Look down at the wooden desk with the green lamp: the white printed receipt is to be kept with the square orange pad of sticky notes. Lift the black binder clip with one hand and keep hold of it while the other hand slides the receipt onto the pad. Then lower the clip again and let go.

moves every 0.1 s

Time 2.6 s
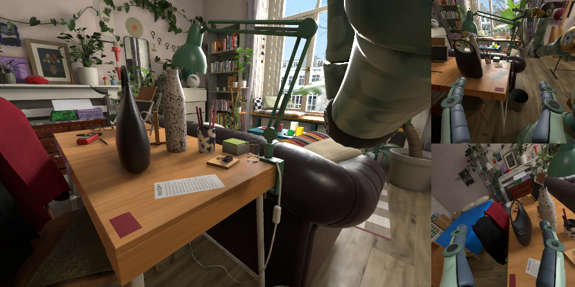C516 R497454334420512559559539571083t500451596i500549597e549509313 L421478256559515579579506439083t500550596i500451597e417519186

R501499499t500501500i500499500 L501499499t500499500i500501500
R500503499499501499500t500504501i500494502 L503502500499499499500t500496501i500506502
R498508500498501498500t500509503i500486504 L506506503498499497500t500499500i500501500
R495516502496502495500t500503501i500496501 L511513508495497493500t500496501i500506502
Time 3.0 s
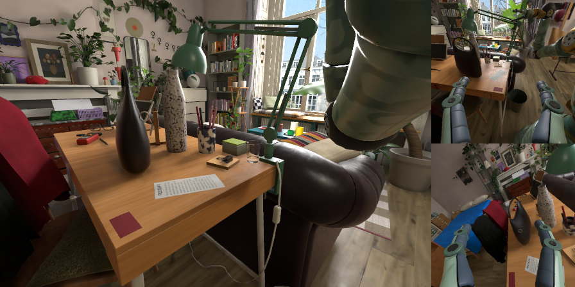C516 R496457334421516560560540569074t500456598i500541599e549509313 L423480257559515580580502440083t500547597i500454598e418520186

R492525504493504492500t500512502i500481502 L517520513493495490500t500486503i500521503
R490531504492505491500t500499498i500503497 L520525516491494488500t500496499i500503499
R489532505492505491500t500499498i500504498 L522526517490494488500t500500499i500497499
R489532506491505491500t500508500i500489499 L522526517490494487500t500493500i500510500
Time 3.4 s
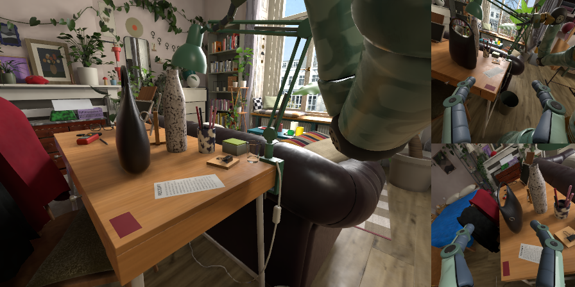C516 R492471337429533562570539560070t500459597i500539598e550512310 L432491265554516582583479449071t500541597i500460599e423525185

R489533505491505491500t500502499i500501498 L522526517491494487500t500499499i500499498
R490533504492505490500t500502499i500501498 L522526517491494487500t500498499
R490533504492506490500t500504499i500497499 L522526517490494487500t500500499i500496498
R490533505491506490500t500517499i500478498 L522526517490494487500t500497500i500501499
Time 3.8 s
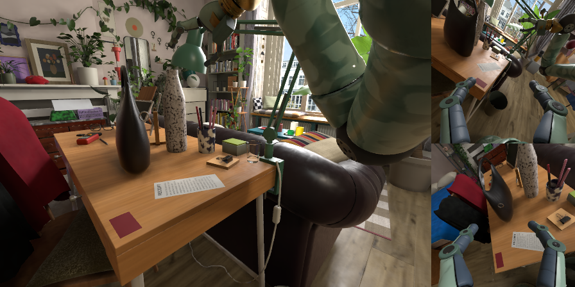C516 R487486339440551562580535548056t500466597i500533597e552513309 L441502273550518585581456461064t500537597i500462597e429531186

R489532505491505491500t500506500i500490500 L522526517490494487500t500496499i500503499
R489532505492505491500t500516497i500477494e503492504 L522527517490494488500t500496500i500504500
R489532505492505491500t500497500i500507500 L521527517491494488500i500504500
R489532505491505491500t500496500 L521526517491494487500i500505500
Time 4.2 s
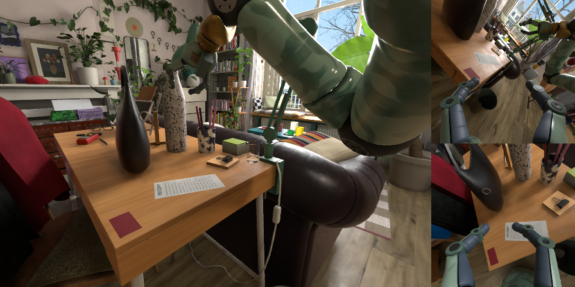C516 R482501342453566558588529538032t500476596i500519596e553510310 L450514281546521586573436476055t500533597i500467597e437536189

R489532505491505490500t500495501i500510502 L522526517490494487500t500498500e527513512
R490533505492505490500i500503500 L522526517490494487500i500505500
R490533505492505491500t500501500i500499500 L521526517490494487500t500496500i500505500
R489532504492505491500t500505499i500493499 L521526517490494487500t500492500i500505500
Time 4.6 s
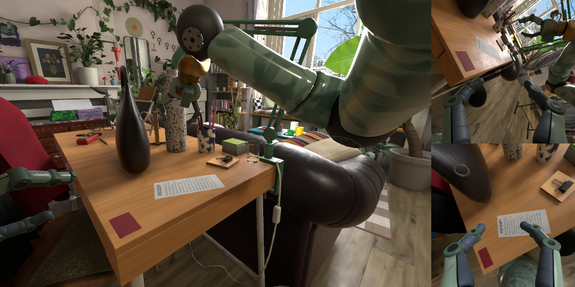C516 R479516346468579552594520528041t500474597i500525597e550509314 L460527290543526587560421494046t500530597i500473597e450542195

R488532505491505491500t500516496i500478493 L522526517490494487500t500491500i500505500
R489533505491505490500t500505500i500496500 L522526517490494488500t500492500i500505500
R489533505491505490500t500507499i500491498 L521526517491494488500i500505500
R489532505492505491500t500499501i500505502 L521525516491494487500t500495500i500505500
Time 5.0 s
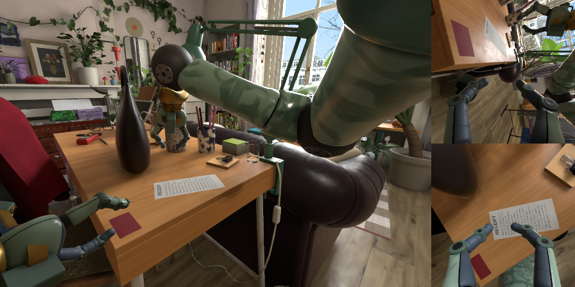C516 R474529348482588543598510519021t500483596i500514595e540513316 L469538297541530586546412509033t500521597i500477597e461544200

R489532504492505491500i500502502 L521525516491494487500t500496500i500505500
R491526503493504492500t500499501i500503502 L517520513492495490500t500497499i500505499
R494518502495503495500 L511514509494496493500t500489497i500514496
R497509501498502497500 L507507504497498496500t500499500i500501500
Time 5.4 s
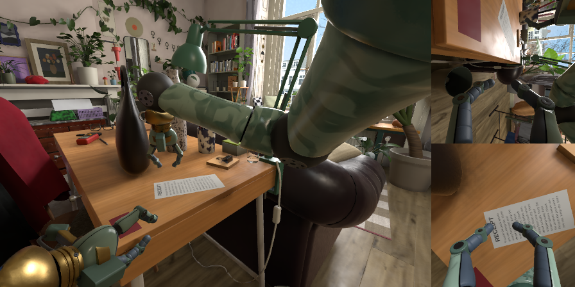C516 R471542350496594534599500512022t500483596i500516597e531517315 L476547303539534586530407523014t500512595i500487595e470545205

R499503499 L503502501t500494498i500509497
R500500499500500500500 Lt500505501i500496502
Lt500504501
R500498499
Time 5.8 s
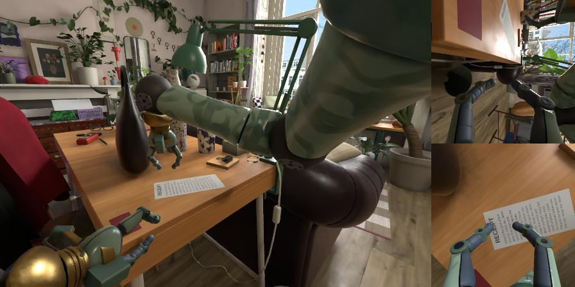C516 R470542350496594534599500512022t500483596i500516597e530517315 L477547303539534585530407523018t500515596i500486596e470544205

hold
hold
R501497498 L500499498
hold
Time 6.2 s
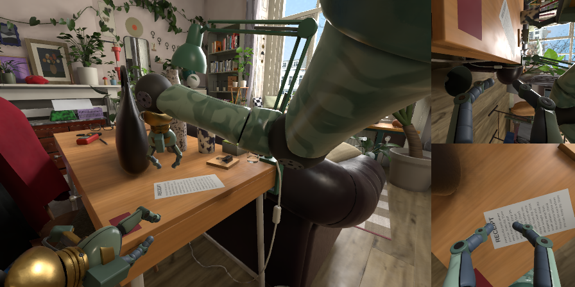C516 R470542350496594534599500512022t500483596i500516597e530517315 L477547303539534585530407523022t500517597i500484597e470544205

L500499498
R500499499
hold
R500500499t500501500
R500506499
R500513499t500501500i500497499
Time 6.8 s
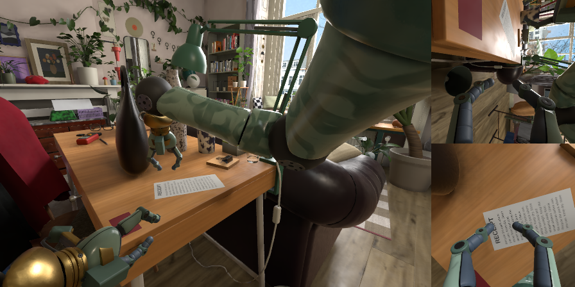C516 R470544350496594534599500512021t500484596i500516597e530518315 L477547303539534585530407523022t500517597i500484597e470545205

R501519499t500505498i500490497
R501523499500501500500t500501500i500498500e501505496
R500518499i500502501
R500510499i500504501
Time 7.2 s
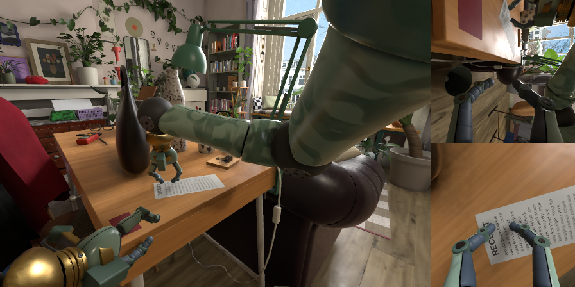C516 R470552350497594534599500511017t500485596i500513597e531520313 L477547303539534585530407523022t500517597i500484597e470545205

R500505498
R500504499
hold
L500499499
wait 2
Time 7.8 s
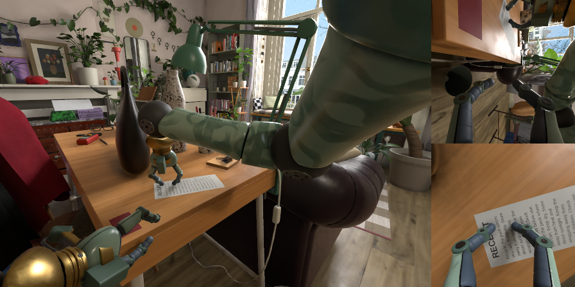C516 R469553349496594534599500511018t500486596i500515596e530520312 L476547302539534586530407523022t500517597i500484597e470544204

R502501495500496500500t500503500i500495499
R503500491500492500500t500507498i500489497
R504499486500488500500t500510497i500486495
R505499483500484500500t500506498i500491497
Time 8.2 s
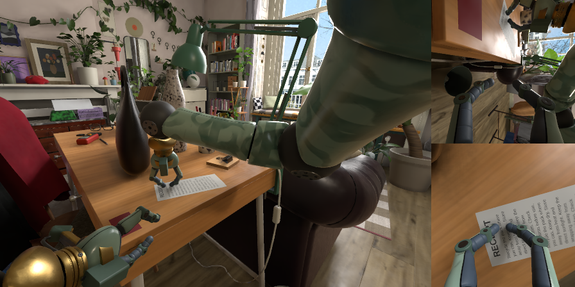C516 R471553347492594533598500522003t500492594i500506594e534520313 L476547303539534585530407523022t500517597i500484597e470545205

R505498481500482500500t500493502i500509503
R505499481500482500500
R505499481500482500500i500510503
R505499481500482500500
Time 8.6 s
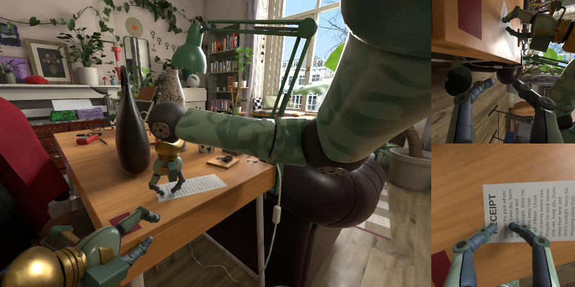C516 R473553340485594531590500544014t500487596i500512596e541518312 L476547303539534585530407523022t500517597i500484597e470545205

R504500481500482500500t500498501e514490502
R504500481500482500500i500502501
R505500480500483500500
R506500479500483500500
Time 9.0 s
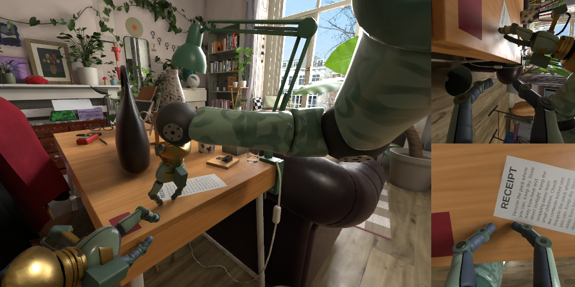C516 R475553331476594525572500569019t500485596i500515597e548513313 L476547303539534585530407523022t500517597i500484597e470545205

R505500482500486500500
R503500487500490499500t500499500
R501500492
R501500497500499500500
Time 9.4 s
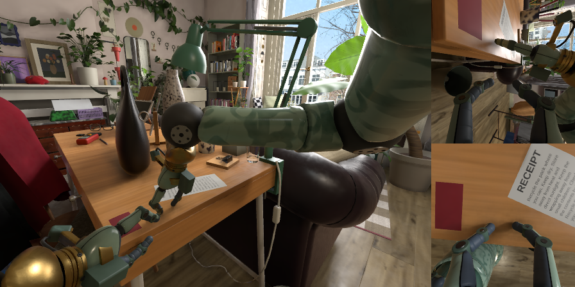C516 R476553326473594521561499579020t500485596i500516597e550511313 L476547303539534585530407523022t500517597i500484597e470545205

Ri500499500
Rt500501500
Ri500499500
R500495503
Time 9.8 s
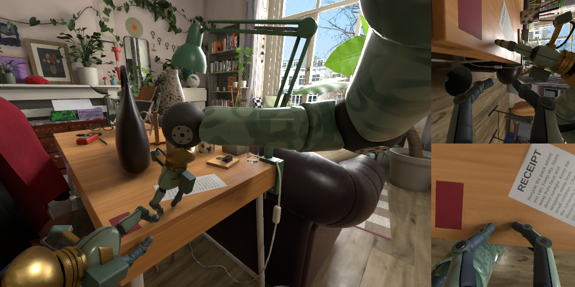C516 R476553326473594521561500580019t500485596i500515597e551510313 L476547303539534585530407523022t500517597i500484597e470545205

R499490507500501500500
R497491511500507500500
R496494515500513500500
R497497516500517500500
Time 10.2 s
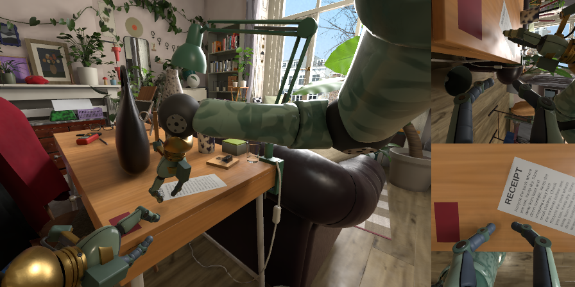C516 R475550331475594523568500573018t500485596i500515597e549511314 L476547303539534585530407523022t500517597i500484597e470545205

R497498516500518500500
R497499516500518500500
R496499516500518500500
R496499516501518500500
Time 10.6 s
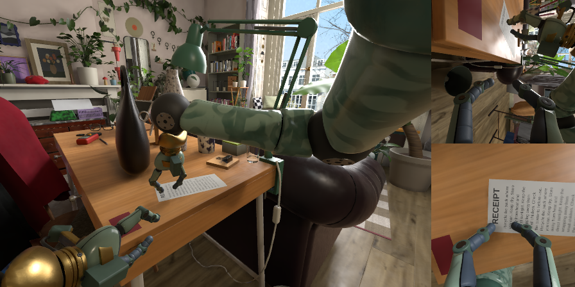C516 R474550338482594529585500552018t500485596i500515597e543515313 L476547303539534585530407523022t500517597i500484597e470545205

R497500516501518500500
R497500516500518500500
R497499515500517500500
R498500511500512500500
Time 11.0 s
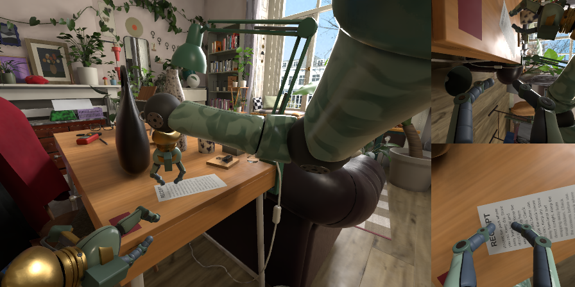C516 R472550347491594533597500525018t500485596i500515597e536518313 L476547303539534585530407523022t500517597i500484597e470545205

R499502506501508500500
R500503502
R500504500
R500505499500500500500
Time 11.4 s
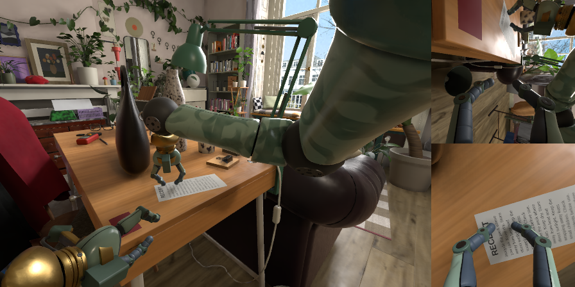C516 R472552348493594534598500520018t500485596i500515597e534519313 L477547303539534585530407523022t500517597i500484597e470545205

R500504499
hold
hold
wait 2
R501500495500497499500e502497502
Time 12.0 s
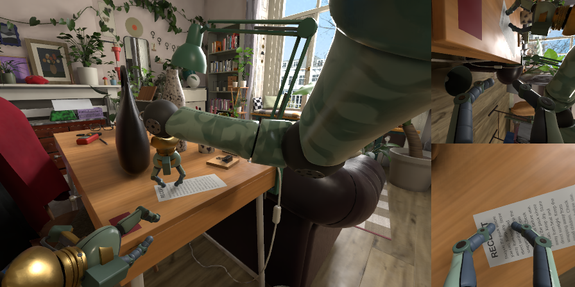C516 R472553348493594534598500521018t500485596i500515597e534520313 L476547303539534585530407523022t500517597i500484597e470545205

R502500492500493498500
R503500490500490499500
R503500489500489500500
R502500492500493500500t500499500
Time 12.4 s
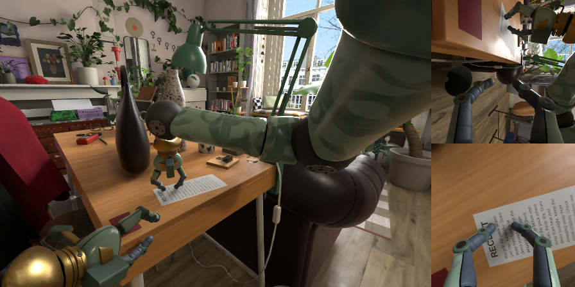C516 R473553344490594532594499534018t500486596i500514597e538518313 L477547303539534585530407523022t500517597i500484597e470545205

R501500496
hold
hold
R502500494500495500500t500498501
R503500489500490500500
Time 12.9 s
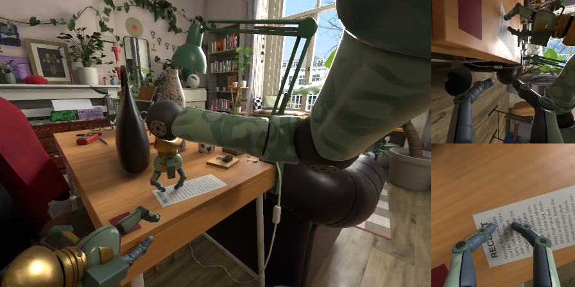C516 R473553344489594532593499536018t500486596i500514597e539517313 L476547303539534585530407523022t500517597i500484597e470545205

R503500487500488500500
R503500487500488500500
R504500487500488500500
R504500487500488500500
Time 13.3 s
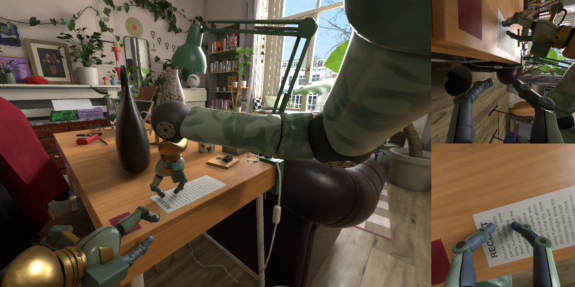C516 R474553338483594530585499553018t500485596i500515597e544515313 L476547303539534585530407523022t500517597i500484597e470545205

R503500487500488500500
R503500487501488499500
R503500487501488500500
R504500487500489500500
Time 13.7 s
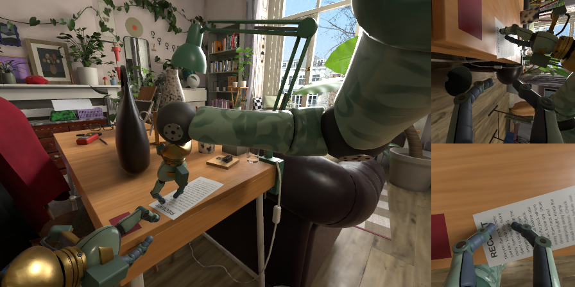C516 R476553333478594527574498567018t500486596i500515597e548513313 L476547303539534585530407523022t500517597i500484597e470545205

R504500487500490500500
R503500487500490500500
R503500488500491500500
R503500490500493499500t500498501
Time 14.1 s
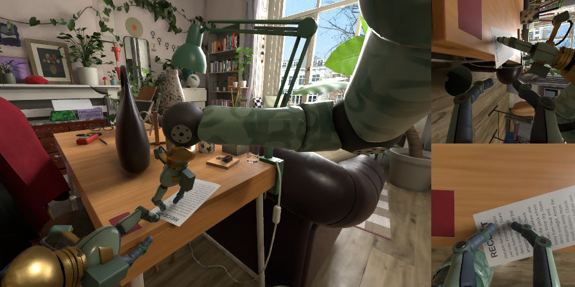C516 R477553329475594524565499576018t500486596i500515597e551510313 L476547303539534585530407523022t500517597i500484597e470545205

R502500494500496499500e502495502
R501500497500498500500
Rt500497501
hold
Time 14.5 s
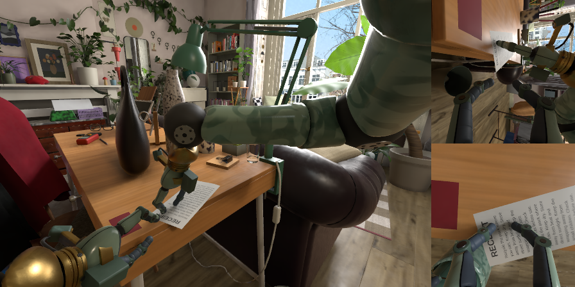C516 R477553327474594522561499580018t500486596i500515597e551509313 L476547303539534585530407523022t500517597i500484597e470545205

R500499499t500494501i500503500
R501495501t500493501
R503489504t500491500i500505500
R505480507t500496499
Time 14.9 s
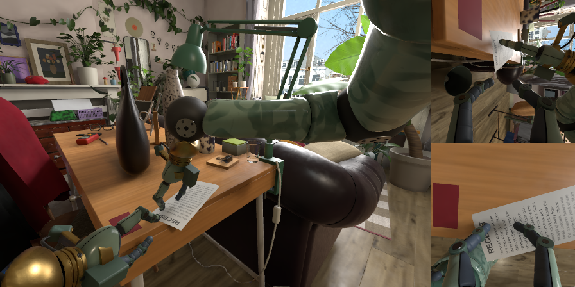C516 R478551328474594522561498580028t500479597i500517597e552507314 L476547303539534585530407523022t500517597i500484597e470545205

R507475510t500497499i500505500
R509476513
R512479517t500497500i500506500
R516485523500499500500
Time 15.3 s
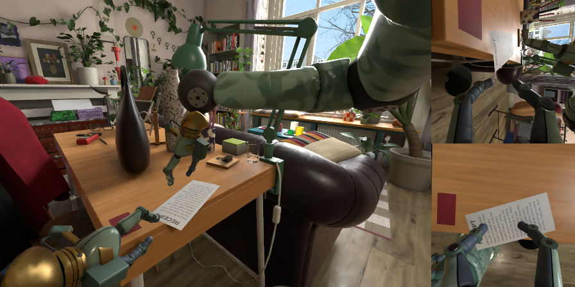C516 R482541335474594522560498580037t500475596i500523597e555497317 L476547303539534585530407523022t500517597i500484597e470545205

R519490528500498500500i500503500e509446507
R521493532500498500500t500496500i500504500e497426509
R523493537500498501500t500498500i500502500e491436505
R526493540500498501500t500495500i500505500
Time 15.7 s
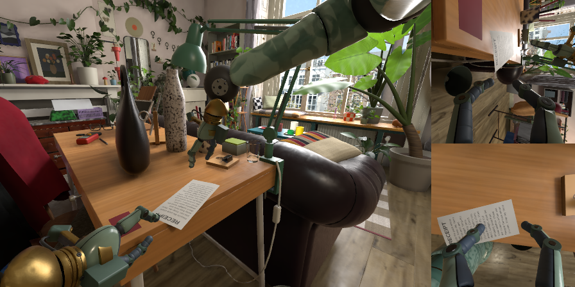C516 R492538350473594520558499582044t500472596i500527597e555470319 L476547303539534585530407523022t500517597i500484597e470545205

R527493540t500498500i500503500
R526495539500498500500t500494500i500506500
R525496537t500498500i500503500
R522498532500498500500t500494500i500506500 L501502501
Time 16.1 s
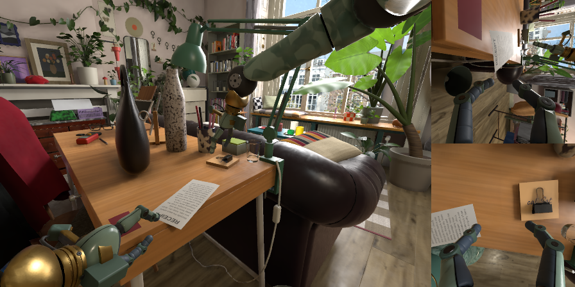C516 R503536368472594520556499583053t500468596i500532597e556469319 L476547303539534585530407523022t500517597i500484597e470545205

R518500527t500498500i500503500 L503506504
R516503523500499500500t500494500i500506500 L505511507
R516505521t500498500i500502500 L506514510e495497508
R514505517t500495500i500505500 L506514510e491497508
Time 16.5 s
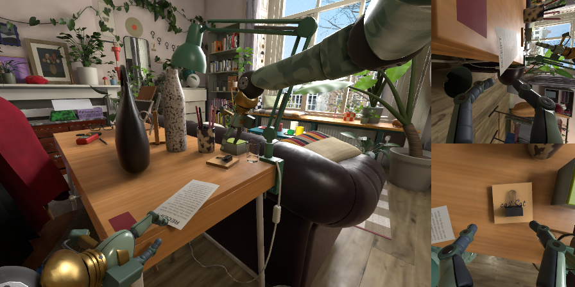C516 R510538379471594519555500584063t500463597i500537597e557482319 L479552307539534585530407523022t500517597i500484597e470544207

R510504511 L505511507e491498507
R505502506500500500500 L503506503e495499505
R502500501 Le498499503
hold
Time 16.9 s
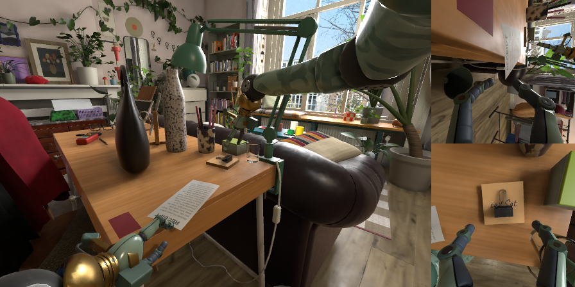C516 R511540381472594519555500584070t500460597i500540597e555489319 L480555309539534585530407523022t500517597i500484597e467544209

L500500499
hold
hold
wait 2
R501499497
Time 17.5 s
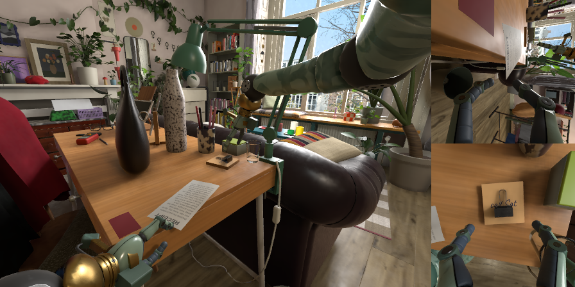C516 R511540381472594519555500584070t500459597i500540597e555489319 L479555309539534585530407523022t500517597i500484597e467544209

hold
hold
R499503499t500498500i500503499
R497507501t500495500i500506500
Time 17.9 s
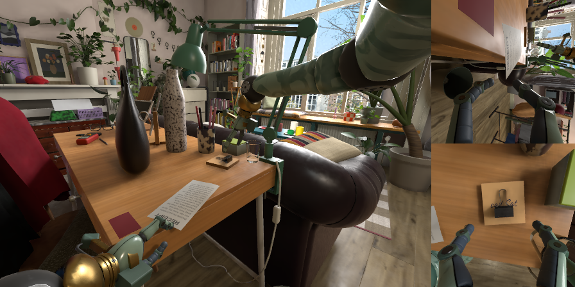C516 R511541382471594519555500583072t500458597i500541597e555489319 L480555309539534585530407523022t500517597i500484597e467544209

R495510502t500495500i500505500
R495512503t500496500i500505500 L501499500t500499500
R494512503t500496500i500503500 L502499503
R494512502t500496500i500503500 L504499507i500502500
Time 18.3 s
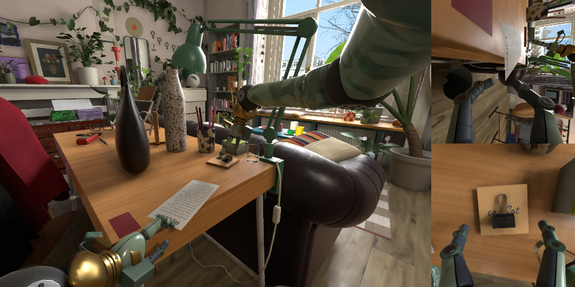C516 R508546384471594519555500584083t500452597i500548597e550496319 L480555310539534586530407523021t500516597i500484597e467544210

R496513502 L506499512t500494498i500509497e498496514
R497514501 L508499515t500499500i500501500e493495517
R497512500 L507500513t500495499i500507498e493495516
R498509500 L505500509t500501501i500499501e495496512
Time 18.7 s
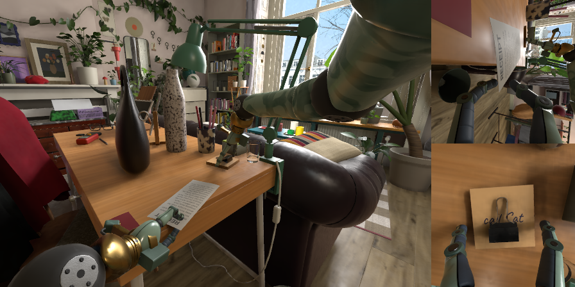C516 R507552385471594519555500584083t500450597i500549597e546501320 L483555316539534585530407523011t500512596i500490596e466542215

R500505499 L502499505i500499501
R500501498 Lt500501501i500497501
hold
Rt500504500i500495500 Lt500495500i500505500
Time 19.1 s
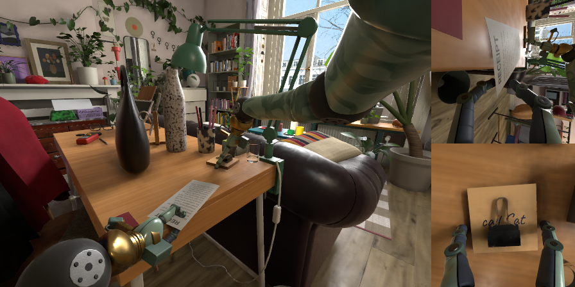C516 R507553385471594519555500584083t500450597i500549597e545502320 L483555317539534586530407523014t500513597i500488597e465541217

Rt500505500 Lt500494500i500505500
Lt500494500i500505500
Rt500504500i500496500 Lt500494500i500505500
Rt500504500i500496500 Lt500494500i500505500
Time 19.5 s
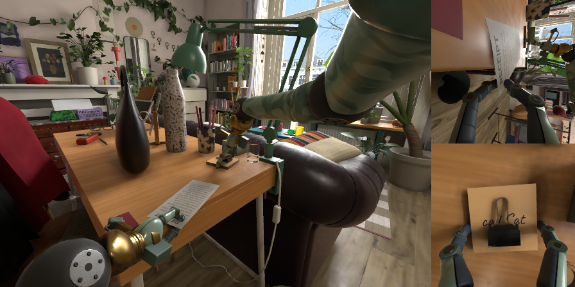C516 R507553385471594519555500584078t500455597i500544597e545502320 L483555317539534585530407523002t500506597i500493597e465541217

Rt500504500i500496500 Lt500494500i500505500
Rt500504500i500496500 Lt500494500i500506500
Rt500502501i500495501 Lt500494499i500507499
Rt500508502i500485502 Li500508498
Rt500515502i500475501 Lt500490495i500513494
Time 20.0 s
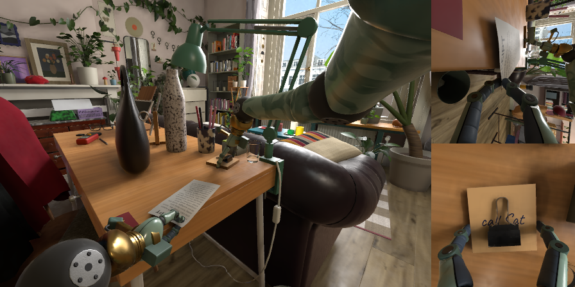C516 R507553385471594519555500584074t500457597i500542597e545502320 L483555317539534585530407523000t500503599i500495599e465541217

Rt500518501i500473500 Lt500484491i500521488
Rt500519500i500472499 Lt500479487i500526482
hold
Lt500481488
Rt500517501
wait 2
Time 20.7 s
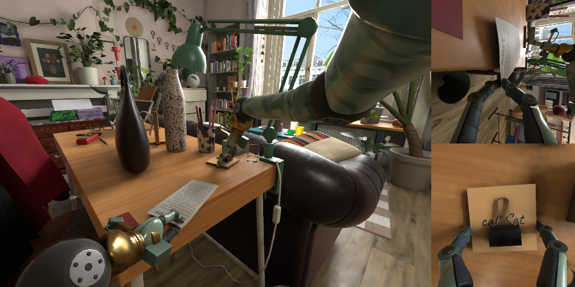C516 R507553385472594519555500584071t500459597i500541597e545502320 L483555317539534586530407523000t500501598i500496598e465541217

R500499496 L501494498502500499500
R499499493500499500500 L501488498504500498500
R497499487500497500500 L500479498508500497500
R496499481500495500500 L500471499511500495500
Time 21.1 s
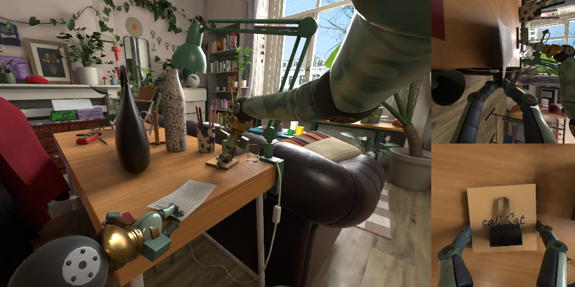C516 R506553382471594518553500585071t500459597i500541597e548501319 L483550317540527587527405517000t500501598i500496598e465542216

R494499474500494500500 L500466499513500494500
R493499469500493500500 L501463498514500493500
R492499465500491500500 L501462498515500493500
R491499463500490500500 L500463498514500494500
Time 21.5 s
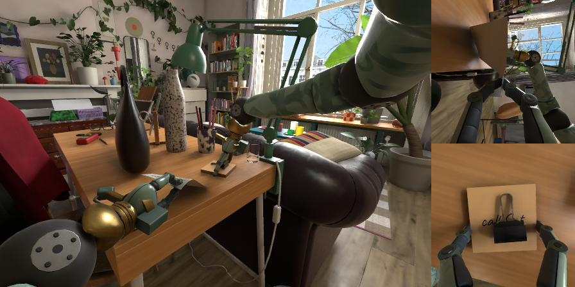C516 R504553372470594516545499589071t500459597i500541597e556494317 L484537317541508591519402500000t500501598i500496598e462542215

R491499464500491500500 L501465496511500496500
R492499466500492500500 L503467495507500497500
R494499471500493500500 L503475495
R495499477500494501500 L502484496
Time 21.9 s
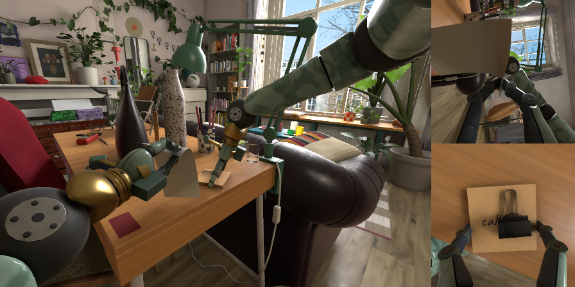C516 R499553356468594511532500595071t500459597i500541597e557481318 L484521316541493591513402486000t500501597i500495598e464542216

R497499485
R499499490500498500500t500513501i500479501
Rt500504501i500493501
Rt500499500i500501500
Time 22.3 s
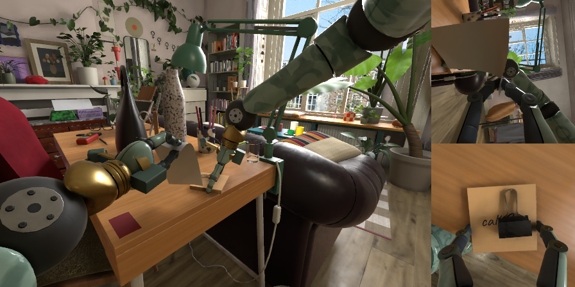C516 R498553351467594510529500596072t500459597i500542597e556476319 L484520315541493591513402487000t500501597i500495598e465542216

Rt500497500i500503500
Rt500497500
hold
Ri500501500
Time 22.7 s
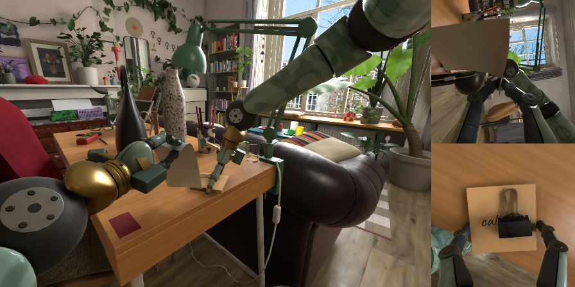C516 R498553352467594510529500596079t500455597i500544597e556476319 L484520316541493591513402487000t500501597i500495598e464542216

hold
R500498498
R500493498
R500488498i500499500 L500498498
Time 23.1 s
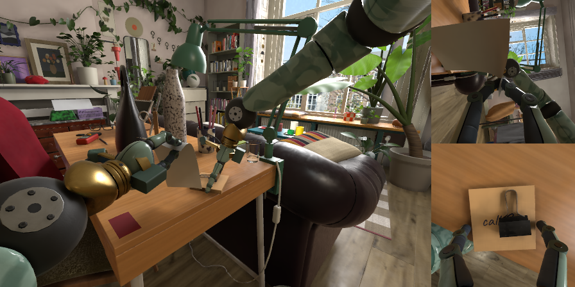C516 R498552351467594510529500596080t500454597i500545597e555474320 L484520315541493591513402487000t500501597i500495598e464542216

R501487498
R502488498t500503500i500498500
R503490498t500507501i500492502
R504494498t500504500i500496500
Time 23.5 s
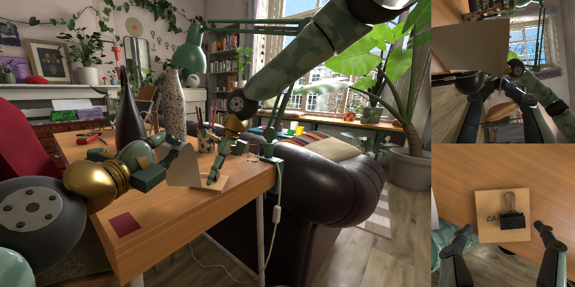C516 R499548351467594510529500596071t500459597i500540598e554467320 L484520315541493591513402487000t500501597i500495598e465542216

R504495498t500501500i500498500
R503495498t500505501i500491501
R503496498t500502499i500497499
R503496497t500502499i500498499
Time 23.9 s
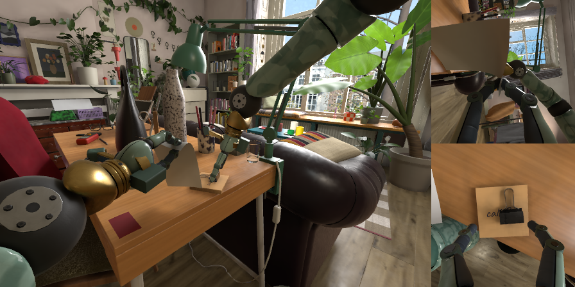C516 R500547351467594510529500596062t500462597i500535598e554465319 L484520315541493591513402487000t500501597i500495598e465542216

R503495497t500502499i500499499
R504496498t500503500i500496500
R504496498t500504500i500496500
R503496498t500504500
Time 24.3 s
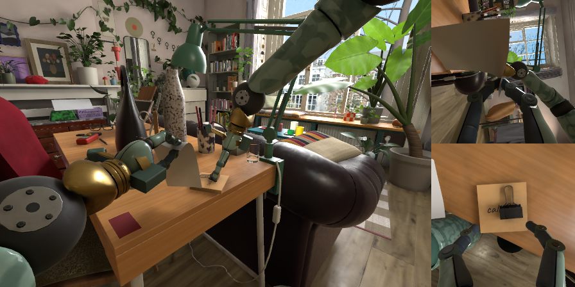C516 R502545350467594510529500596055t500466596i500532597e554462319 L484520315541493591513402487000t500501597i500495598e465542216

R502497498t500503500
Rt500503500i500493499
Rt500501500i500499500
Rt500504500i500493500
R500498499t500499500i500501500
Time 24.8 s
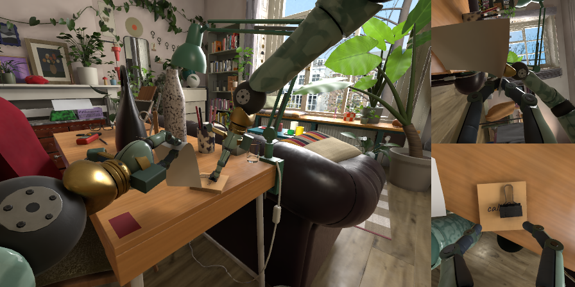C516 R502545350467594510529500596048t500469596i500528597e554461318 L484520315541493591513402487000t500501597i500495598e465542216

R499496502500499500500t500501500
R498494505t500502500i500501500
R497497506500499500500t500504500i500493500
R496502506501499500500i500499500
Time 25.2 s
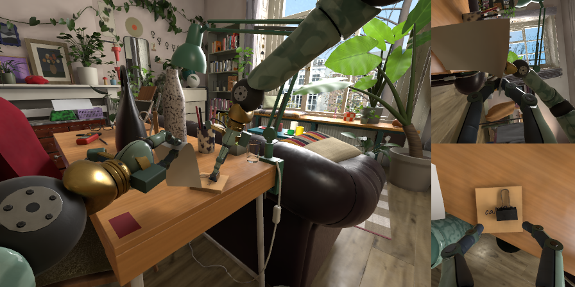C516 R501543353467594509527500596044t500472596i500527597e554463319 L484520315541493591513402487000t500501597i500495598e465542216

R495509504t500506500i500491499
R495513502t500501500i500502500
R495513500i500502500
R497510499e504522501
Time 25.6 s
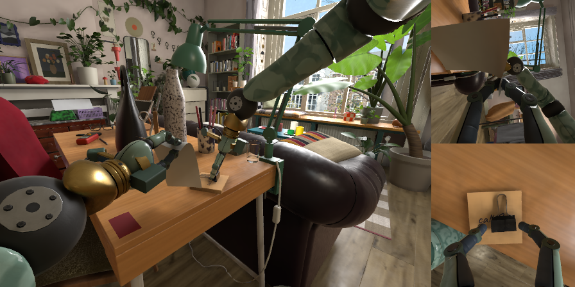C516 R499549354467594509527500596039t500474596i500524597e555472320 L484520315541493591513402487000t500501597i500495598e465542216

R499505499e502513500
hold
hold
Rt500505500i500495500
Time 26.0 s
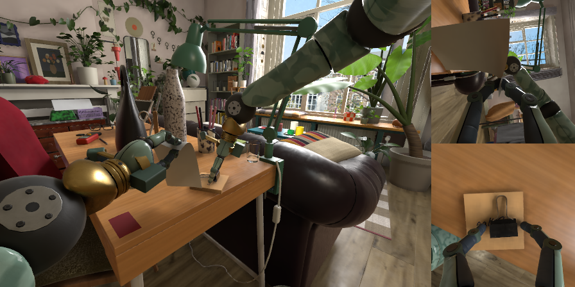C516 R498550354467594510527500596041t500474596i500526597e556475320 L484519315541493591513402487000t500501597i500495598e465542216

hold
Rt500505500i500495500
Rt500505500i500495500
Rt500505500i500495500
Rt500505500i500495500
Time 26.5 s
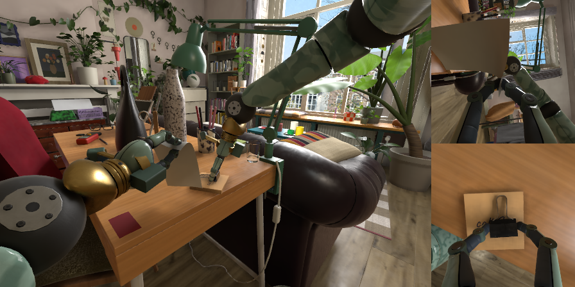C516 R498550354467594510527500596028t500481597i500520597e556475320 L484519315541493591513402487000t500501597i500495598e465542216

Rt500507498i500489497
Rt500514495i500479492
Rt500520491i500471486
hold
Rt500520492i500471486
Rt500519492
hold
R501498499
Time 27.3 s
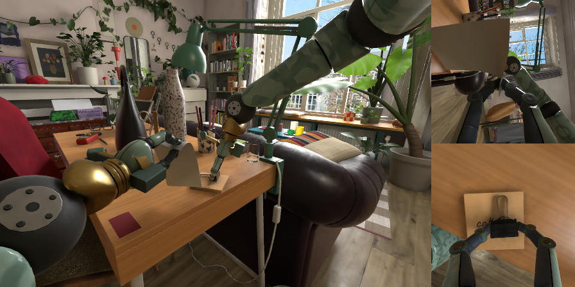C516 R498550354467594510527500596026t500483596i500519596e556475320 L484519315541493591513402487000t500501597i500495598e465542216

R501492498
R501484498
R501474501
R502469503
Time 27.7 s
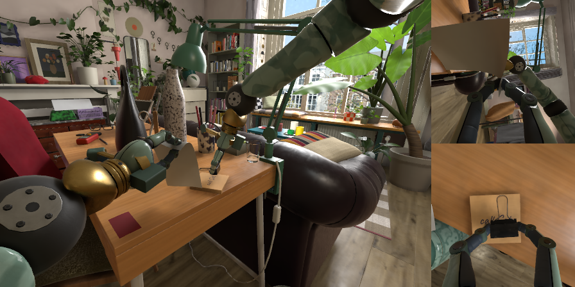C516 R498546354467594510527500596026t500483596i500519596e554467320 L484519315541493591513402487000t500501597i500495598e465542216

R502478501 L501499499e483497502
Le468493503
R500498499 L500500499e465491504
Le469490505
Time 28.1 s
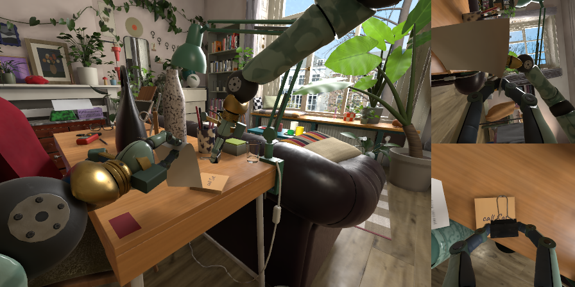C516 R499539356467594510527500596026t500483596i500519596e554463319 L485520316541493591513402487000t500501597i500495598e454540217

Le474490505
Le479491505
R502497502 L501499499e485492506
R505488513 L504499504
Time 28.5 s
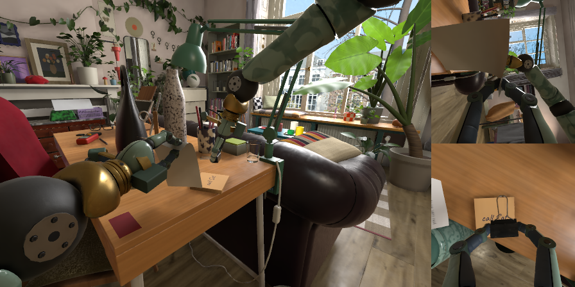C516 R499539356467594510527500596026t500483596i500519596e554463319 L485520316541493591513402486000t500501597i500495598e445536218

R509481523 L508499510
R509484522 L514499518500499500500
R506491514 L518499524500498500500
R503496506 L520501527500497500500
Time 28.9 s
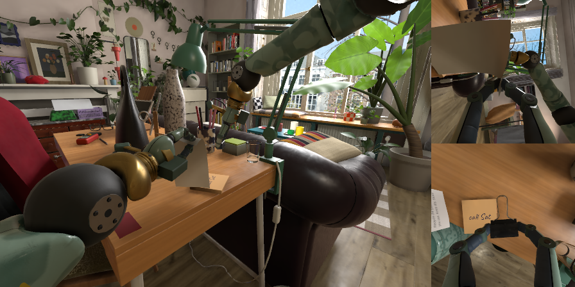C516 R502533365467594509527500596026t500483596i500519596e555466319 L490520323540493591513402487000t500501597i500495598e452535226

L519505526
L515513519498499501500
L509520511497499501500
L505524504497499501500
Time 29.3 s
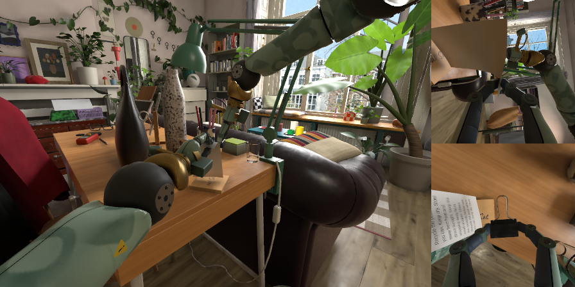C516 R502533366467594510527500596026t500483596i500519596e555466319 L496525332538496592514402489000t500501597i500495598e460532233

L502526501496500501500
L501526500496500502500
L500525499494500503500
L501521499490500504500
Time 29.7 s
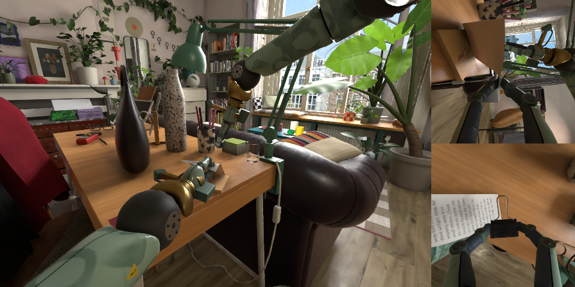C516 R502533366467594510527500596026t500483596i500519596e555466319 L497537333538503593517402496000t500501597i500495598e460532233

L501519500486500506500
L502518500484500506500e501495507
L501516499485500506500e497492509
L500512499488500505500e497492509
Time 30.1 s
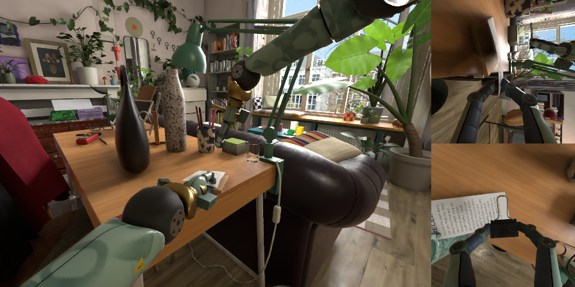C516 R502533366467594510527500596026t500483596i500519596e555466319 L497546334536527589526405518000t500501597i500495598e461530235

L500508499492500504500e498494507
L501504499496500502500
hold
hold
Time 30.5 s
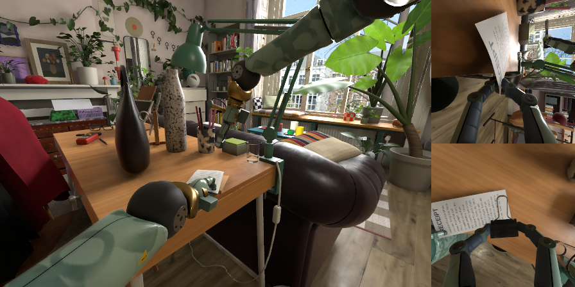C516 R502533366467594510527500596026t500483596i500519596e555466319 L498549334535535587529408525000t500501597i500496598e460529237

hold
L500499499500502500500
L500499500500505500500
L500499500501509500500
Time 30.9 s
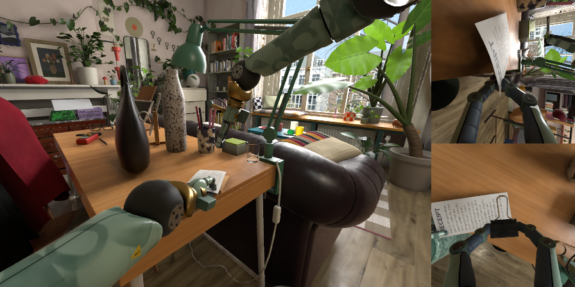C516 R502533366467594510527500596026t500483596i500519596e555466319 L498549334540534585530407523000t500501597i500496598e458528238

L499499500501511500500
L499499500500509500500
R501498498 L498499499499506500500
hold
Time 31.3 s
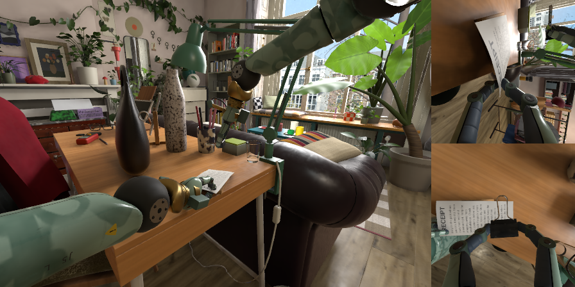C516 R502533366467594510527500596026t500483596i500519596e555466318 L497549335550535580533408520000t500501597i500495598e449517245

L500499498500501500500
L501498498
hold
hold
hold
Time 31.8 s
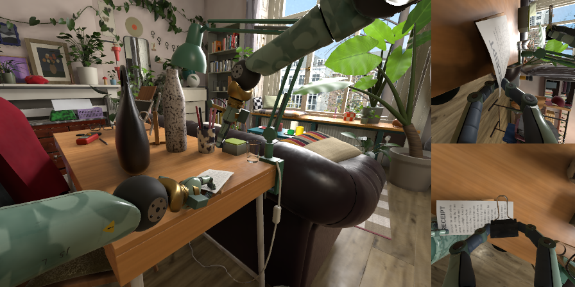C516 R502533366467594510527500596026t500483596i500519596e555466318 L497549335550534579532407520000t500501597i500495598e449516246

L501499497
L501498497
L501498497
hold
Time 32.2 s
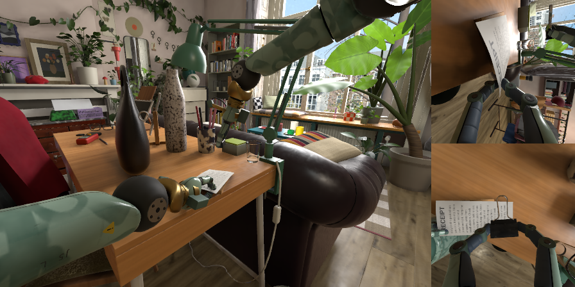C516 R502533366467594510527500596026t500483596i500519596e555466318 L497549334550534579532407520000t500501597i500495598e449516245

hold
L501500498
L501502498t500489492i500519488
L501503498497500502500t500502497i500504495
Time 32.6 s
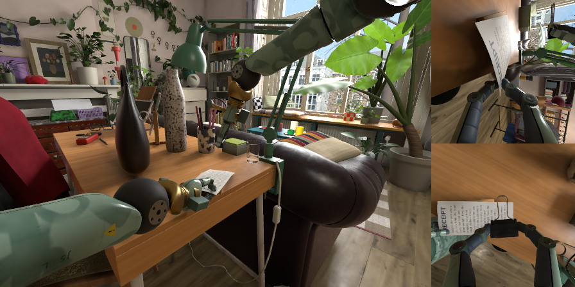C516 R502533366467594510527500596026t500483596i500519596e555466319 L497550334550535579533408520000t500502597i500496598e449516245

L500503498494500504500t500511499i500493498
L500502498493500505500t500512500i500490500
R501499497 L501502497493500505500t500511500i500490500
R500501493 L499501491495500503500t500504500i500495500
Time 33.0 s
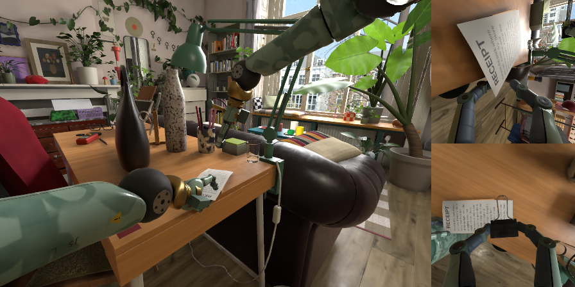C516 R502533365467594510527500596026t500483596i500519596e555466318 L497552334547546575539413529016t500514596i500487597e450515247

R499503488 L496499483t500502500i500498500
R498506480 L492495476501500499500
R497510473 L488490471503500498500t500502500i500497500
R497514471 L486484470504500498500t500502500
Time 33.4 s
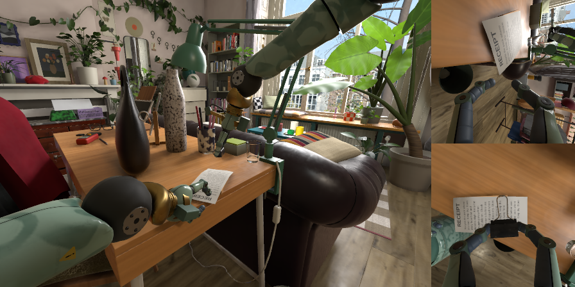C516 R501536358467594510527499596025t500483596i500519596e555462318 L494550325548545575538412528019t500515596i500486597e442521238

R498517473e494495502 L485481472505500497500t500504500i500495500
R499520482e495504504 L484480473505500497500
R500522491e498515505 L485480474505500497500t500504500i500496500
R500518496e501518504 L488484479504500497500t500502500
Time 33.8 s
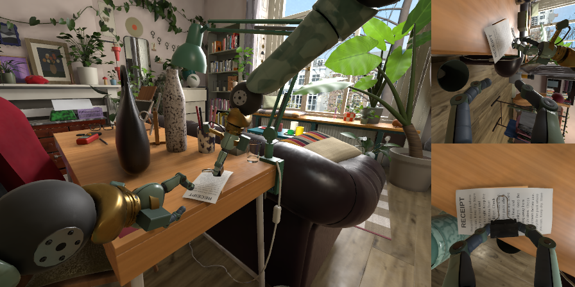C516 R500546350467594509527500596025t500483596i500519596e554462319 L486541313549537579534408521029t500520596i500481597e433525226

R500512499e501515503 L492489485503500498500
R501508499 L496493491
R501506499
R500503499
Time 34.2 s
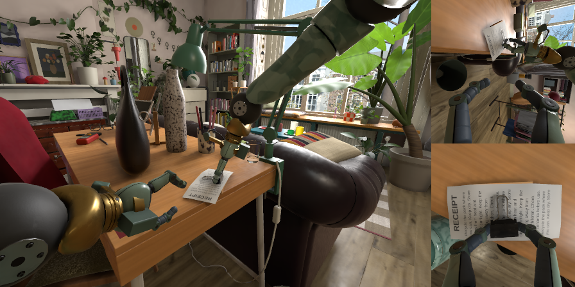C516 R500550351467594509527500596025t500483596i500519596e554467320 L484538310550535579533408520030t500520596i500480597e430525222

hold
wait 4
L500500500
hold
hold
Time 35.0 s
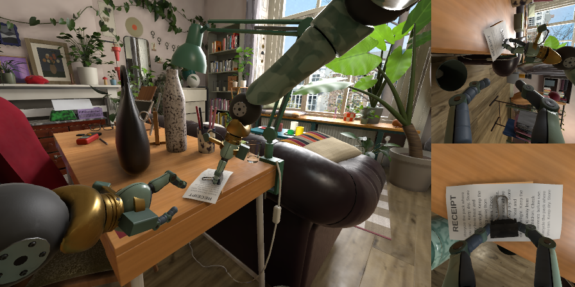C516 R500550351467594510527500596027t500482596i500520597e554468320 L484539310550535579533408520030t500520596i500479597e430525222

hold
Rt500510497i500484495
Rt500501500i500499500
Rt500498500i500502500
Rt500496500i500504500
Rt500492500i500506500
hold
Rt500496500i500503500
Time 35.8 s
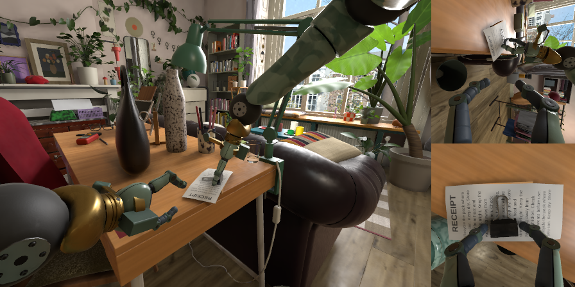C516 R500550351467594510527500596040t500475596i500525597e554468320 L484539310550535579533408520030t500520596i500480597e430525222

hold
R501496498t500497500i500503500
R501492498
R500489499t500495500i500505500
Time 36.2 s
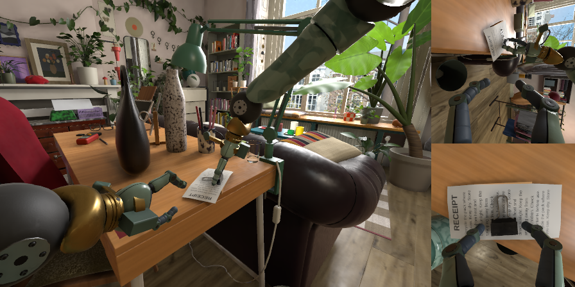C516 R500549350467594510527500596045t500472596i500528597e554466320 L484539310550535579533408520030t500520596i500479597e430525222

R499488499
R499491498500498499500t500496500i500504500
R499494498501495498500
R499496499502491496500t500497500i500503500
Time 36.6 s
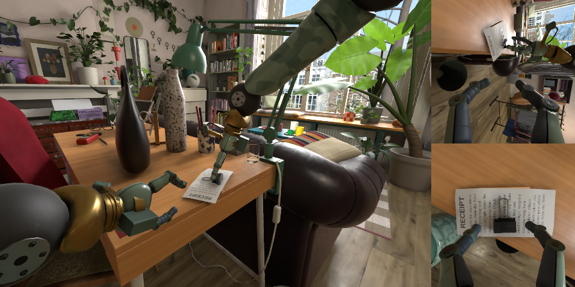C516 R500546350468594509524499597054t500467596i500532597e553464319 L484539310550535579533408520030t500520596i500479597e430525222

R499498499503487494500
R499499498504485494500t500497500i500503500
R499498498504484493500t500498500
R498498498504483493500t500498500i500503500e495502503
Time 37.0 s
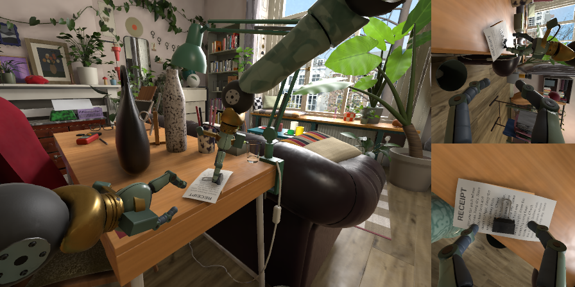C516 R499545350476597508502493600060t500464596i500535597e553465320 L484539310550535579533408520030t500520596i500479597e430525222

R498499499504483493500
R499499498504484493500t500497500i500503500
R499498498504484493500
R498498498504483493500t500497500i500503500
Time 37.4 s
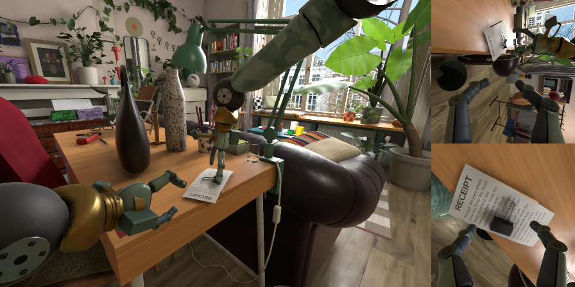C516 R499545350484598508476488596065t500461597i500538597e550465321 L484539310550535579533408520030t500520596i500479597e430525222

R498499498504484493500
R499499498504484493500t500497500i500503500
R499499498504484493500t500498500
R499499498504484493500t500497500i500503500
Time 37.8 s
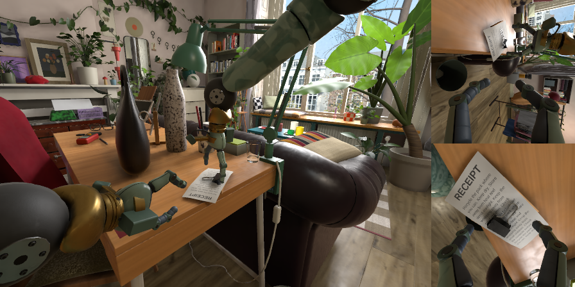C516 R498545350492599511452486586072t500458597i500541597e546463323 L484539310550535579533408520030t500520596i500480597e430525222

R498499498504484493500
R498500498504484493500t500498500i500503500
R498500498504483493500
R498499498504483493500t500498500i500503500
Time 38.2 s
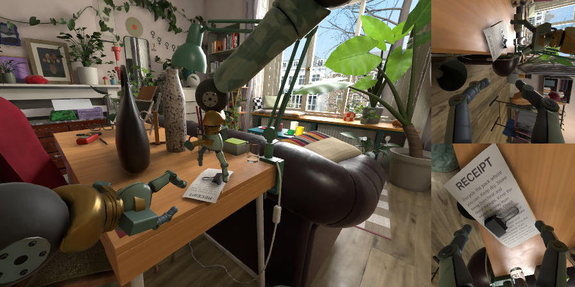C516 R497546350499599515433488573077t500456596i500544597e540461324 L485539310550535579533408520030t500520596i500479597e430525222

R499499498504484493500
R499499498504484493500t500497500i500502500
R499499498504484493500t500498500
R498500498504484493500t500497500i500502500
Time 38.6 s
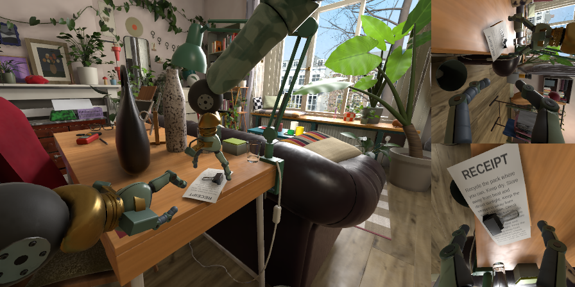C516 R496546350505597523414493551083t500453596i500547597e536458325 L485539310550535579533408520030t500520596i500480597e431525222

R498500498504484493500i500502500
R498499499504486494500i500502500
R499499499503489495500
R500499498502493497500
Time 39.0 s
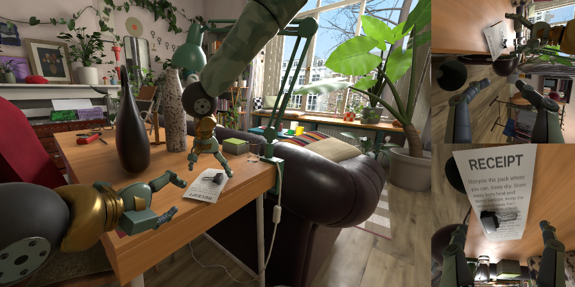C516 R496546350509595529405499531083t500451596i500549597e531457325 L485539310550535579533408520030t500520596i500479597e431525222

hold
hold
R500499499500500500500
hold
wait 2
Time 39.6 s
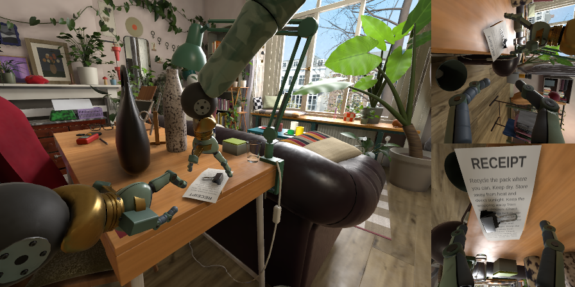C516 R496546350509595530404500529083t500451596i500549597e531457325 L485539310550535579533408520030t500520596i500480597e431525222

R501502499
R501507499
R501510498
R501511498
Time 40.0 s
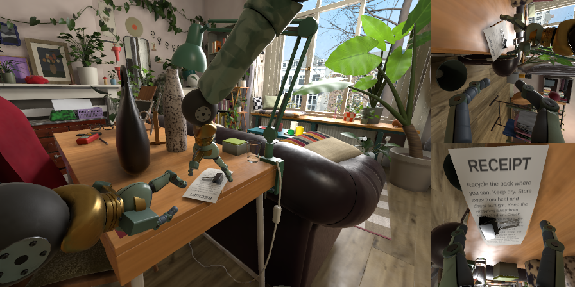C516 R496550350509595530404500529083t500451596i500549597e530458326 L485539310550535579533408520030t500520596i500479597e431525222

R501511499
R501509499
hold
hold
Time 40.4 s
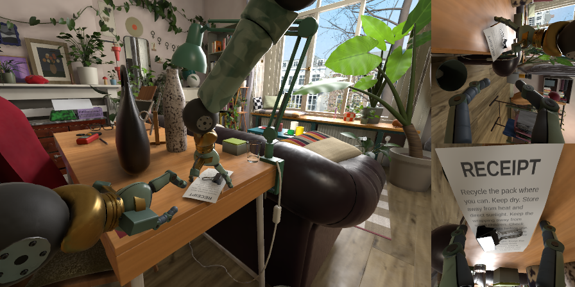C516 R496553350509595530404500529083t500451596i500549597e528461327 L485539310550535579533408520030t500520596i500479597e431525222

R500499499
Rt500505500i500495500
hold
Rt500505500i500496500
Rt500504500i500496500
Rt500503500i500496500
Rt500503500i500496500
Rt500503501i500494501
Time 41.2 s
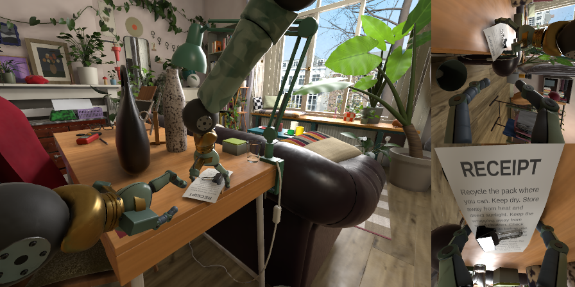C516 R496553350509595530404500529074t500457596i500543597e528461327 L485539310550535579533408520030t500520596i500480597e431525222

Rt500510502i500484502
Rt500517501i500474500
Ri500474500
hold
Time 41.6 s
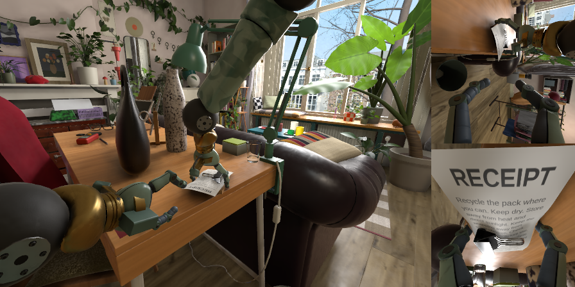C516 R496553350509595530404500529071t500459597i500541597e528461327 L485539310550535579533408520030t500520596i500479597e431525222

Rt500516501
Rt500517501
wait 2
R501499501500501500500
R501499503
R502499507500502500500
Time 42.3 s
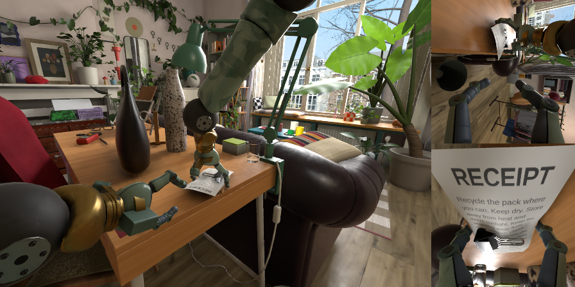C516 R496553351509595530405500530071t500459597i500541597e528461327 L485539310550535579533408520030t500520596i500479597e431525222

R503499512500503500500
R504499517500504500500
R504499521500505500500
R505499524500506500500
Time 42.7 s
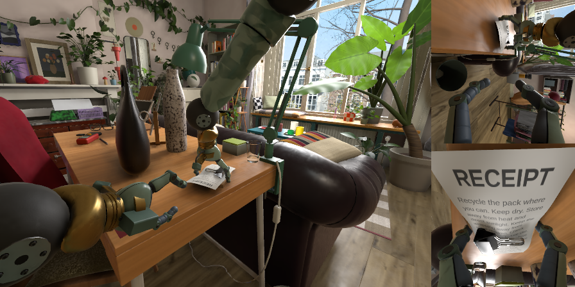C516 R497553357511595529406500534071t500459597i500541597e527463327 L485539310550535579533408520030t500520596i500479597e431525222

R505499526500506500500
R506499527500506500500
R506499527500506500500
R505499525500506500500
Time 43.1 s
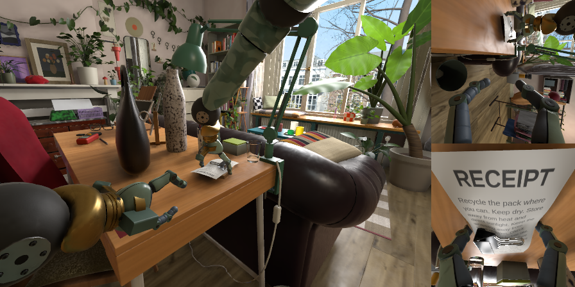C516 R500553369513595527410500543071t500459597i500541597e526467328 L485539310550535579533408520030t500520596i500480597e431525222

R505499523501506500500
R504499519501505500500
R503499514500503500500
R502499508500502500500
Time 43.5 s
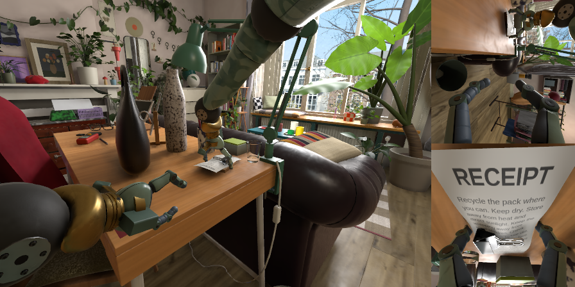C516 R501553380515595526414500550071t500459597i500541597e524471329 L485539310550535579533408520030t500520596i500479597e431525222

R501498505e492502500
hold
hold
hold
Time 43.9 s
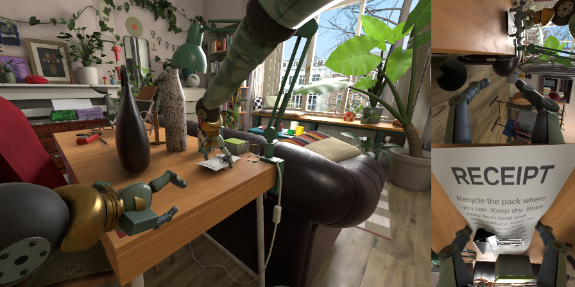C516 R502553381516595526414500551071t500459597i500541597e522472329 L485539310550535579533408520030t500520596i500479597e431525222

hold
hold
Rt500511502i500482502
Rt500500501i500497502
Rt500493500i500507500
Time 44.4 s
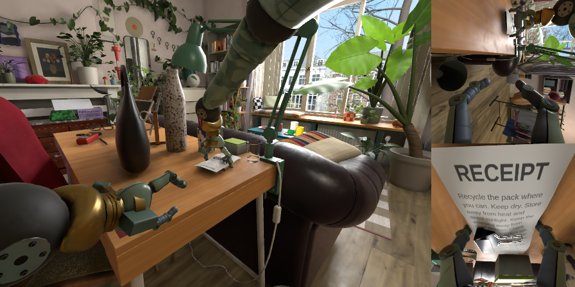C516 R502553381516595526414500551074t500457597i500542598e522472329 L485539310550535579533408520030t500520596i500479597e431525222

Rt500492499i500508499
Rt500493499i500508499
Rt500498499i500503499
hold
Rt500501500
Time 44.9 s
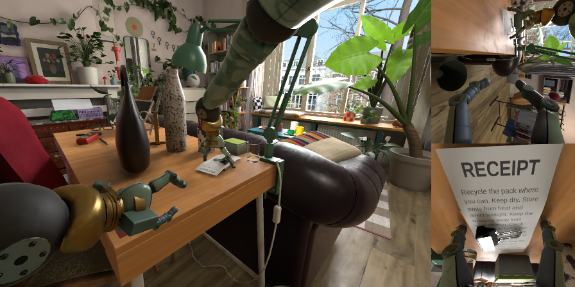C516 R502553381516595526414500551083t500450596i500549597e522472329 L485539310550535579533408520030t500520596i500479597e431525222

R501494498
R501488498
R501481498
R500475497
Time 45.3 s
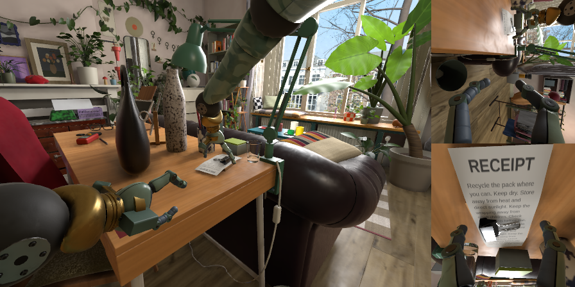C516 R502549381516595527414500551083t500450596i500549597e524469328 L485539310550535579533408520030t500520596i500479597e431525222

R498470494500501500500
R496468492
R495466489
R495467488
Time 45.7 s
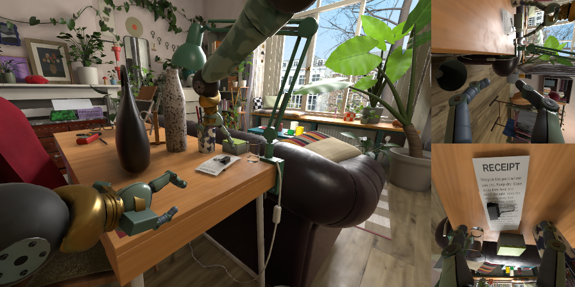C516 R500538379516595526414500552083t500451596i500549597e529460326 L485539310550535579533408520030t500520596i500479597e431525222

R496475490
R497484493
R499492496
hold
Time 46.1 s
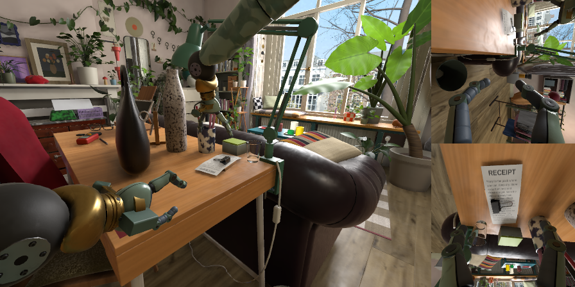C516 R499528376516595526414500552083t500451596i500549597e531456325 L485539310550535579533408520030t500520596i500479597e431525222

R500498498
hold
hold
hold
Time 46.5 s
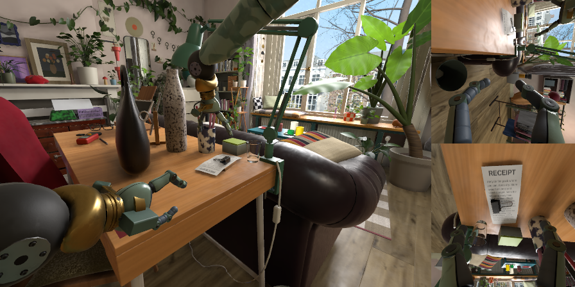C516 R499528376516595526414500552083t500451596i500549597e531456325 L485539310550535579533408520030t500520596i500479597e431525222

hold
hold
hold
hold
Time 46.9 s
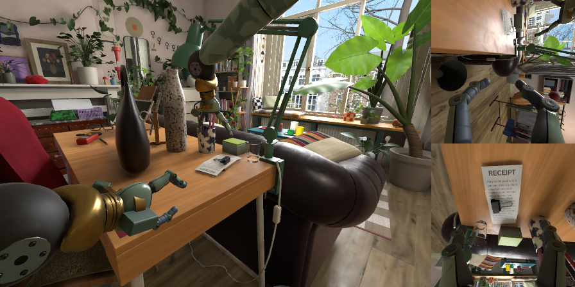C516 R499528376516595526414500552083t500451596i500549597e531456325 L485539310550535579533408520030t500520596i500479597e431525222

done
